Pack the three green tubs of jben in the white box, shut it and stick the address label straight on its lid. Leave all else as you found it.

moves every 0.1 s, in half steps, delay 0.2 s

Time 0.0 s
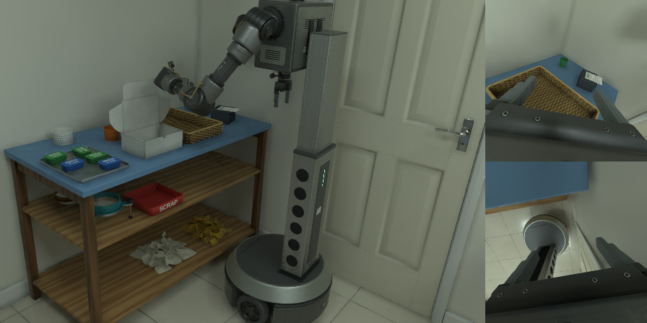C522 R559653832500600500555500584110e502555837 L428626791508533594600495493110e462615680

hold
L498498480496494499500
L494498450492484498500
L493496414486474498500
L490494390482466497500
L489492379480464496500e534490402
L488494377479462494500e532482403
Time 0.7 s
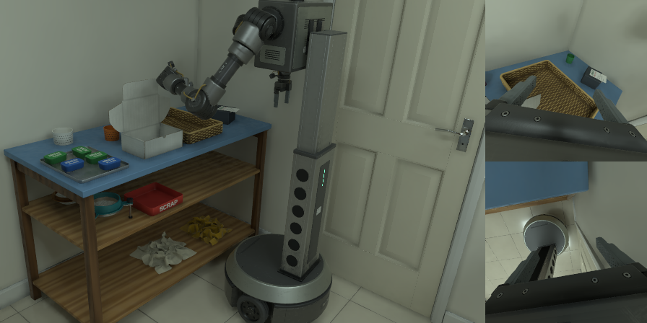C522 R558653832500600500555500584110e502555837 L427625779497539592600493506110e465615672

L488494377479462494500e529474404
L488494377478462495500e523464405
L489496388480466496500
L492496412485472495500
L494498444490482497500
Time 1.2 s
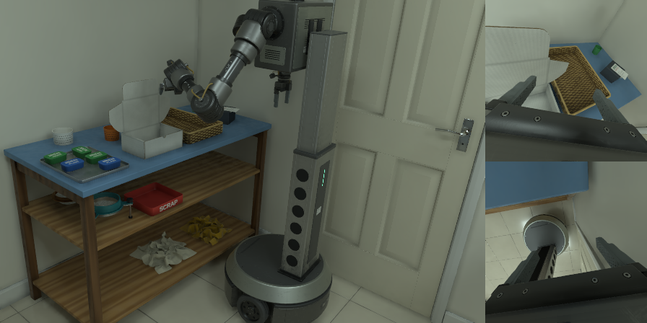C522 R558653832500600500555500584110e502555837 L425623749471555578592493539110e472610647

L498500474
hold
hold
hold
hold
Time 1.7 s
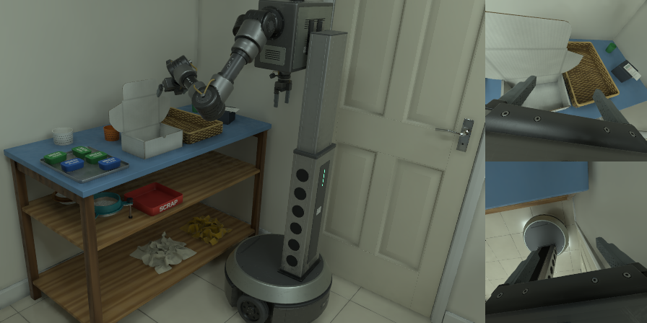C522 R558653832500600500555500584110e502555837 L424623739464560572587494549110e474605638

B500500503
B500500509
B499500516
B499500522
B499500527
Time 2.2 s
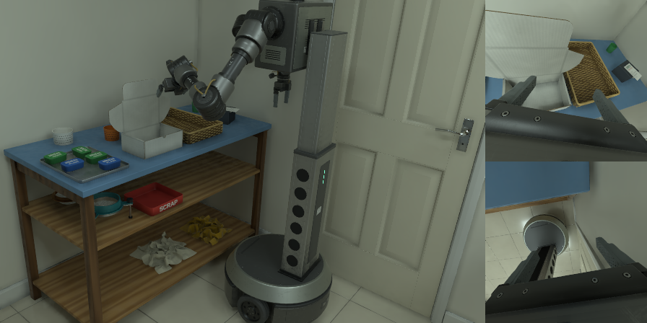C522 R557653832500600500553500584110e501555836 L424623737463560571587494550110e475605637

B499500533
L501500498 B498500538
B498500544
B498500550
B498500554
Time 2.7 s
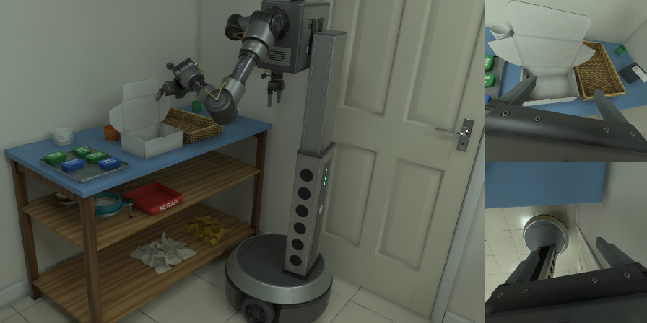C522 R547653830500600500544500590110e491555829 L425623720456560566580494559110e486605628

R499500498 B497500559
L501500498 B497500563
B497500568
L501498498500498500500 B497500572
B496500576
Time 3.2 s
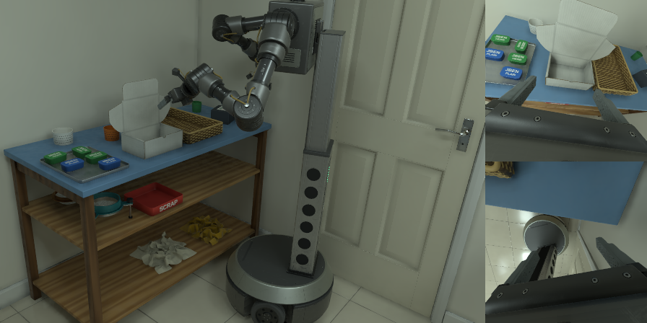C522 R529653823500600500524500597110e476555811 L432623691443560556567494574110e510605613

B496500580
R500498500 B496500582
L502500499 B497500585
B496500587
B496500589
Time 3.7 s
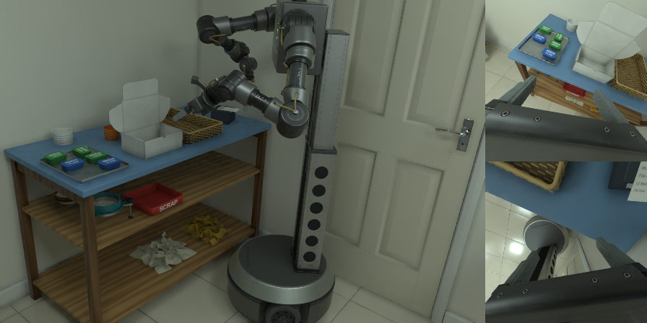C522 R508653808500600500497500600110e460555783 L451623655429560537543494590110e547605602

B496500589
B496500591
B496500593
R500500500 B496500592
B496500590
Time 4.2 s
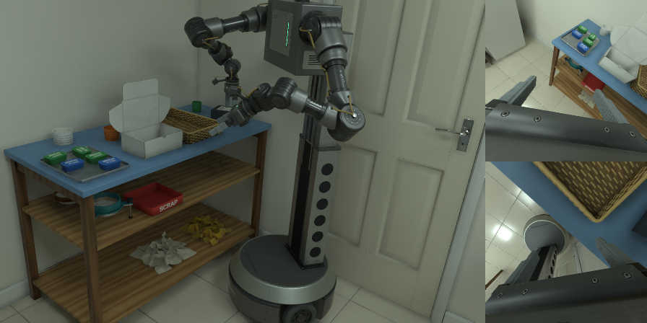C522 R490653785500600500465500594110e453555746 L485623622421560513512494599110e591605602

B496500590
B496500590
B496500588
B496500587
B496500583
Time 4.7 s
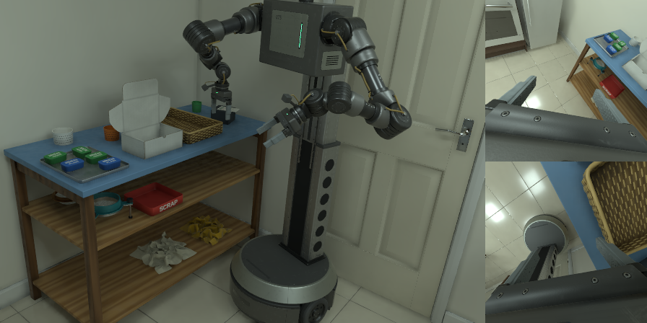C522 R480653758500600500437500578110e457555709 L527623601421560488480494598110e634605616

B496500581
B496500578
B496500575
B497500570
B497500566
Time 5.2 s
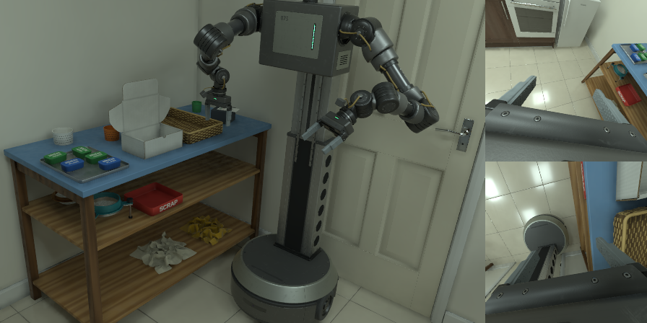C522 R479653731500600500418500557110e471555677 L569623594428560465453494588110e668605640

L498500501 B497500563
B497500558
R499500502 B498500551
B498500546
L498500499 B498500541
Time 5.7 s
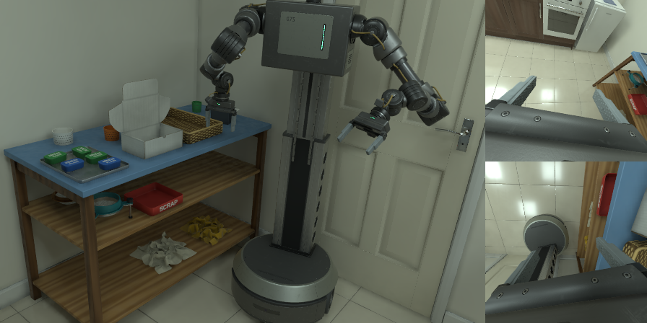C522 R483653711500600500407500537110e489555656 L601623598437560450434494575110e689605666

B498500536
R499500502 L498500499 B498500530
B498500525
B499500518
B500500512
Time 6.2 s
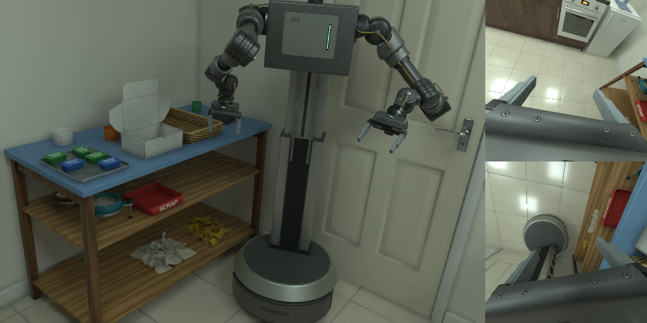C522 R488653700500600500403500524110e501555645 L620623603445560442425494566110e698605684

R498502501 L496500499500502500500 B500500506
B502500499
B508500489
B517500478
R499500498 B525500466
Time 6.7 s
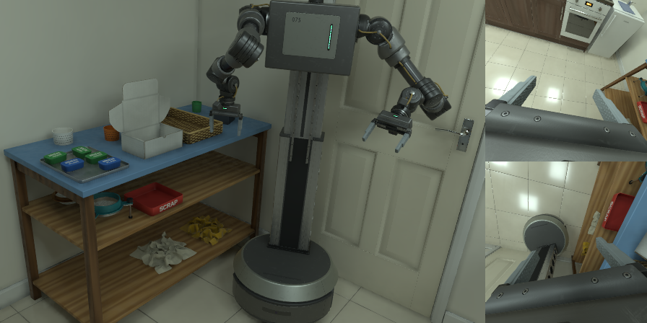C522 R489653698500600500402500521110e504555643 L623623604446560441424494564110e700605688

L494502492 B533499456
B540498446
R496502499 B547497439
B552497434
L496500499 B557496428
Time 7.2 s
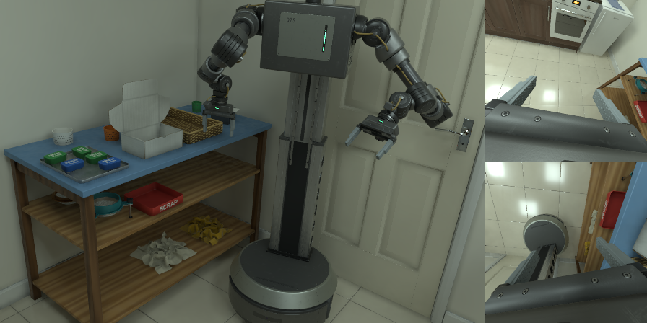C522 R480653695500600500406500535110e490555639 L600623584438560449433494574110e689605660

B561496423
B564495418
B566495416
B568494413
B569494414
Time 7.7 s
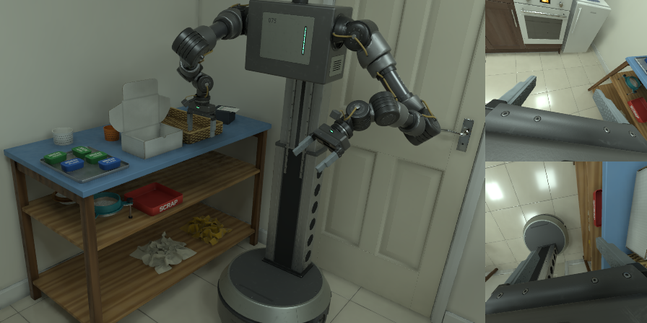C522 R461653693500600500419500558110e457555636 L547623554427560468455494589110e655605606

L497498503 B568494415
B566494419
B564495423
B559495428
B554496434
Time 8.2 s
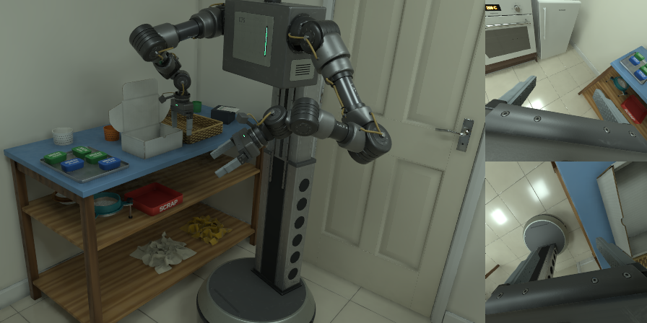C522 R440653698500600500440500580110e419555645 L480623539420560491485494599110e599605556

B549496440
B543497450
L504498501 B536498457
B528498467
L506498500 B520498476
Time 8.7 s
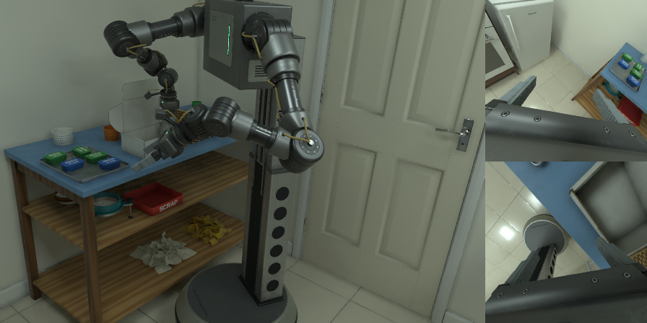C522 R426653705500600500459500591110e392555659 L430623541421560509507494600110e546605530

B512499485
R504498499 L509498499 B505499493
B500499492
L506498500 B499499484
B500499472
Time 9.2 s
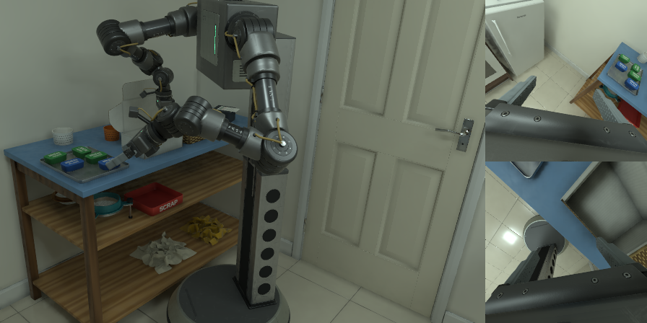C522 R422653707500600500465500594110e384555664 L416623543421560514512494599110e528605524

L496500505 B500499463
R496502505 B500499456
L495500503 B500499449
B500499442
L502498501 B500499435
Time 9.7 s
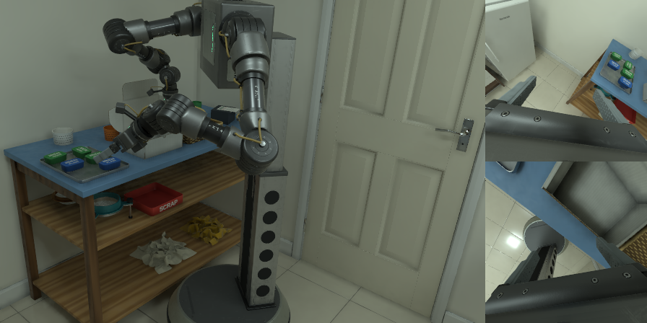C522 R428653716500600500476500597110e386555675 L404623554423560523524494597110e515605523

B500499430
B499499424
L497500503 B499499421
B499499416
B500499413
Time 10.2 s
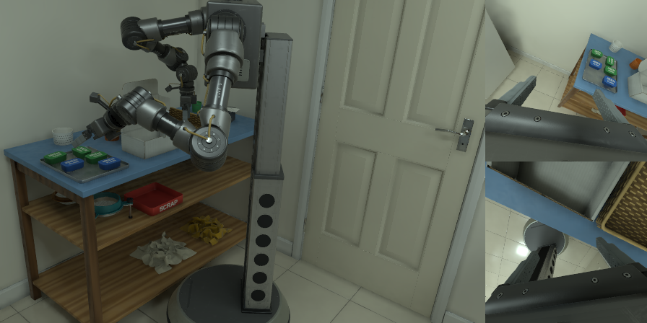C522 R445653732500600500500500600110e393555703 L382623581431560540546494588110e483605523

R502500501 B499499413
B499499413
B499499414
B499499417
B499498419
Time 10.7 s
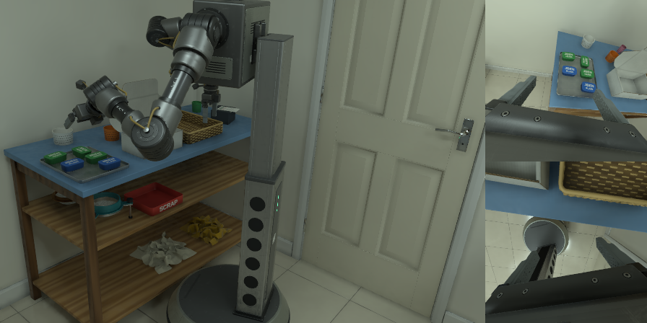C522 R471653747500600500530500595110e412555734 L365623622447560560571494570110e444605536

B499498423
B499498428
B499498436
B499498441
B499498448
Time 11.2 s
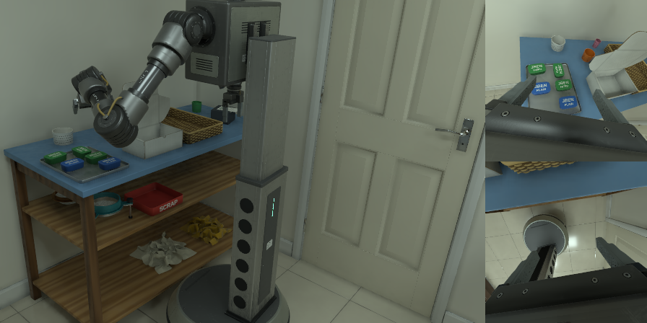C522 R497653753500600500555500583110e437556757 L361623661465560572587494548110e413605557

L501500498 B499498457
B499498465
R498500499 B499498475
L499500496 B499498484
B499498493
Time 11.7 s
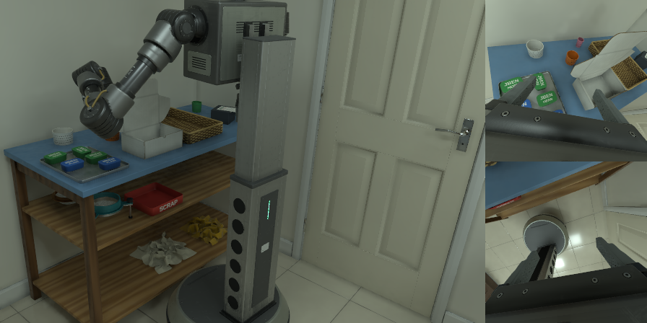C522 R512653752500600500568500573110e456556767 L364623684477560577594494533110e397605575

R498498499
hold
hold
hold
L474518504490496497460 B500500500
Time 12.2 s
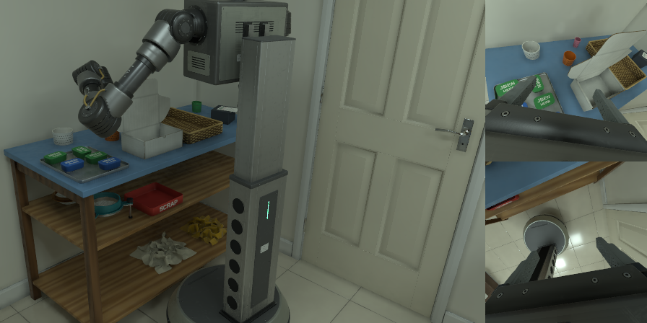C522 R514653752500600500569500572110e459555767 L364623686478560577595494531110e395605577

L446540506481490494460
L417558510474484490460
L409570512468482488464
L407576515466478488500
L414582520468474488500
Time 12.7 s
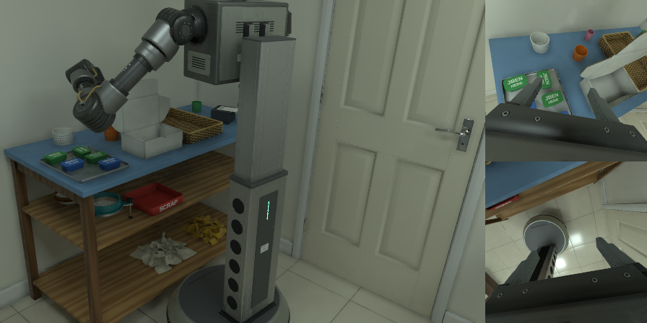C522 R514653752500600500569500572110e459555767 L353631687476570567592494539080e389603584

L432590525474468490500
L446598532478464491500e503528593
L465604539481460494500
L476604543487458496500
L487584536490464499500
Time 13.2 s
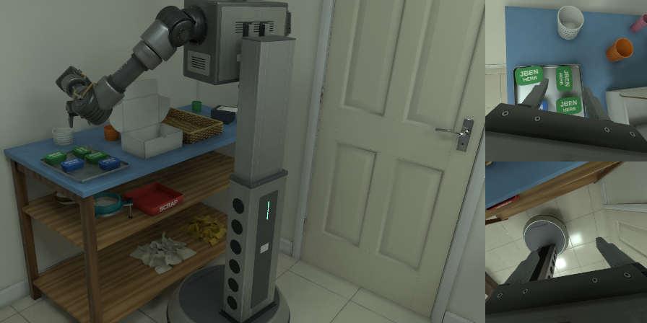C522 R514653752500600500569500572110e459555767 L335654693471586542579496561066e380604605

L492560525494472500500
L495534515498484501500
L500520508500490500500
L499506502500496500500
hold
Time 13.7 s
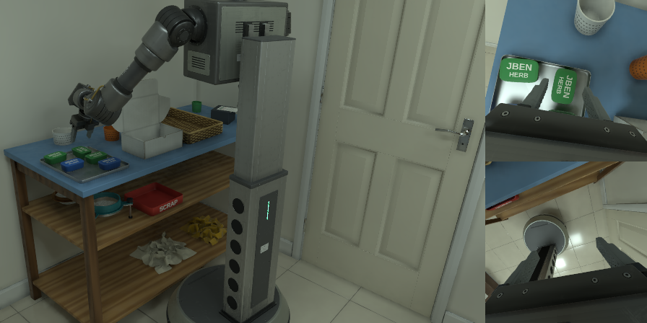C522 R514653752500600500569500572110e459555767 L332670701464589529562500578066e384610620

hold
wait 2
L499524502
L497550503
L497562503
L498554501
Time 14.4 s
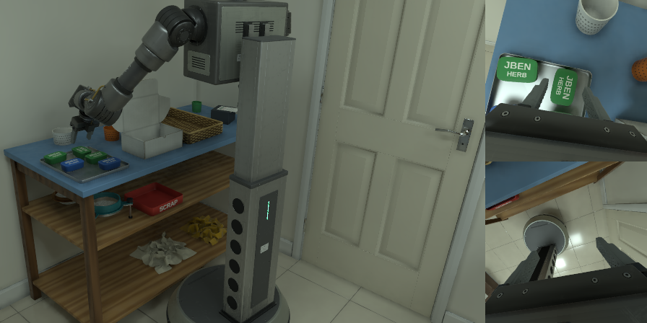C522 R514653752500600500569500572110e459555767 L332673701464589528561500579066e385610621

L500542500
L500532500
L500518500
hold
hold
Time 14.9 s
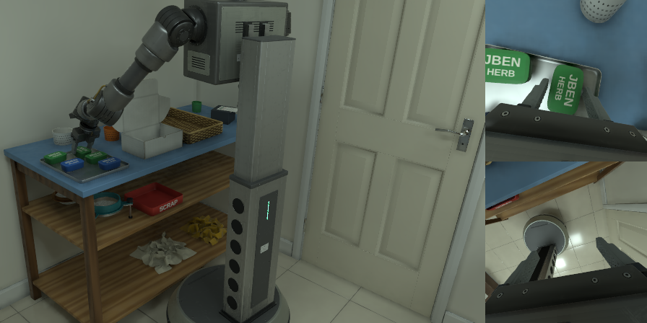C522 R514653752500600500569500572110e459555767 L331685701464589528561500579066e385611623

hold
L501500498499500502486
hold
hold
hold
hold
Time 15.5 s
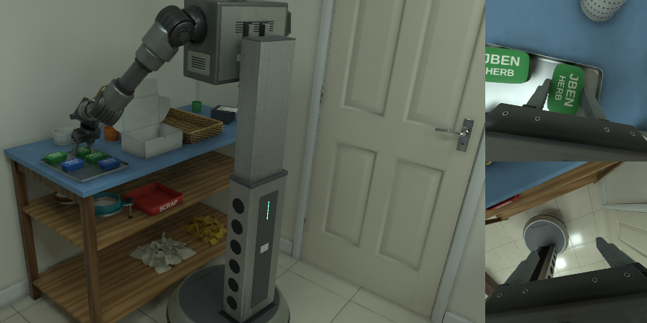C522 R514653752500600500569500572110e459555767 L331685701463589528561501579056e386611623

hold
L499468502e500500494
L504438501501500498500e498498487
L518422497e500500479
L538430491e510508476
L572446484e529522467
L600462481e546534466
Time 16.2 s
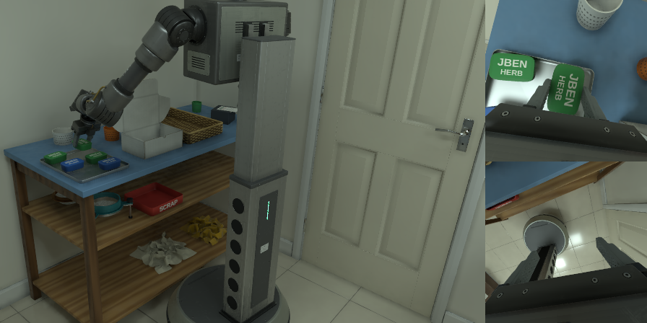C522 R514653752500600500569500572110e459555767 L333674701464589528561500579056e386611621

L622472490e561542479
L628474506e570544505
L626478532500498500500e572544537
L621482556e574542558
L611486574
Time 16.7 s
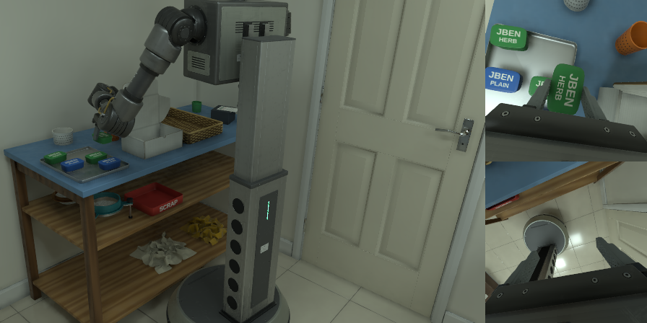C522 R514653752500600500569500572110e459555767 L359665699464589528561500579056e397619615

L606486583
L601486586
L597488584
L584490574
L566492558
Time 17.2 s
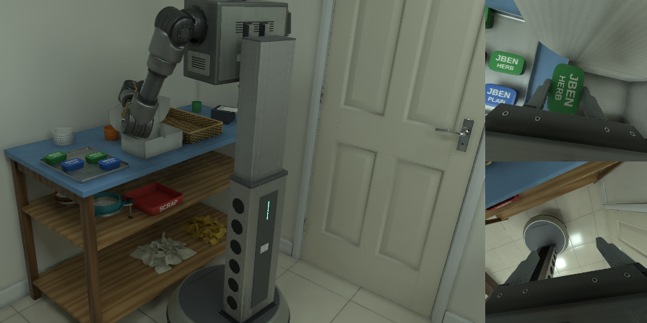C522 R514653752500600500569500572110e459555767 L385662718463589528561500580056e411625631

L536496532
hold
hold
L501500498
hold
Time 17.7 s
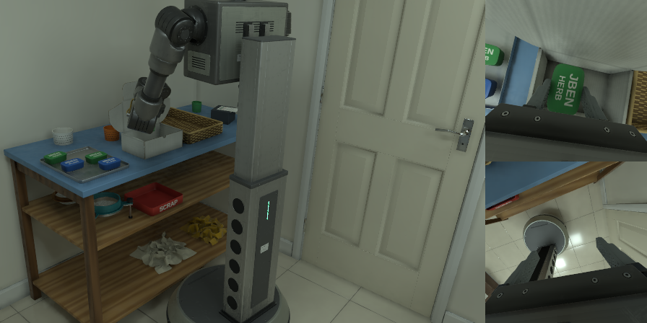C522 R514653752500600500569500572110e459555767 L396661728463589528561500579056e413624642

L502516501
L501544502
L500574500
L499590498
L497586495
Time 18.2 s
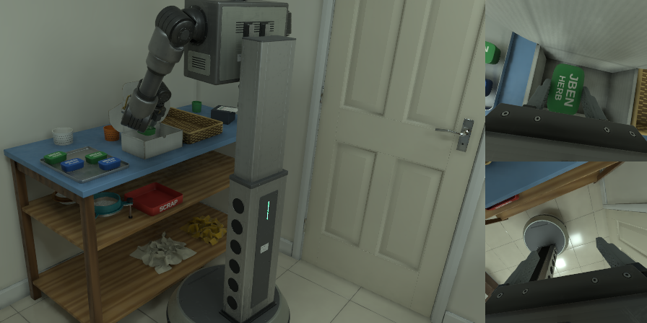C522 R514653752500600500569500572110e459555767 L397666728463589528561500580056e408622642

L499564498
L501546498
L502534501
L501526498
hold
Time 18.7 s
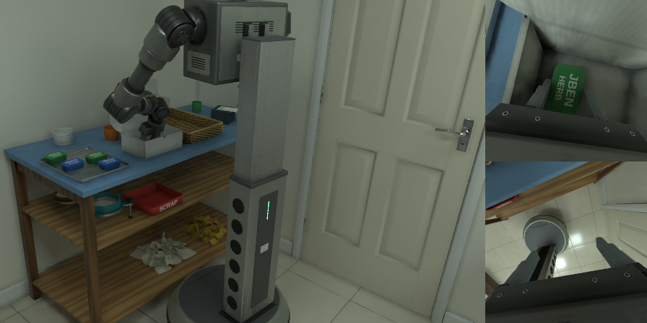C522 R514653752500600500569500572110e459555767 L396683728463589528561500580056e394614643

hold
hold
L500500500500500500500
hold
hold
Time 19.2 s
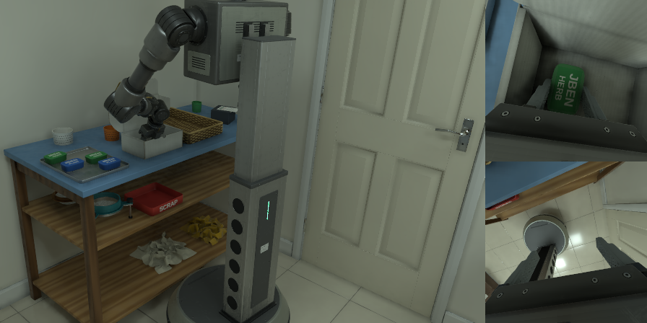C522 R514653752500600500569500572110e459555767 L396685727464589527561500580056e394614644

hold
L500500500500500500500
hold
hold
hold
L500500500500500500500
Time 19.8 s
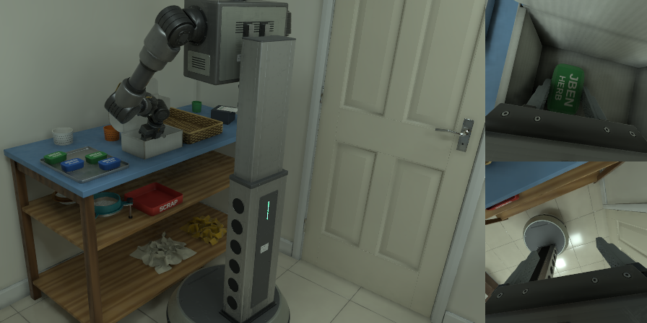C522 R514653752500600500569500572110e459555767 L397685727465590527561500580056e394614644

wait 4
L500500500500500500510
L500500500500500500507
hold
hold
L500486500503500503500
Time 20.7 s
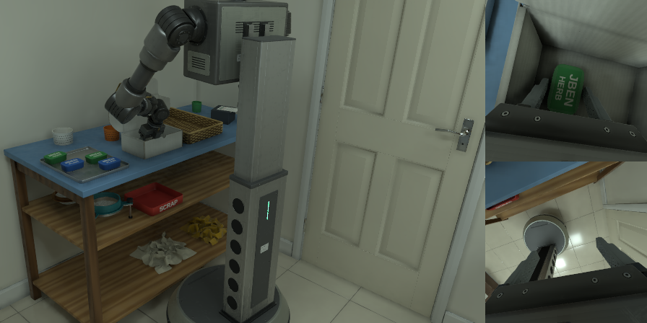C522 R514653752500600500569500572110e459555767 L397685727466590526561500580066e395614644

L499456502503500505500
L499424504
L501404504
L499408491501496502500
L496430472505490506500
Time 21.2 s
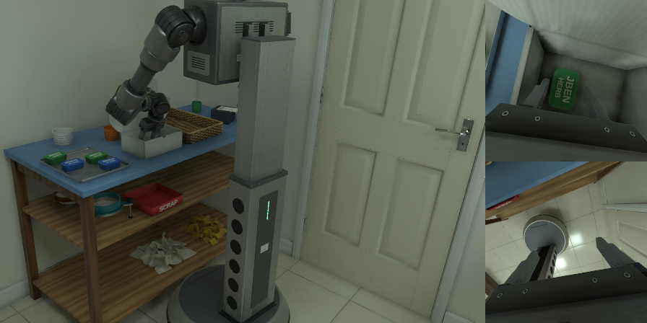C522 R514653752500600500569500572110e459555767 L397675728464589528561500579063e396615643

L490458445507482512500
L483484411509472519500
L465502389510468522500
L435510390511472520500
L408512411508482515500
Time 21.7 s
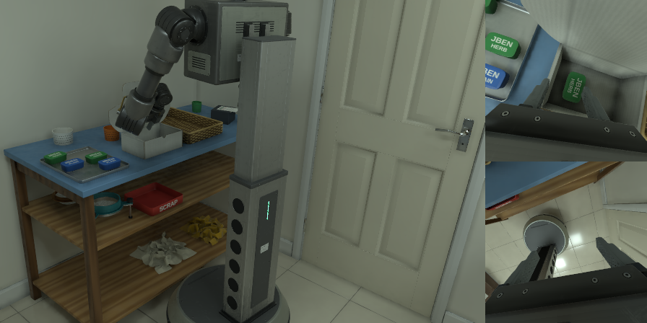C522 R514653752500600500569500572110e459555767 L395662715452584526549501587063e405623634

L390514435505494510500
L383512453503500505500e363370483
L373512459501504502500e379358479
L368512461500506500500e408372474
L364512460500508500500e435394467
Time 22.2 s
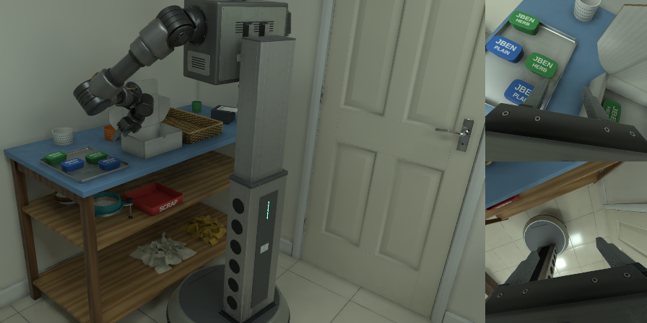C522 R514653752500600500569500572110e459555767 L371665697441576526540500592063e375601622

L367510463502508501500
L369510464501508502500
L366508465501508502500
L368510466501508502500
L376508468501508502500
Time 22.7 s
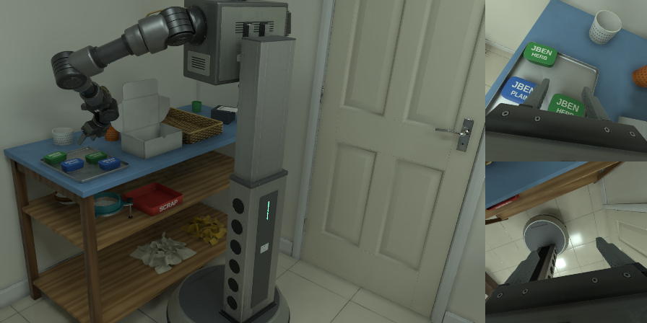C522 R514653752500600500569500572110e459555767 L338668688442576530546500589063e360578614

L399508473
L430504483500504500500
L461502490500504500500
L478500495
hold
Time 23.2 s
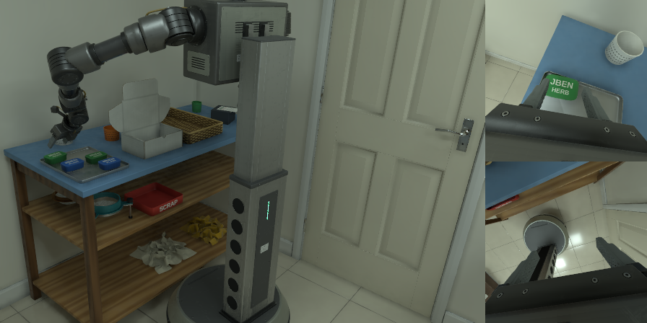C522 R514653752500600500569500572110e459555767 L313670681443575533550500586063e359574610

hold
hold
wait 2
L502500501500500500535
hold
hold
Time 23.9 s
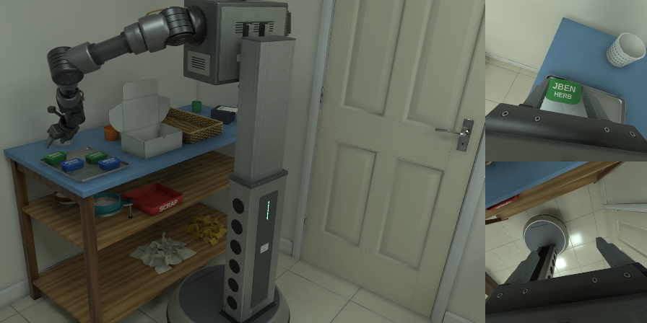C522 R514653752500600500569500572110e459555767 L311670681443575534551500586063e359574610

hold
hold
hold
L498506499
L495528503
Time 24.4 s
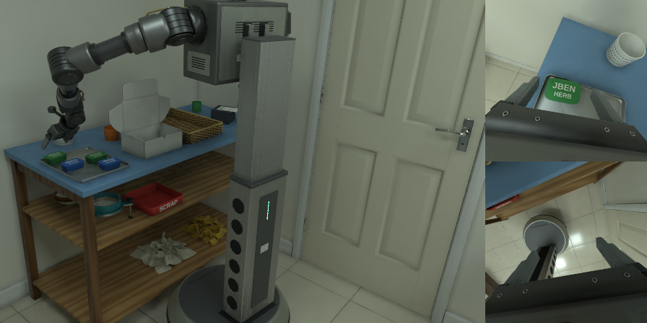C522 R514653752500600500569500572110e459555767 L311670681443575534551500586098e359574610

L494550505502500501500
L496558505
L497552503e513534531
L499540502e510526528
L500528500
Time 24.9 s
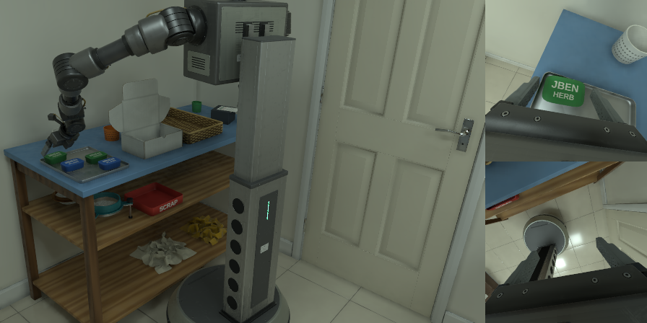C522 R514653752500600500569500572110e459555767 L310679681443574534551499586098e361579614

L502516499
hold
hold
L500498500499500502484
hold
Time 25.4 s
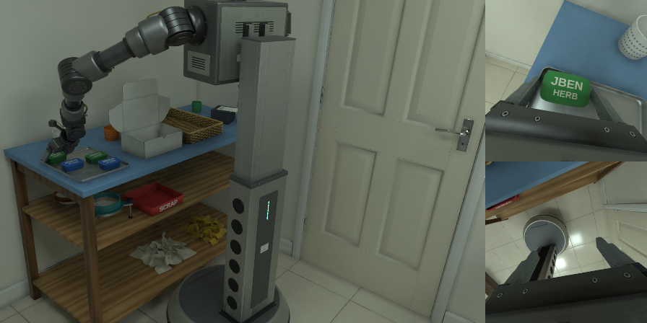C522 R514653752500600500569500572110e459555767 L310685681443574534551499586098e363583618

hold
hold
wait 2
L500468500
L504436501
L519420508500508500500
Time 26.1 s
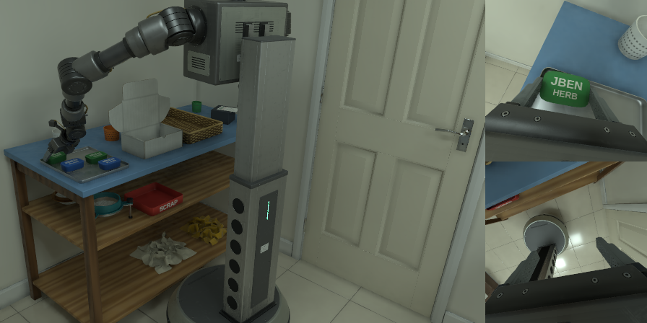C522 R514653752500600500569500572110e459555767 L310684681442574534551500586086e363583618

L545430516500520500500
L580450531500536500500
L612464543500550500500
L633474551501560498500
L637476551501562498500e494482492
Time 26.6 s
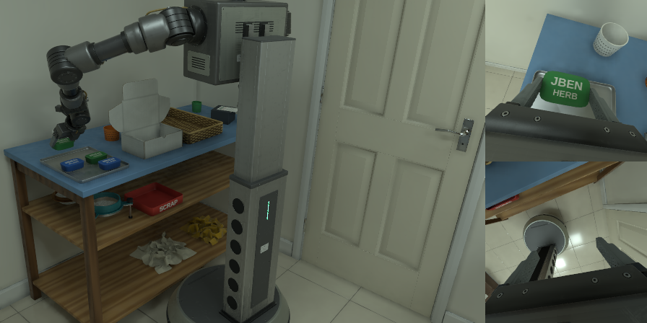C522 R514653752500600500569500572110e459555767 L321669686448574543565501576086e359573609

L640476554500564500500e494484505
L638478555500564500500e495492515
L636480563500564500500e495496530
L632484568501564498500e494498548
L626486579501564498500e493498569
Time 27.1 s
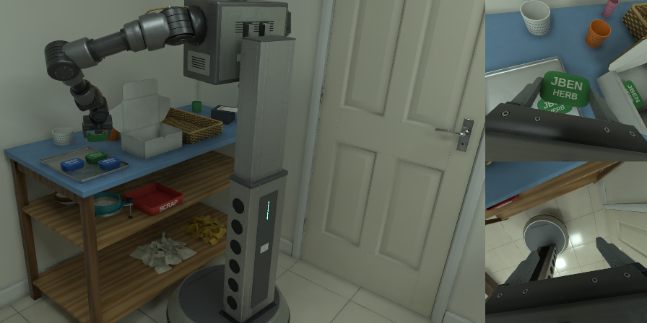C522 R514653752500600500569500572110e459555767 L354663699477574563594501534086e357569608

L618490585500562500500e496498587
L614494594500562500500e501500605
L610496597500562500500e508498616
L608496598500562500500e517498627
L602496596500560500500
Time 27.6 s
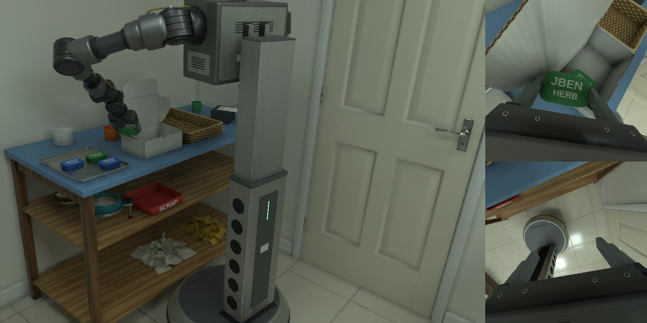C522 R514653752500600500569500572110e459555767 L384661719513574566598500481086e356569625

L586496581500552500500
L569496563500540500500
L539496535500522500500
L515498511500508500500
hold
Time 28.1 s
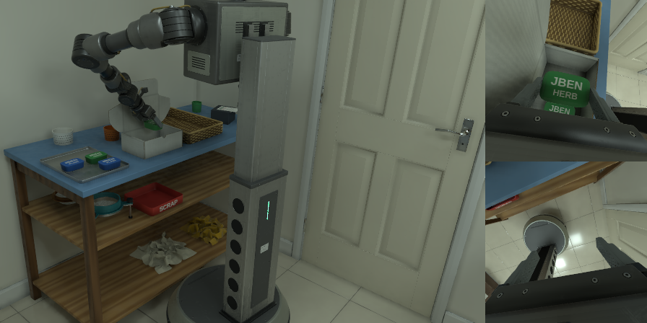C522 R514653752500600500569500572110e459555767 L406660739539574554581500441086e362568654

hold
hold
L500532500
L500564500
L501588498
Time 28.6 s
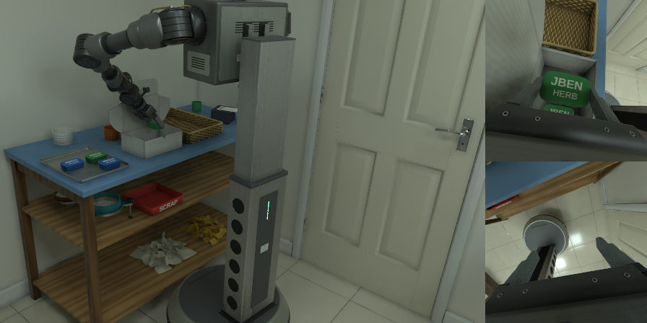C522 R514653752500600500569500572110e459555767 L406660740540574554580500440086e363568656

L498586499
L499576498500500500500
L499558498
L500540500
L500530500500500500500
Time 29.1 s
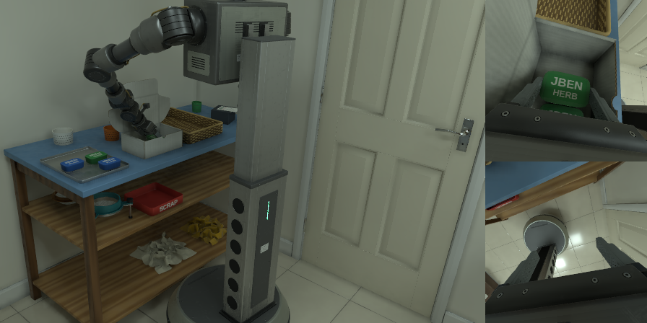C522 R514653752500600500569500572110e459555767 L406680740541574553579500439086e370581659

L500518500
hold
hold
L501502498500500500511
hold
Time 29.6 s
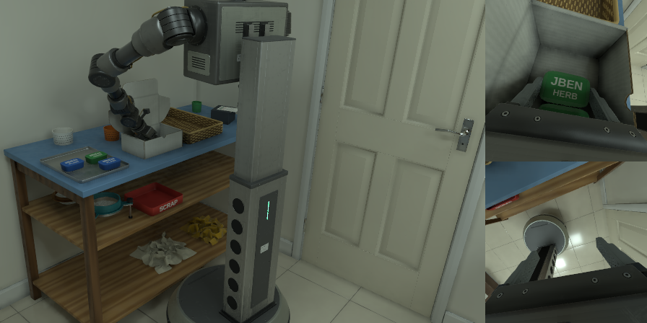C522 R514653752500600500569500572110e459555767 L406685740541574553579500439086e374586660

hold
hold
R499500502498498499500 L500494500
R503508509490484497500 L500472500
R506516523481466494500 L500446500
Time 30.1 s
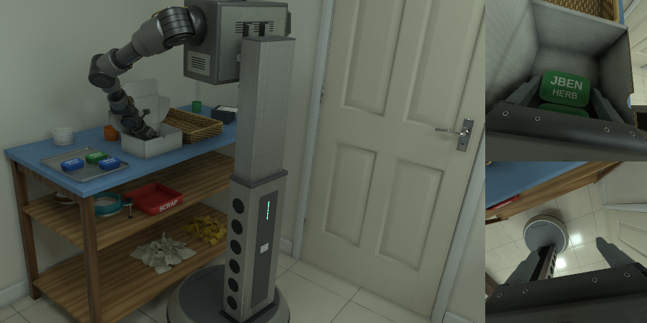C522 R514653752500600500569500572110e459555767 L406685740541574553579500439097e374586660

R517520545471444487500 L499428502
R529516568463430478500 L500422500
R547504598463426465500 L498424493498496499500e464440487
R560486617465430456500 L496432484496492499500
R568462634468438446500 L494444471492486498500
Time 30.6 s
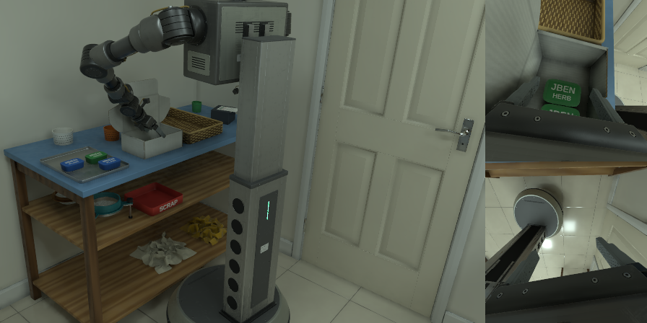C522 R518656762515597481536513592110e459552768 L406671739540574554580500440097e368577658

R572444641471446439500 L492456458488480498500
R569422645475456432500 L490470438482470497500
R563410636479462425500 L489480426478462495500
R552394629482468415500 L486484416476458495500
R538390614485472407500 L484484418476458495500
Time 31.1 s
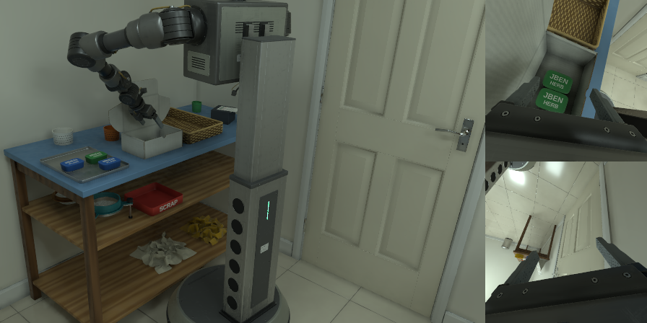C522 R534644796568570477501530595110e459555768 L404659729532579552589493455097e360566650

R519396594488474404500 L480488421476458497500
R505408573489472400500 L475490423474458496500
R495430551491468401500 L469494430474458496500
R487448536490466403500 L464500434474458496500e489472480
R480462525488462402500 L456506440474458496500e493474489
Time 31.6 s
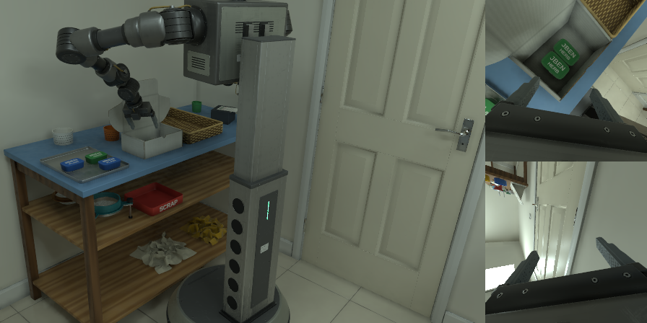C522 R539619821600498494506539592110e465575765 L399656710517588544598484492097e355561637

R476470522488460404500 L447508448474460496500e494478492
R473478519488458404500 L438516456472460496500e496484499
R468480517490458403500 L430522462472458496500e498488506
R457480516492458403500 L423528470472460496500e500490515
R449482516494458404500 L417530477472460496500
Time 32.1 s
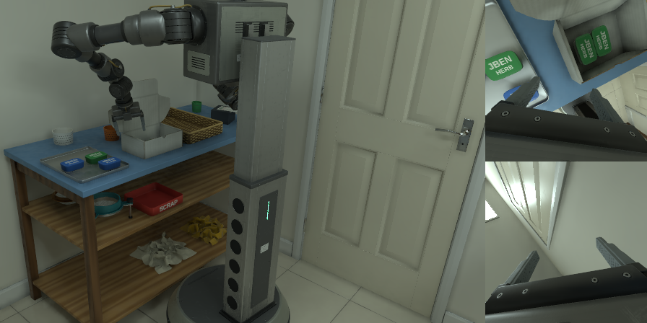C522 R533610827565428526509541591110e486611748 L387658696508596528594483531097e354556633

R435486514496456403500 L411532483472460496500
R424492508500454406500 L411534483472460496500
R413500503500452404500 L413534484474460496500
R406510498502452406500 L419532485476464497500
R406522494502454406500 L435524488480472498500
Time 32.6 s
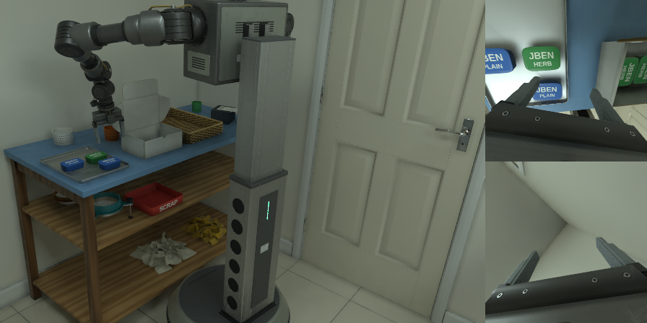C522 R517607830483408536506536593110e532629741 L366666690506600507576491564097e354556638

R404532491500456404500 L449518490484478499500
R412542494501460400500 L466512494490486499500
R422550495504464399500 L482508497494492500500
R436554497506472399500 L492504498
R448556501509480396500
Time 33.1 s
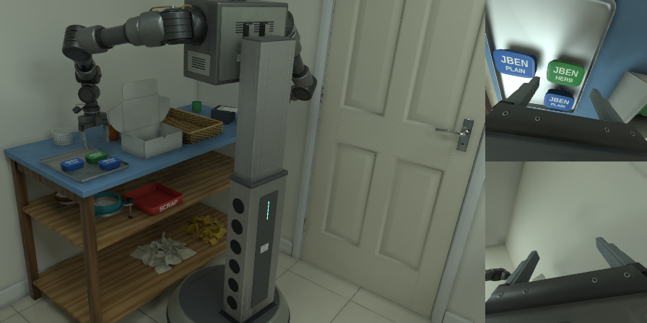C522 R495614829414452515499533595110e577611761 L352671688508600495561499579097e357560647

R466554500513486397500 L499500498500500500500
R481550500519488399500 L498500499
R496540499523492405500
R507528498525494411500
R513514498524496430500
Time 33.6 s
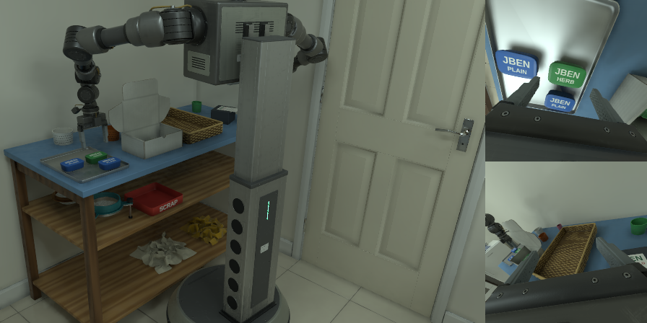C522 R485628829405532501508520598110e589571786 L352671688508599494561500579097e358561648

R513506500520498450500
R508502500513500473500
hold
hold
hold
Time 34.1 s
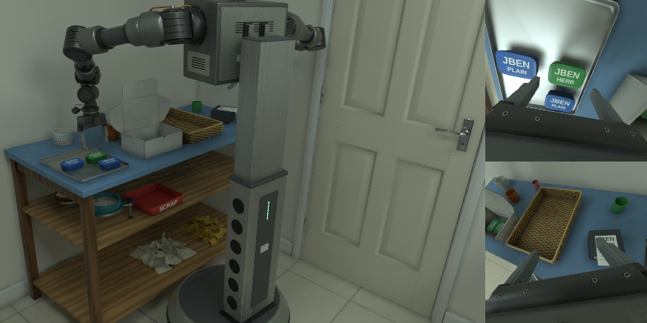C522 R487631829428569509511499599110e587559792 L352671688508599494561500579097e358561648

hold
hold
R498498499
R498498499
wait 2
L500508500510500514500
L500518500521500527500
L499524498531500541500
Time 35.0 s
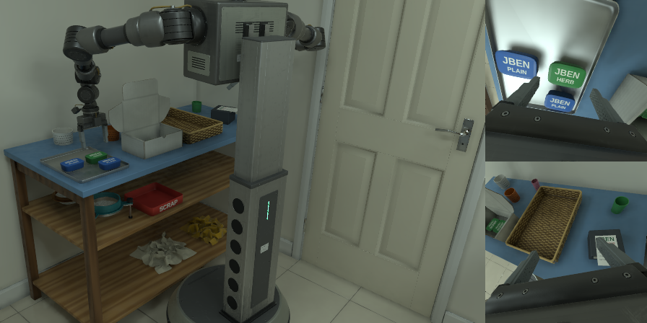C522 R487631829428569508511499599110e587559792 L352671688508599494561500579097e358561648

L498524499536500547500e492520431
L500526500539500550500e499532435
L501524504540500548500e507550435
L502526501535498542500e515562438
L499526498527498535500e519562453
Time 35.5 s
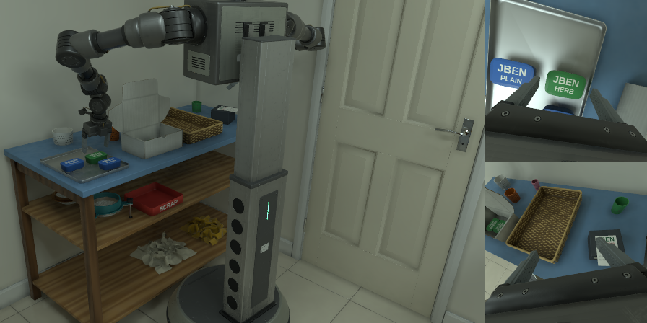C522 R487631829428569509511499599110e587559792 L351676688476595518561500579097e356565633

L497530497516500522500e520552470
L498532499507500511500e518542483
L500522500503500503500e513528491
L502510501
hold
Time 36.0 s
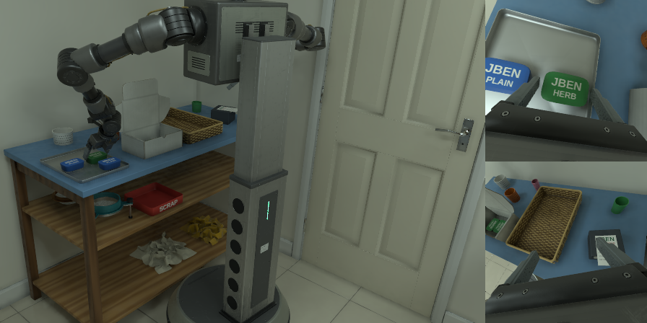C522 R487631829428569509511499599110e587559792 L351683688454582534560500580097e360578624

hold
hold
L500500500500500500485
hold
hold
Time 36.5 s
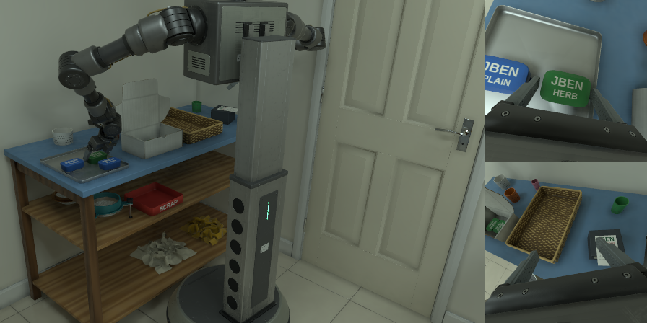C522 R487631829428569508511499599110e587559792 L351685688454581535560500580097e361579623

hold
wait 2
L500470500
L502440501500502500500
L512420510500508500500
L529424521500518500500
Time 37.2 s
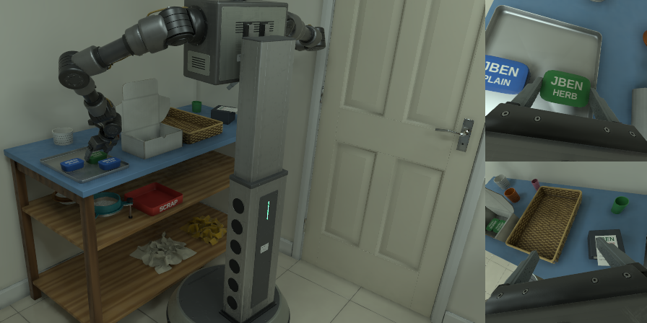C522 R487631829428569508511499599110e587559792 L352683688454581535560500580086e360578623

L552436541500534500500
R500500500 L574448558500546500500e489470522
L588458567500554500500e491474535
L591462570500558500500
L591466572500560500500
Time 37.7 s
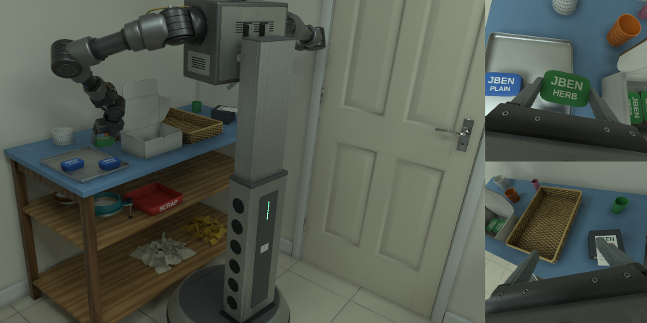C522 R487631829428569509511499599110e587559792 L361666695462581544575500566086e356569621

L590470574501558498500
L585478576501558498500e503484566
L584484580500558500500e508486576
L581492584500558500500e514490584
L579498585500556500500e520492586
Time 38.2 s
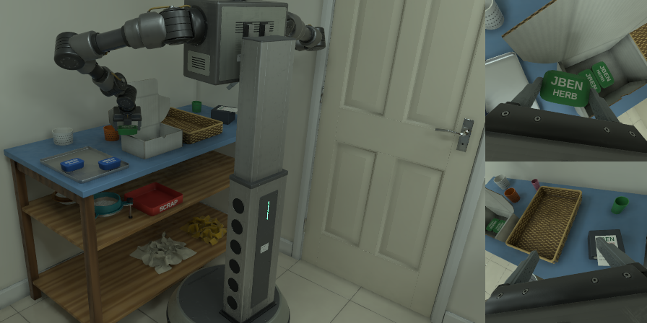C522 R487631829428569509511499599110e587559792 L383659713487582557598500522086e356564633

L574502587500558500500e526494592
L572504587500558500500e535498597
L574506587501558498500e543500599
L570506584500554500500e549498599
L561506573500548500500e549498586
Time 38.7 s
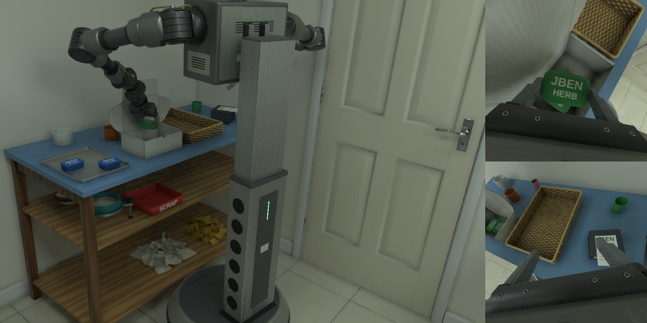C522 R487631829428569508511499599110e587559792 L402658735516582555596500472086e361563656

L546504556500536500500e542500567
L524502530502520501500e525502535
L508500509502508501500e510498516
hold
hold
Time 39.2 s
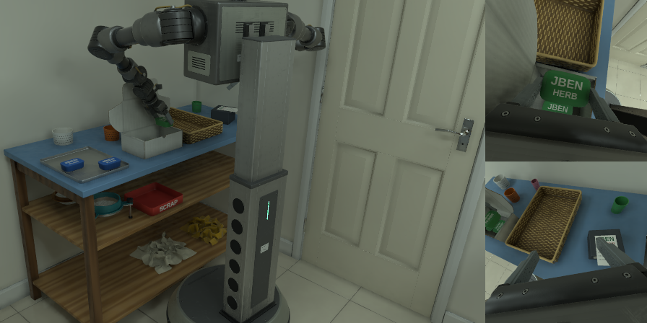C522 R487631829428569508511499599110e587559792 L415660752535582546580500440086e372563675

L500498500
L502516501
L502546501
L501574496
L499586496e531576495
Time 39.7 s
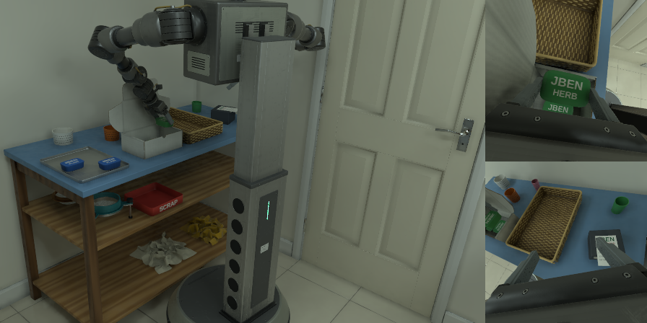C522 R487631829428569508511499599110e587559792 L415661751535581546580500439086e372563675

L499582496e532576491
L499566498
L500546500500500500500
L500534500
L501524498
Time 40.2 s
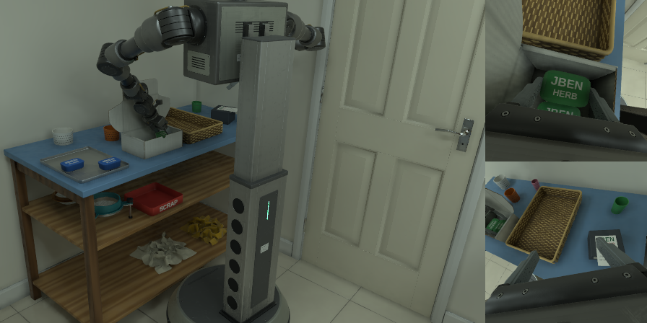C522 R487631829428569509511499599110e587559792 L415679751535581546580500439086e379579675

hold
hold
hold
hold
R500500500500500500460 L500500500500500500511
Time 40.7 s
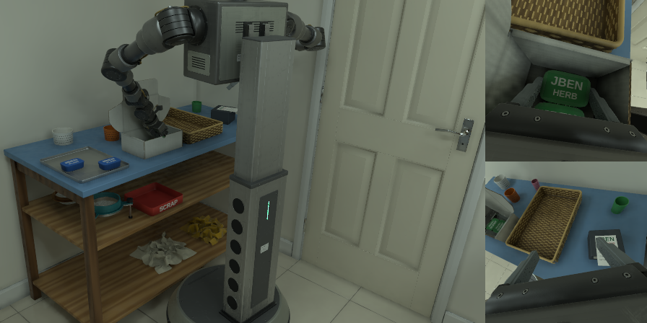C522 R487631829428569508511499599110e587559792 L415685751535581546579500439086e382583675

R500500500500500500460
R500500500500500500460
R501498498500500500460
R501498498500500500460
R501500498500500500469
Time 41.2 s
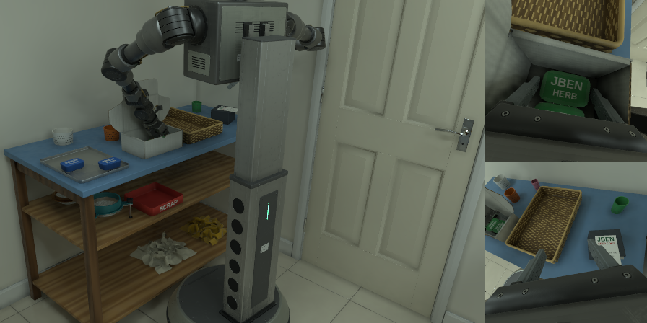C522 R487631829428569508511499599073e587559792 L415685751535581546579500439097e382583675

R500500500
hold
R496498499500498500500 L500494500
R485496489500490500500 L500466500
R472490477500482500500 L498432499
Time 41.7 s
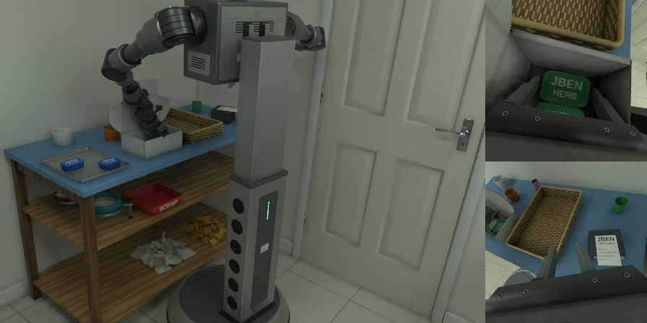C522 R487631829428569508511499599035e587559792 L415685751535581546579500439097e382583675

R457484464500474500500 L498406499
R445480456501468498500 L497400497501498498500
R432478448499460498500 L493412481499490496500
R427478444499456498500e428520530 L486432458496482493500
R423478439500454500500e419518532 L473450425494466486500
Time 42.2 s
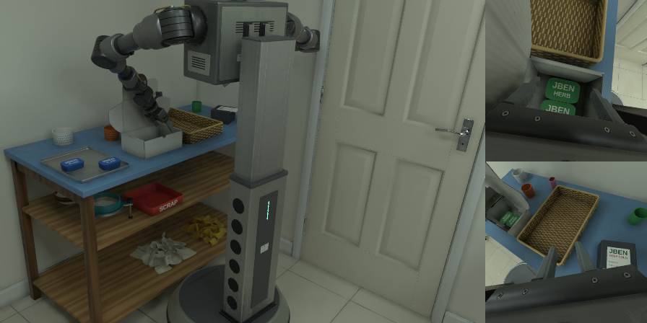C522 R478628821428570494491499600035e581562795 L415666750535581547580500440097e374571673

R421478438500458500500e415512530 L460462398493454481500
R419482437501460498500e406516527 L454466379493446477500
R416486439501462498500e399514523 L453466373491442476500
R418492441501464498500 L455466373491442476500
R417498443500468500500 L457468376491442476500
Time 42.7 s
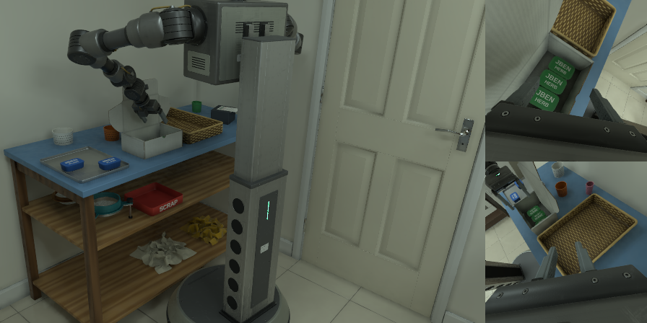C522 R459623807436570469456499590035e562567802 L407654729529579554595485471097e360564651

R416502445500472500500 L455468380491444476500e484480355
R416506447500476500500 L454470385491444476500e492472362
R413508448500480500500 L452472406489444474500e499468387
R415512449501482498500 L453478429488446471500e503470415
R417514451501484498500 L452484458487450467500e503470451
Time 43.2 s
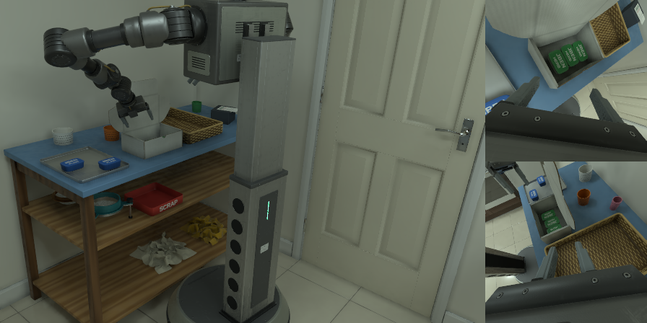C522 R438623793446570454435499576035e536570804 L396646699516579559591466521097e354560615

R416514453500484500500 L451490475484452464500e501474469
R420514454500484500500 L451492495484454464500e499478491
R426512456500484500500 L451494504482454463500
R436510462500488500500 L451494516483454461500
R449508470500490500500 L453496523483456459500
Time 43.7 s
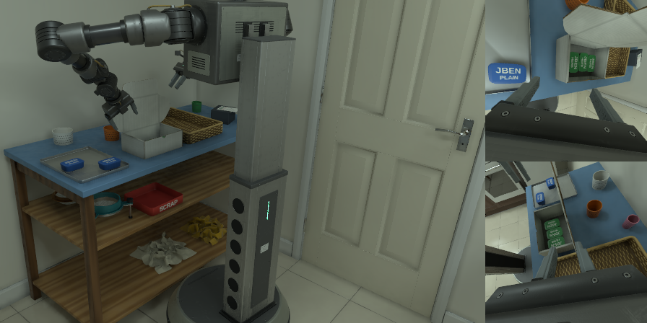C522 R417626780454571446424500565035e511570801 L384643691516582555561448560097e354553601

R470506482 L454496534483456459500
R487500494 L452498540484456457500
L454498542484458457500
L455498543484458457500
L454498542483458459500
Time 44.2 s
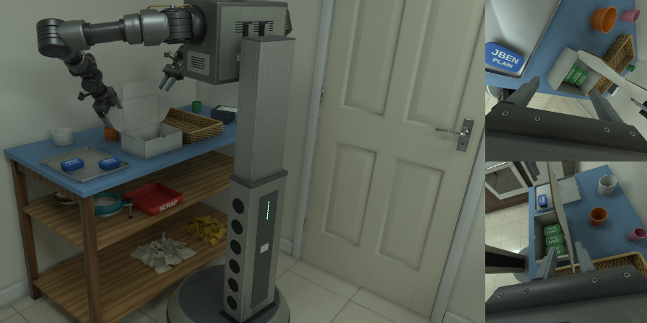C522 R408628775457571444421500561035e496568795 L372642697525582552513444582097e353551608

L451500544483456459500
L451498544486456458500
L453498544486458458500
L453498544484458457500
L452496546483458459500
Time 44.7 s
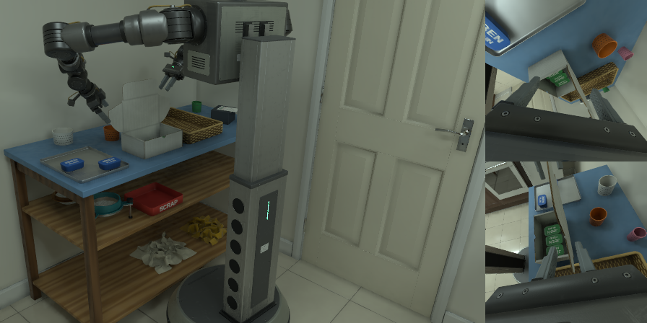C522 R408628775457571444421500561035e496568796 L360642708535578552464460584097e353555619

L452496546483458459500
L453498544485458460500
L459498538488464465500
L466498529490472472500
L481498515494484486500
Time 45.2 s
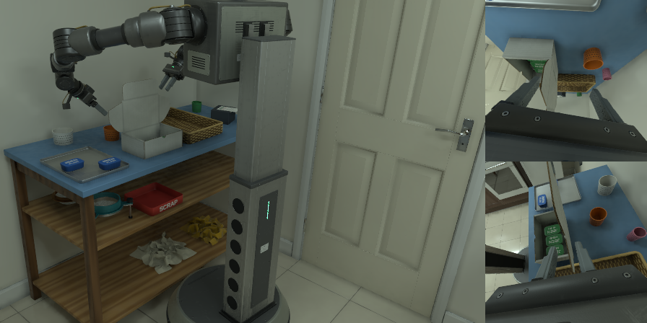C522 R409628775457571444421500561035e496568796 L348641719543571556427491568097e355560633

L494498506
L500500500500498500500
hold
hold
hold
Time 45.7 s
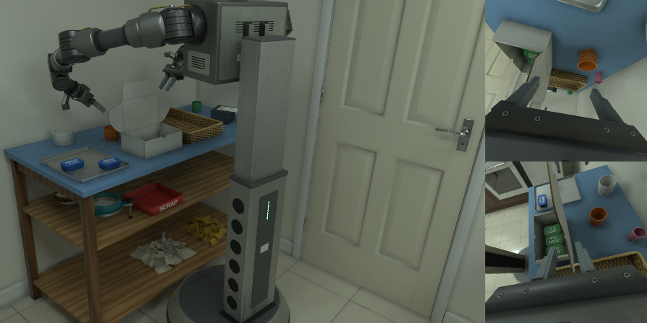C522 R409628775457571444421500561035e496568796 L345641722544568558420500560097e356562640

hold
hold
R502502501
hold
hold
hold
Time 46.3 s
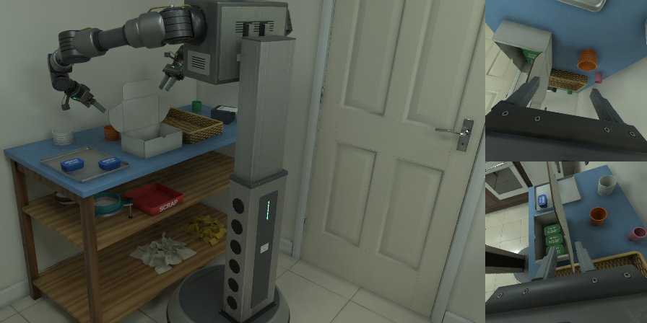C522 R409628775457571444421500561035e496568796 L345641722544568558420500560097e356562640

R491516487 L500500500500500500478
R481532473
R472544462
R469544463
R473542466
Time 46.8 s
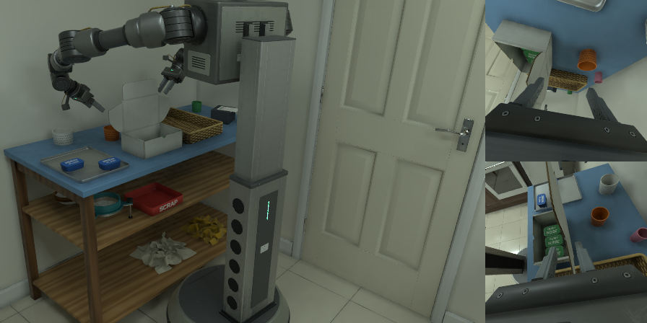C522 R406632772457571444421500561035e495570794 L345641722544568558420500560076e356562640

R478538470
R486522483
hold
hold
hold
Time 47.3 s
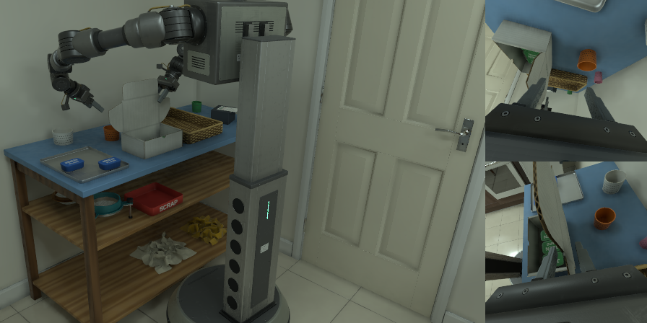C522 R401640765457571444421500561035e488575788 L345641722544568558420500560075e356562640

hold
R500500500500500500465
hold
hold
hold
hold
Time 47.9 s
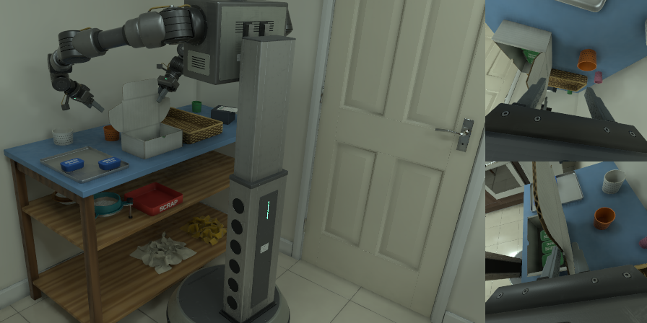C522 R401640765457571444421500561016e488575788 L345641722544568558420500560075e356562640

hold
L504502501
L517520514
L532538525
L545540516
L549526496e498516466
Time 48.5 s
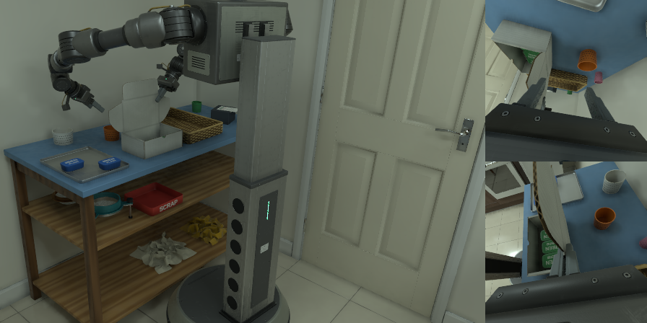C522 R401640765457571444421500561002e488575788 L346642723544568558420500560075e357563640

L560512475e487506440
L572502470
L582498485
L585498509500502500500
L579498537
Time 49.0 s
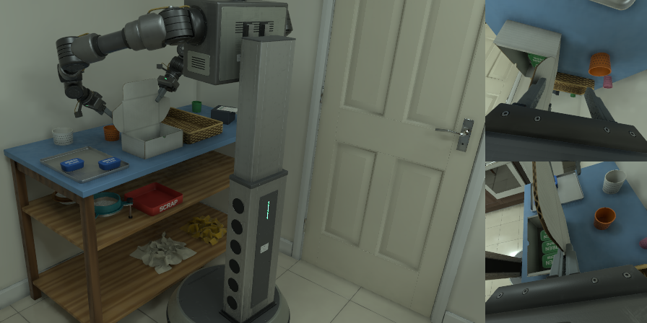C522 R401640765457571443420500560002e488575788 L359648722544569558420500560075e356567632

L567498554
L550500561
L532500560
L515500538
hold
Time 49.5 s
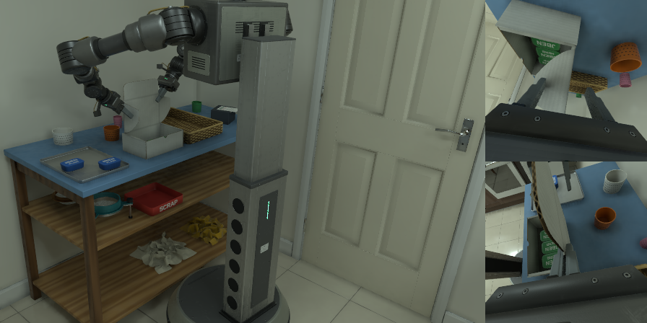C522 R401640766457571443420500560002e488575788 L376648730544569557421500561075e358571634

hold
hold
L500500500
L500500500500500500460
L502500501500500500460
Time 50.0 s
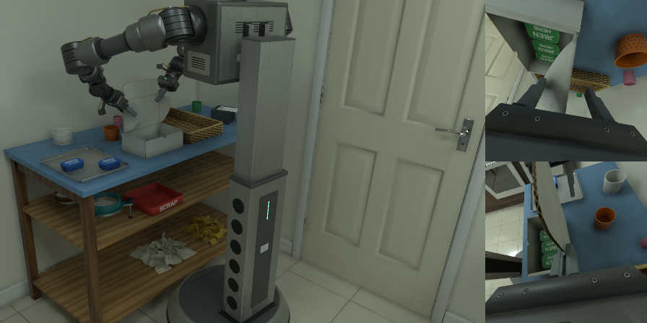C522 R401640766457571444420500561002e488575788 L378648734544569557421500561075e359572638

L500500500500500500460
hold
L498500499500498500460
L500500500500498500460
L500500500500500500467
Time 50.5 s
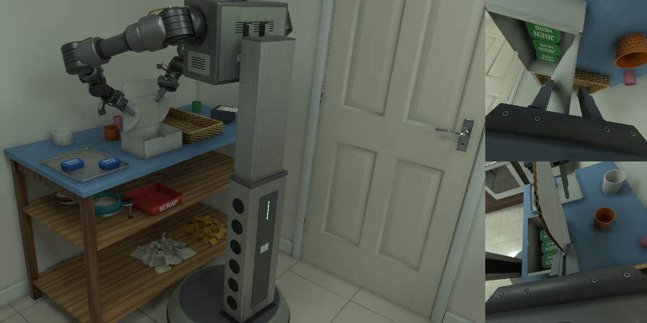C522 R401640766457571444421500561002e488575788 L378648734545569557421500561040e359572639

hold
hold
hold
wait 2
R502498501500500500538
hold
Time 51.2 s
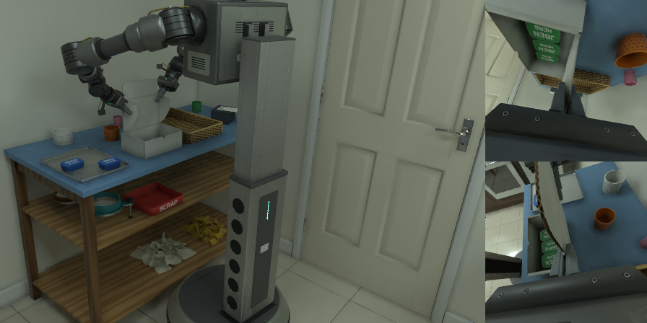C522 R401640765457570444421500561002e488575788 L378648734545568557421500562008e359572639

hold
R500500500
hold
hold
R512502510 L499500502
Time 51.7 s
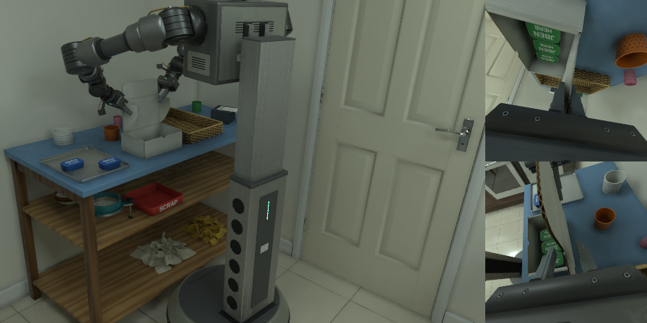C522 R401640765457570444421500561040e488575788 L378648734545569557421501562008e359572639

R529506528
R544510547
R552510556
R552510547 L501498502
R552508535
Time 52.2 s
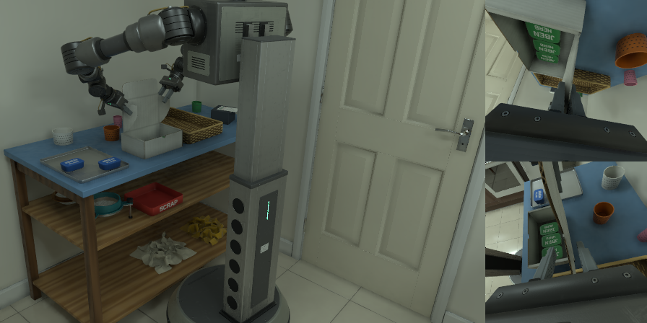C522 R407642771457571444421500561040e492575790 L378648734545568557421501562008e359572639

R550506507
R549502477
R539500447
R526500430
R506502425 L501498498501496502500
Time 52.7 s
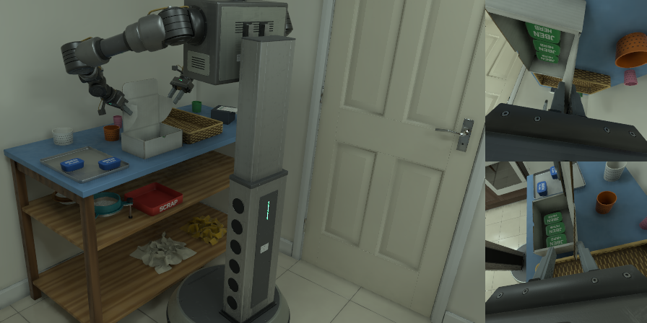C522 R419643774457571444421500561041e504577795 L378648735545569557422500562008e359572639

R491504426 L503500497505496506500
R490508438e495516490 L508502494510496514500
R500512454500498500500 L514504490516498522500
R514520469 L521506486523498528500
R522522477 L524508484524498530500
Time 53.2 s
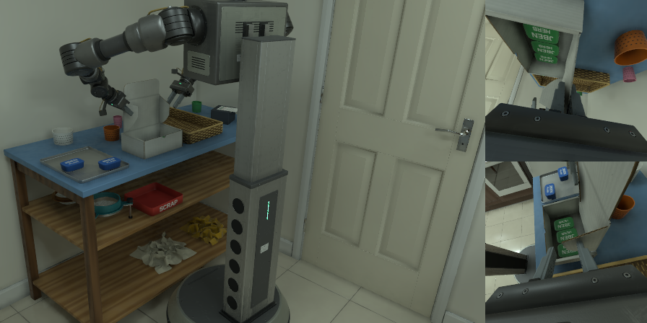C522 R420644758457571444421500561040e510584794 L379648734541568561421493561008e359572636

R525524480 L526510483525498533500
R524526484 L524512484526500531500e510526455
R521526486 L521512486523500528500
R518524489 L519510487520500523500
R515518492 L514508490514500517500
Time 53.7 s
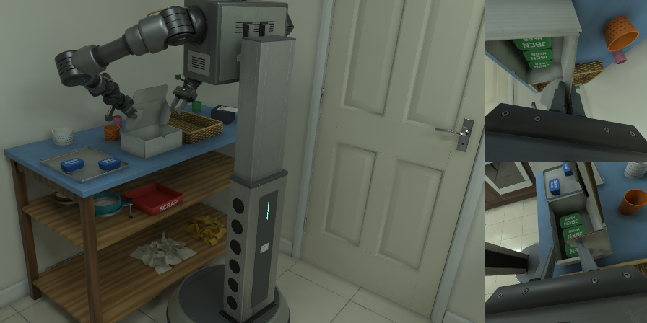C522 R425650753457571444421500561040e515588793 L384650730522563574427460556008e360578623

hold
hold
hold
hold
L502500499502500501500
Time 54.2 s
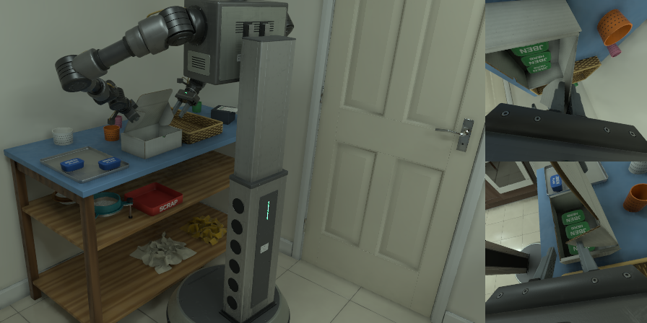C522 R428653752457571444420500561040e517590792 L386651728516559579432449552008e362581618

R514500510500500500460 L505502497505500506500
R537502530 L510506495511500512500
R549492538498504499500 L512510493516500517500
R539472531492510500500 L512510493516500517500
R517446514486520498500 L511510493514500517500
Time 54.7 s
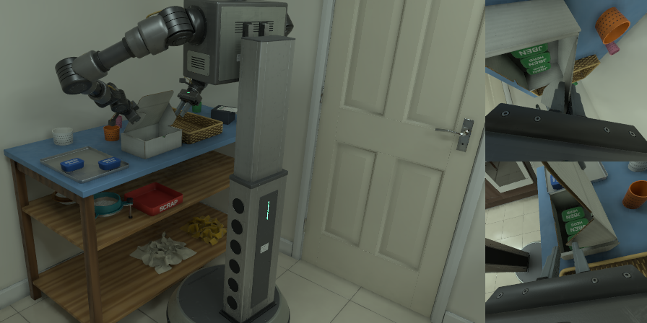C522 R432653755457571444421500561017e520589793 L387652727513557581435443550008e362582617

R498424501480528498500 L511512493514500517500
R485416487478532497500 L509512492514500517500
R477420474476532497500 L508512494512500514500
R468442455476532497500 L506510495511500512500
R455470430476532497500 L506508495508500509500
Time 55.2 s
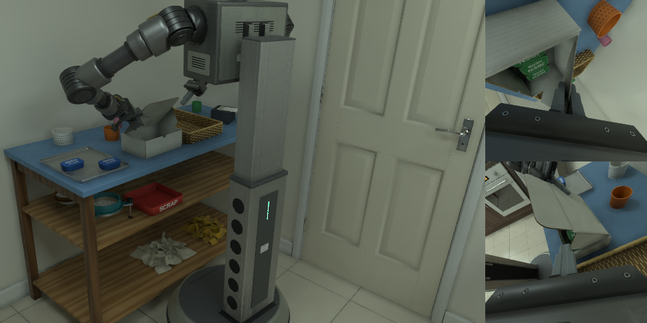C522 R433637757447564444435511575000e531588796 L390654726505549587444429543008e367589613

R446490410478530497500 L503506497506500508500
R439498398478530497500 L503504497506500506500
R445504399482528499500 L502504499505500506500
R456514405486522498500 L501504498503500503500
R470524413492516498500e469546451
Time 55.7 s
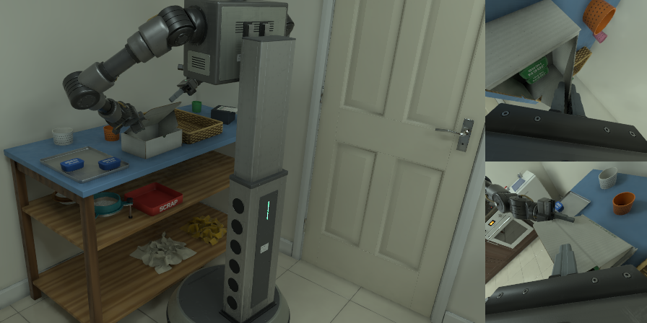C522 R421632737435555448457529585000e528597788 L391656725502544590450422539008e370593612

R481530425497512495500 L500502500502500501500
R491536441499516491500
R504542453496524486500 L500500500
R510548468495530484500
R512554483496534480500
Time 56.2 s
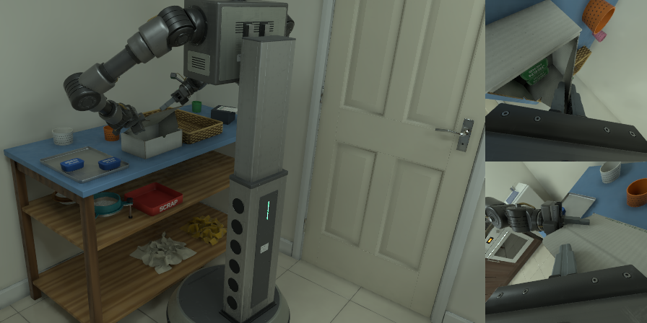C522 R415638719430556456472535589000e521609776 L391657724502543590452421538008e370594611

R504562495496536478500
R496566505496538478500
R490570512496534480500
R487570515495530482500 L497494503504498499500
R481558521498522487500 L499496502
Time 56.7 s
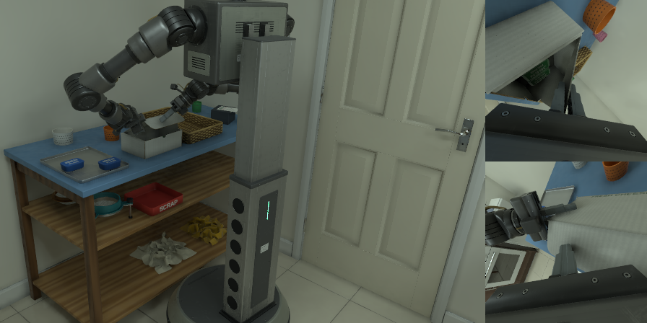C522 R416651716429565474505541591000e522618765 L392657724502543590453421539008e370594611

R475544526499512491500 L502496501506498502500
R475532526 L505502497508500507500
R486526517 L508510494514500515500
R503522503 L511518491518500522500e530534499
R517516493 L516524490523502526500
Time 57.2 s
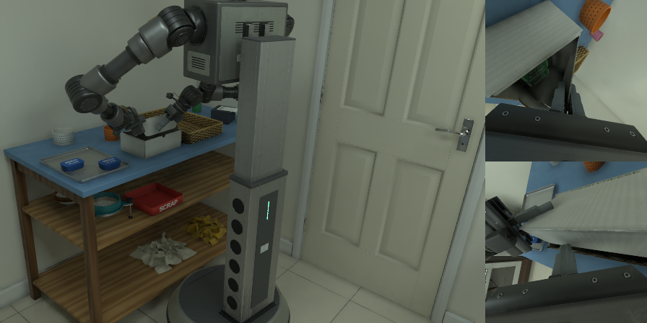C522 R411661720431570482520542588000e519620759 L391658724499539592455418535008e372596611

R521496486 L516524490520502525500
R519468487 L511518491514502517500
R514450494501500502500e505494516
R506446508500500506500
R492452527498500512500
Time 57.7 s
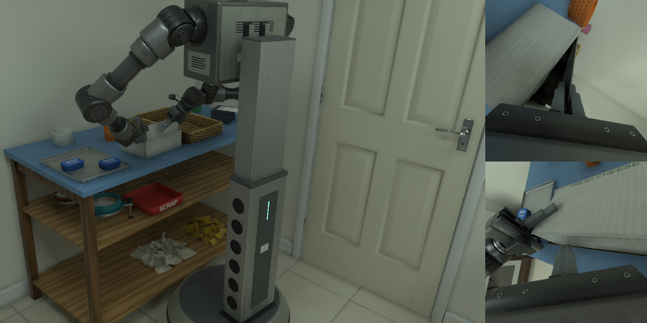C522 R414660718432571482520542589000e522621758 L393661723493526596471407523008e379604611

R479460548494500519500 L501502496
R475482555494500519500
R474510544496500513500
R480522523
R489516507
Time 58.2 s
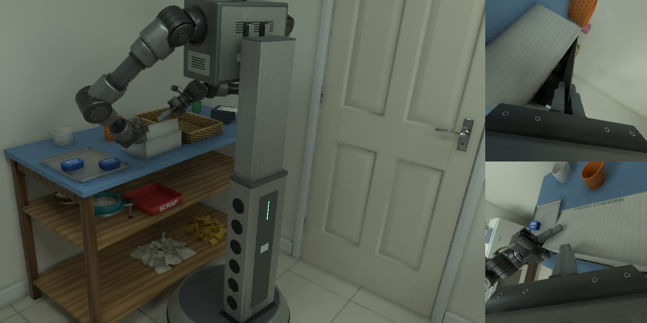C522 R411652727424562480515547587000e525619763 L393662723493525596472407523008e379605611

hold
R500502500
hold
L500498500502500501516
hold
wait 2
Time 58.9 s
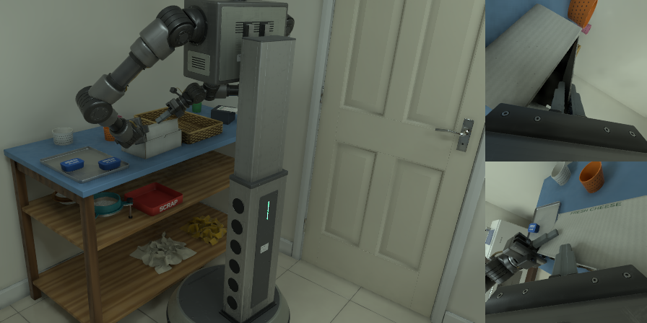C522 R409654729423560480514547587000e524619763 L393662723493525597472407522008e380605611

hold
hold
L499500498
L482500478
R500502500 L464498453
R501504498 L449494434
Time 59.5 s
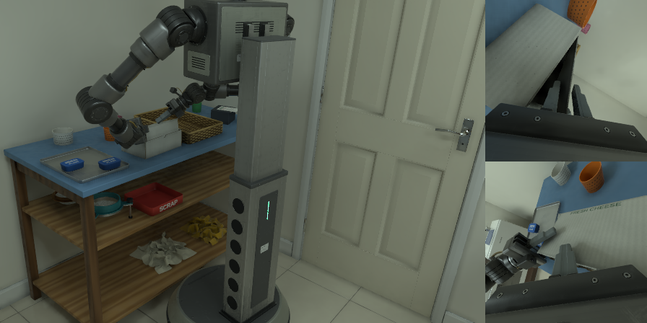C522 R409654729423560480514547587000e524619763 L393662723493525597472407522024e380605611

R503508497 L446490431
R504514495500500500500 L454482440
R506518495 L465472456e478460464
R506518495 L476468470
R506518495 L480470475
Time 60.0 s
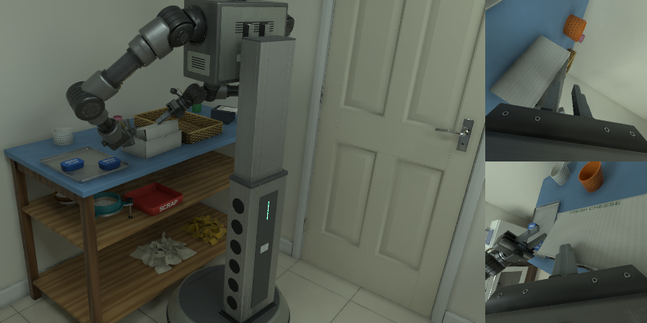C522 R409656729423560480514547587000e525619762 L383660709493525597472407522024e376598600

L488482484
hold
R501500498 L500498500
hold
hold
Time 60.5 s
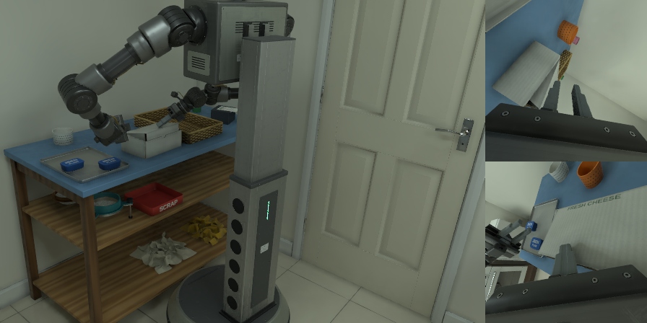C522 R410659728423560480514547587000e526620761 L379654703493525597472406522024e373592594

R502516499
R503532497 L500500500
R503540497
R502532499
R502526499
R502520499
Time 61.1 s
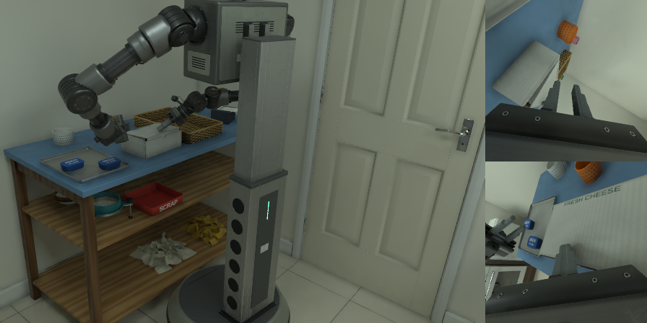C522 R411664727423560480514547587000e527621759 L379654703493524597472406522024e373592594

hold
R502500499
R505480497
R508458494e505492518
R508442494
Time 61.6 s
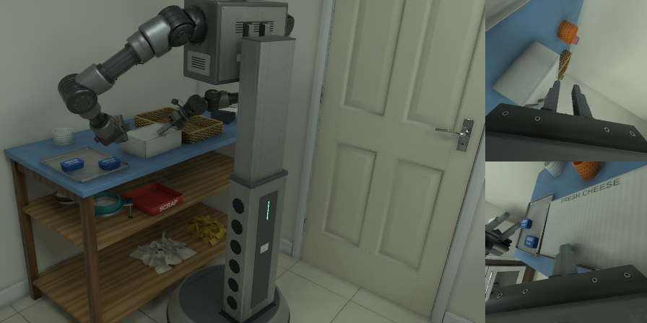C522 R411667727423560480514547587000e527622758 L379654703493525597472406522024e373592594

R506448494
R505468497
hold
R500498500
hold
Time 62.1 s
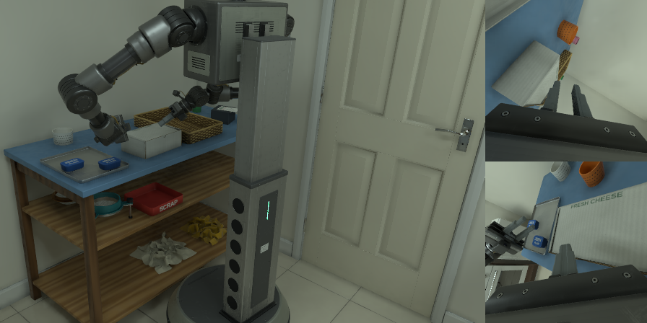C522 R413657726423560480514547587000e528620761 L379654703493524597472406522024e373592594

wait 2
R522502532496506501540
R545502566491512501540
R567504596487516502540
R576504607484518504540e590468542
R581504617484520504530
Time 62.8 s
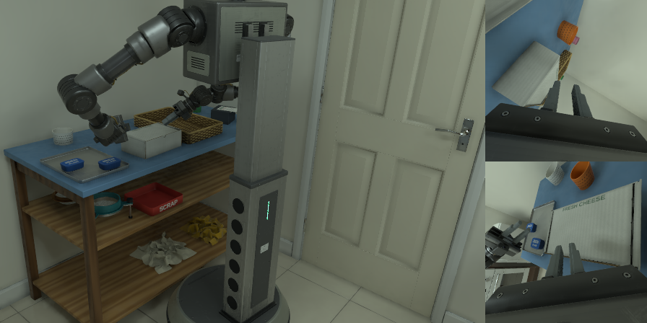C522 R418657734422559482518550585020e533619764 L378654703493524597472406522024e373592594

R579504616485522502500
R578504614485522502500
R577504616483520501500
R577504616482520503500
R579504616484520504500
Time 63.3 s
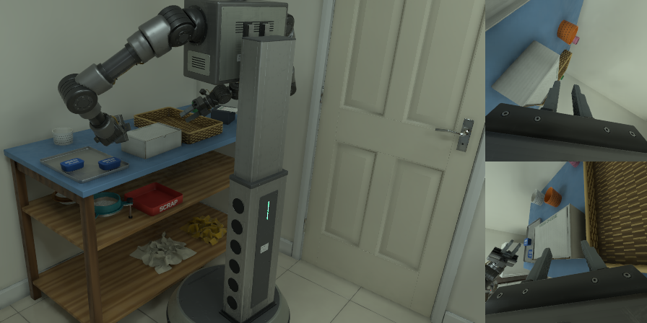C522 R437658762418556488531561573057e555611773 L379654703493524597472406522024e373592595

R580506615485522502500e559454520
R579504616485522502500
R577504616485522502500
R579504616485522502500
R581504617482526503500
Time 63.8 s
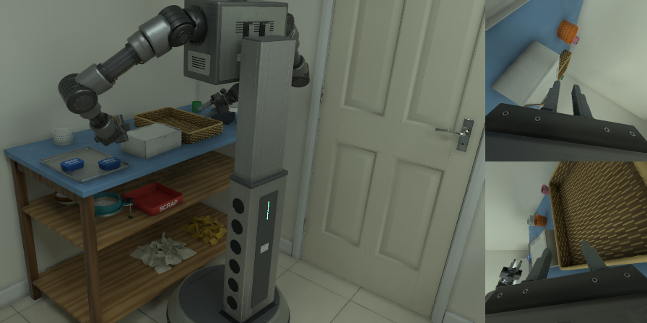C522 R457659791415553495541571557057e571600778 L379654703493524597472406522024e373592595

R582506615480530502500
R582506613480536502500
R584506616480540502500
R584506614478544504500e516488501
R586508614478546504500
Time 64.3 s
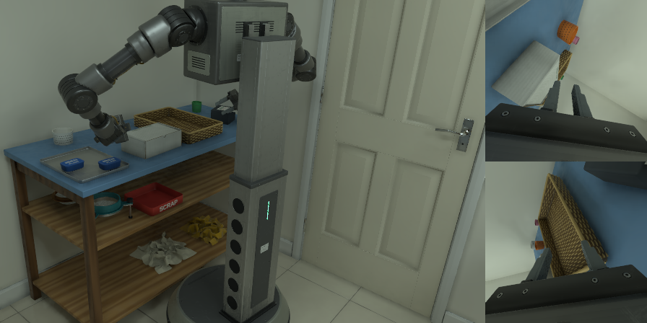C522 R477660820415552508551579533057e579593780 L379654703493525597472406522024e373592595

R588508615477550501500
R585508612477550501500
R572506593480542502500
R553506566487530502500
R531504541494518500500
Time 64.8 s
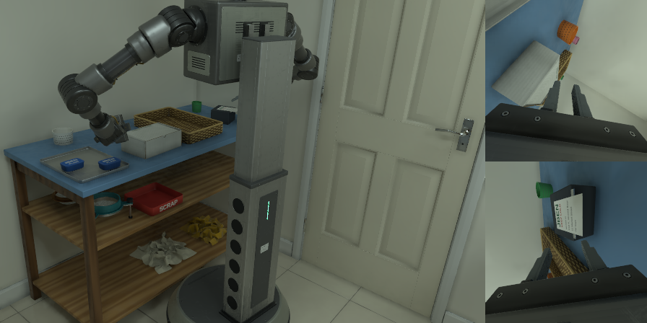C522 R498662848422554531555583494057e581591780 L379654703493525597472406522024e373592594

R518500524496510499500
R506500508498506499500
hold
hold
hold
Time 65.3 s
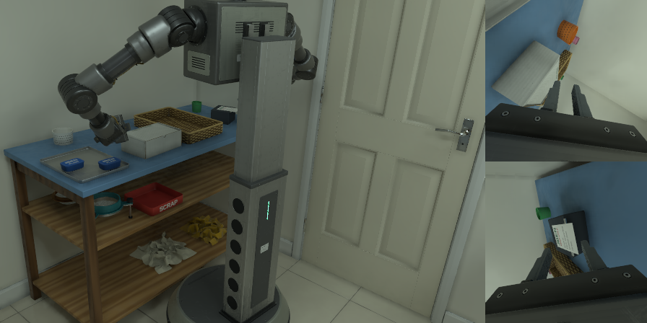C522 R504663856425555537553583483057e580591781 L379654703493525597472406522024e373592594

R500500500
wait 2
R483512507
R466524515
R454530519500498500500
R456528520
R473518513
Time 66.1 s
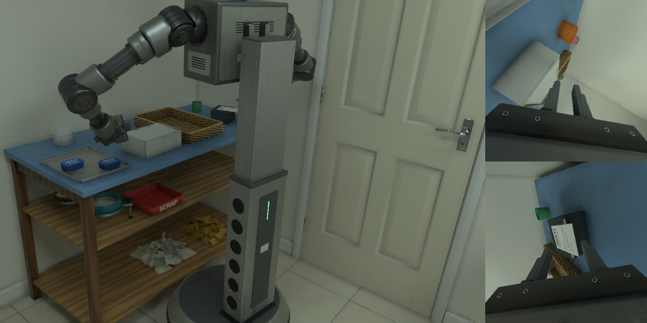C522 R501665857425555538553583483057e576593781 L379654703493524597472406522024e373592594

hold
R502498501
hold
hold
R500500500500500500460
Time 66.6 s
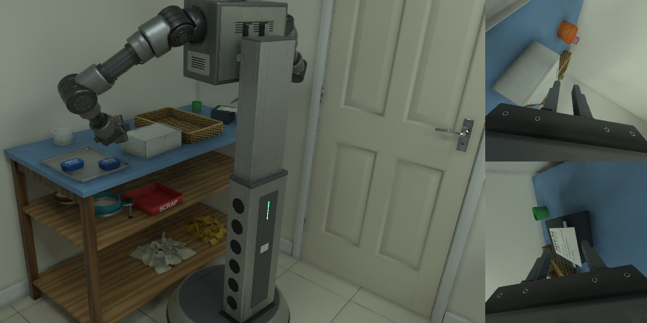C522 R495669860425555537553583484057e567596784 L379654703493525597472406522024e373592594

R500500500500500500460
R500498500500500500460
R500498500500500500460
R500498500500500500465
hold
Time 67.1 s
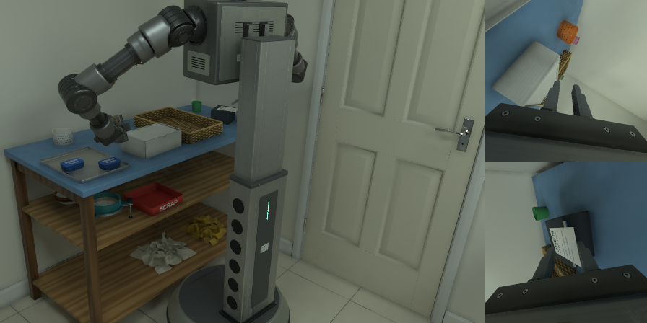C522 R495669860425555537553583484035e567596784 L379654703493525597472406522024e373592594

hold
hold
hold
hold
hold
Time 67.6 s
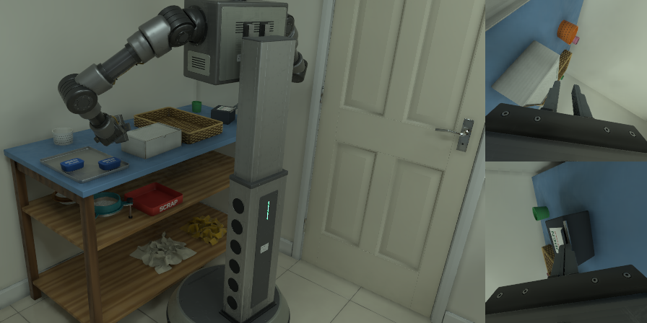C522 R495668860425555537553583484000e567596784 L379654703493525597472406522024e373592594

hold
R498500499
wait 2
R493476502 L519502533494514505476
R489448503 L541506569486530510500
R489416503e548458508 L558506604481544515500
R497406497 L563510609477550520500
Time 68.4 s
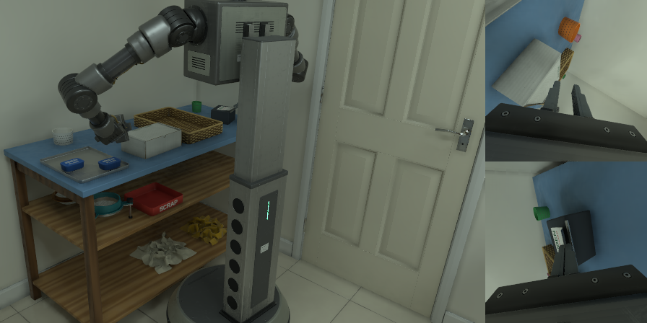C522 R495665860425555537553583484000e568595784 L381654707498526596475406525023e372592596

R493408488500502500500 L555508601474552523500e462462624
R477430472499504498500 L539508579469548526500
R446460450499508498500 L507506544466544529500
R418482433497510495500 L483506516463538531500
R401500419497512495500 L466504494466530527500
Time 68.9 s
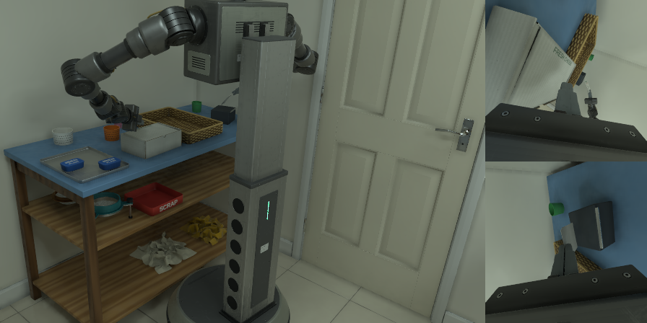C522 R491646857427556538554582482000e580586785 L393657730528549583507413549000e364585622

R397500420497514495500 L468502490472522523500
R394504415497514495500e447554488 L480500490483514514500
R398500418497514495500e436552489
R399502414497514495500
R399502413495514494500 L500500500
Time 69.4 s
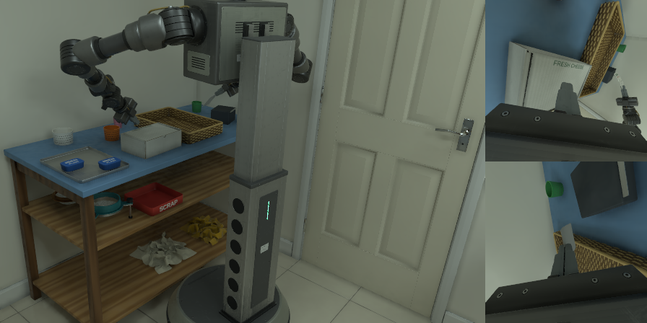C522 R467646837434560545555579474000e573595781 L387657730532570564533429562000e358571635

R402502409495512494500
R407500409497510495500e415550472
R415502401497508495500e419544471
R420500394497506495500e421536471 L500500500
R428500386497506495500e425526477
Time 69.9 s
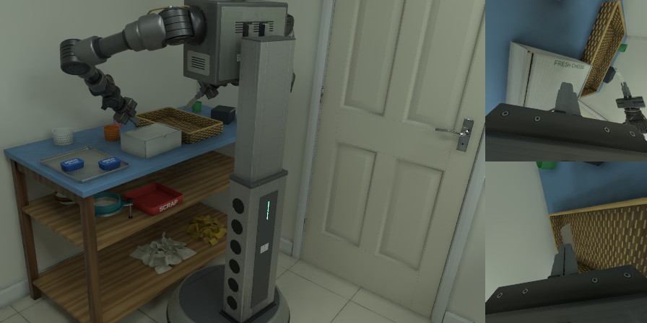C522 R443646815442565549556576466000e553609775 L387657730532570563533429562000e358570636

R434498381499504496500e425510492
R439500379497502495500e419494511
R441498377497500495500
R443498380497502495500
R443502378497502495500
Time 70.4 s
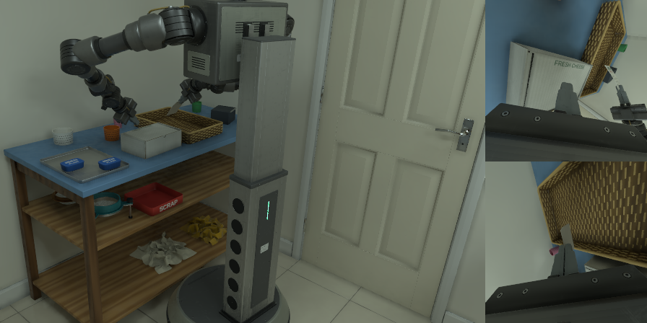C522 R426645786446568550557573462000e534614772 L387658730532570563533429562000e358570636

R441500377497502495500
R443500374497500495500
R443498374497500495500
R445500379497500495500
R453498395
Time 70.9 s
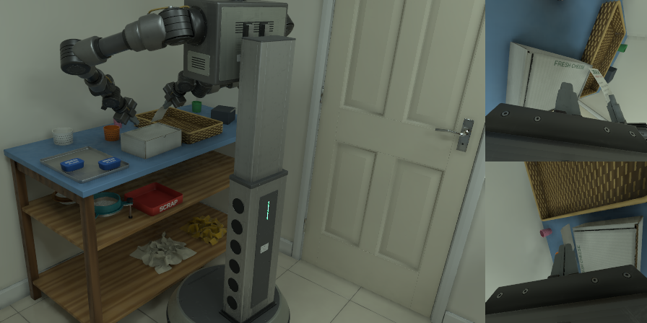C522 R412645756450571549560570461000e505606774 L387658730532570563533429562000e358570636

R463500417497500497500
R480500456
R493500483
R502500499500500500500
R502500501
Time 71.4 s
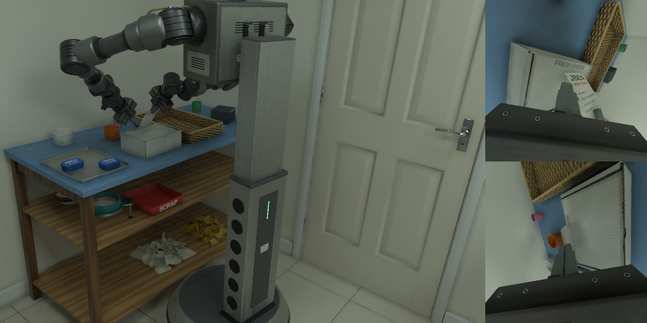C522 R403645736452573549561568459000e486605760 L387658729532570563533429562000e358570636

hold
R500508500
R502524501 L502500501499500502500
R507538498500502500500 L505500504
R516542495 L509500511
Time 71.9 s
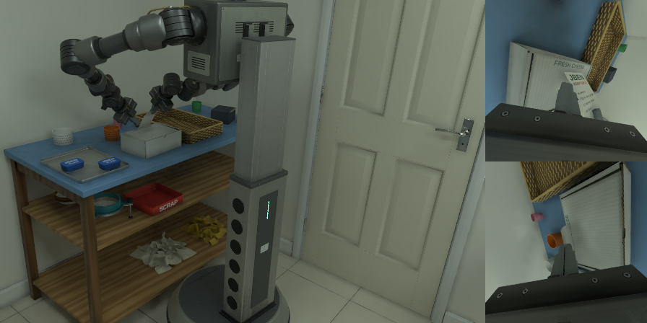C522 R403646736452573549561568459000e486605760 L387658730532570563533429562000e358570636

R522542488 L514504517
R526542485 L518508524
R524544482 L524514532
R522544484 L529520542e519516548
R516542488 L530526545
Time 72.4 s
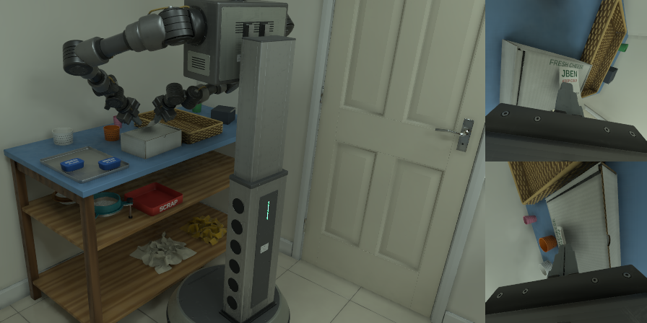C522 R407657734452573549561568459000e488607758 L390659733531571563534429562000e359572639

R512534493 L529530540
R507522496 L521534527
R503510497 L510534514
L501528502
hold
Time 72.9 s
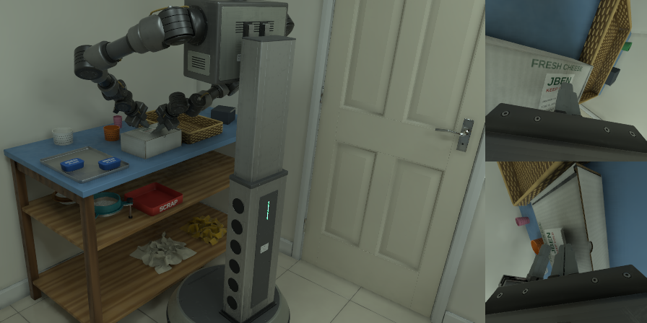C522 R411665732452573549561568459000e490609756 L396666743531571563534430562000e364577649

hold
hold
R499500502
hold
hold
hold
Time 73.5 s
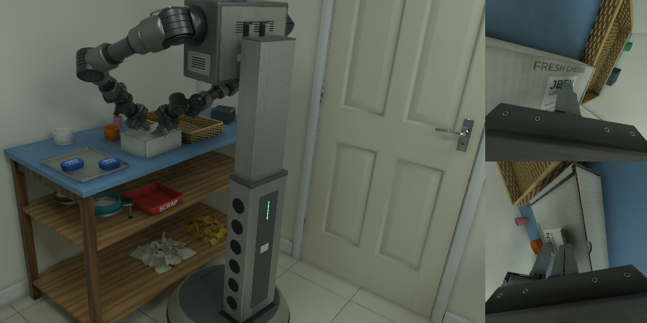C522 R411665732452573549561568459000e490610756 L396667743532570564534429562000e366579650

R499500502
hold
hold
hold
R499500502500500500514
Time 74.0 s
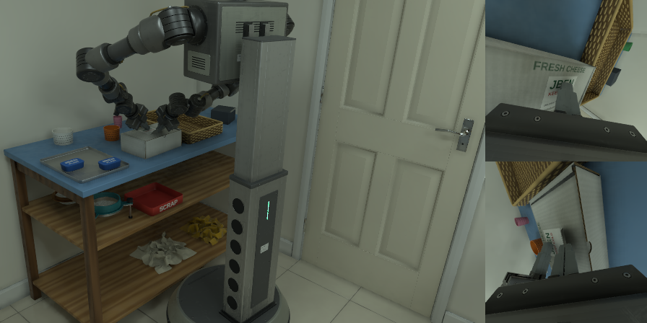C522 R411665732452573549561568458000e490610756 L396667743532570564534429562000e366579650

hold
hold
hold
R502496499
R509482492
R517468486
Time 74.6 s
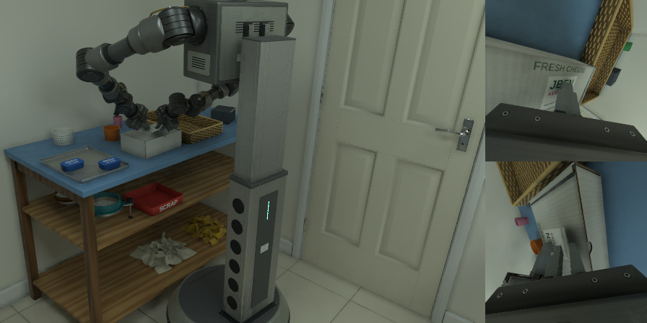C522 R410665732452573549561568459014e490610756 L396668743532570564534429562000e366579650

R521464486
R521470488
R513482491
R505494497
hold
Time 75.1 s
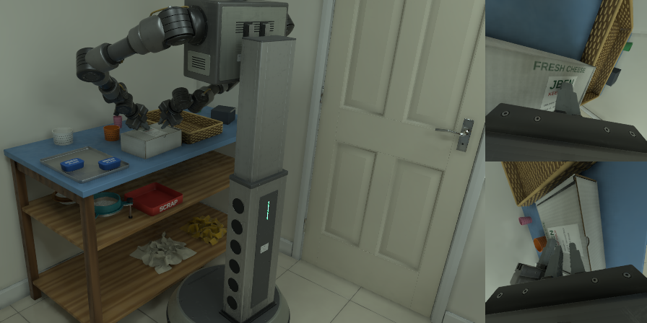C522 R415658729452573549561568459014e487605760 L396668743532570564534429562000e366579650

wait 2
R503498505500500500540 L499506498
R514484523500500500540 L501494498
R528470544500500500540 L506482494
R539456562500500500540 L529482480
R547452571500500500540 L548492467
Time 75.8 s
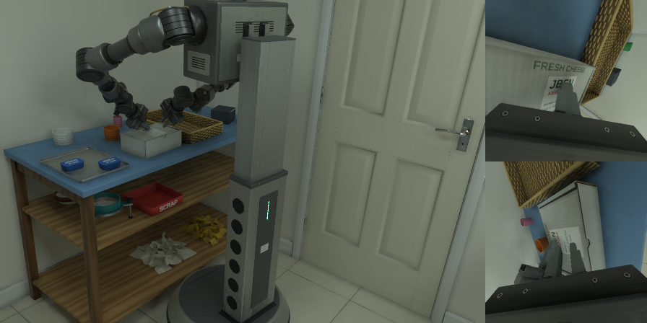C522 R417656731452573549561568459023e487604762 L396667742531571563534429562000e365579650

R550448574500500500535 L545514470
R550448574 L522526482
R543456564 L506524495
R532466552 L502508501
R518482531 L502494499
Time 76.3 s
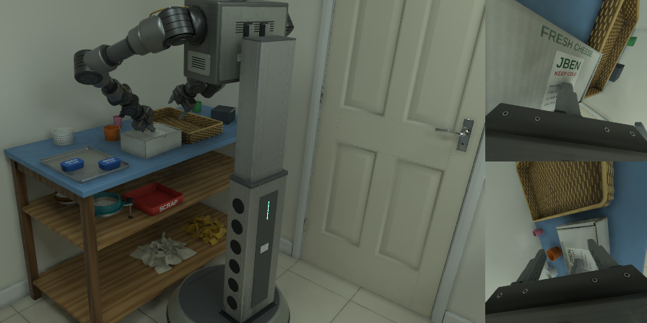C522 R428644748452573549561568459080e497594780 L404668737531571563534429562000e365580646

L508480494
R499500502 L529472480
L547476469e492492485
L543508469
L522536484
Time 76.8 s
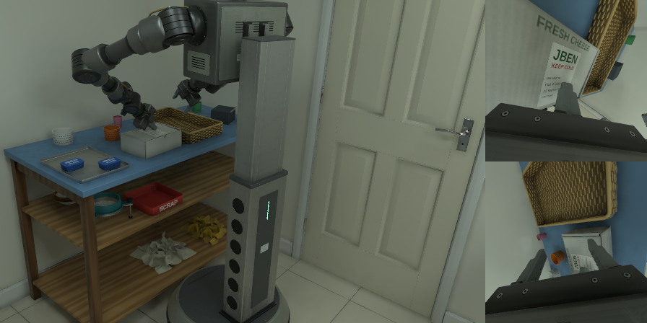C522 R431641754452573549561567458080e503591786 L408664735531571563534429562000e364579644

L507538496
L502514501
L502484499
L503464497
L502464499
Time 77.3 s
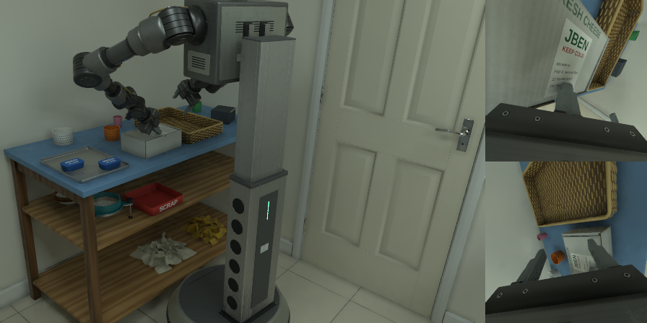C522 R432641754452573549561568459080e503591786 L412668732531571564534429562000e365582643

L502482499
L502496499
hold
R500500500
L500488500500500500540
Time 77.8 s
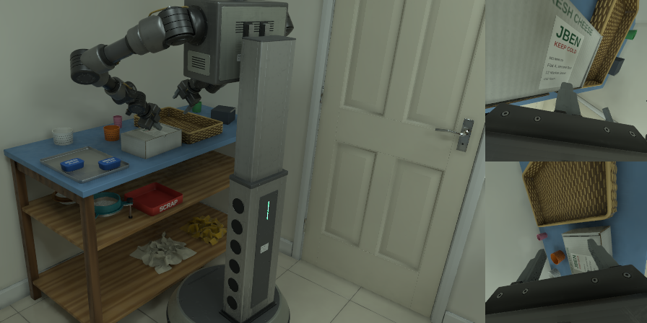C522 R432641754452573549561568459080e503591786 L413663731531571563534429562000e363580642

L499466498500500500540
L491444487500500500540
L481434465500500500540
L469434444500500500540e466442441
L461434429500500500540
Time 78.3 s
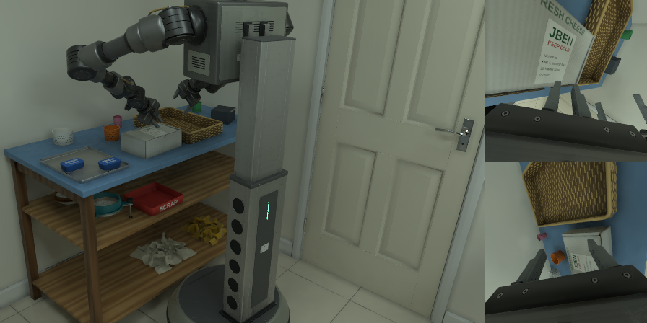C522 R432641754452573549561568459080e503591786 L412656730531571563534430562029e361576640

L464442433500502500529
L471452445
L483470466
L490484484
L499498498
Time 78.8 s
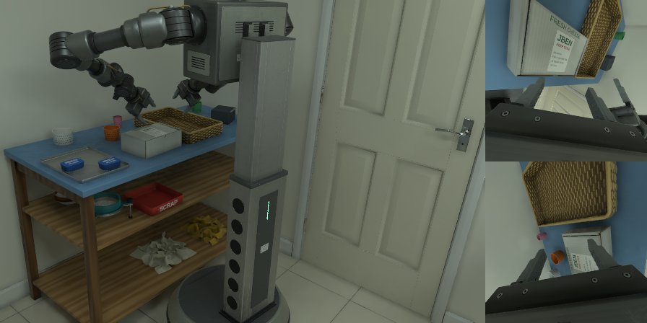C522 R432640754452573549561568459080e503591786 L404641715531571563535430562079e355563624

hold
hold
hold
hold
hold
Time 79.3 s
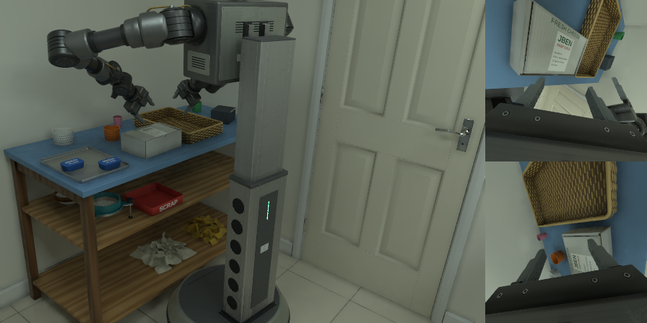C522 R432641754452573549561568459080e503591786 L403640714532571563535430562079e354562621

hold
hold
hold
hold
hold
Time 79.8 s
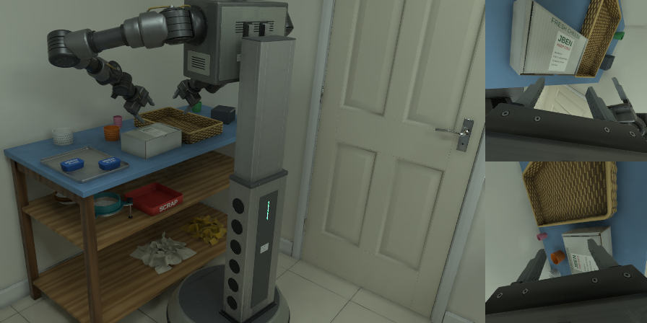C522 R432641754452573549561568459080e503591786 L403640714532571563535430562079e354562621

done
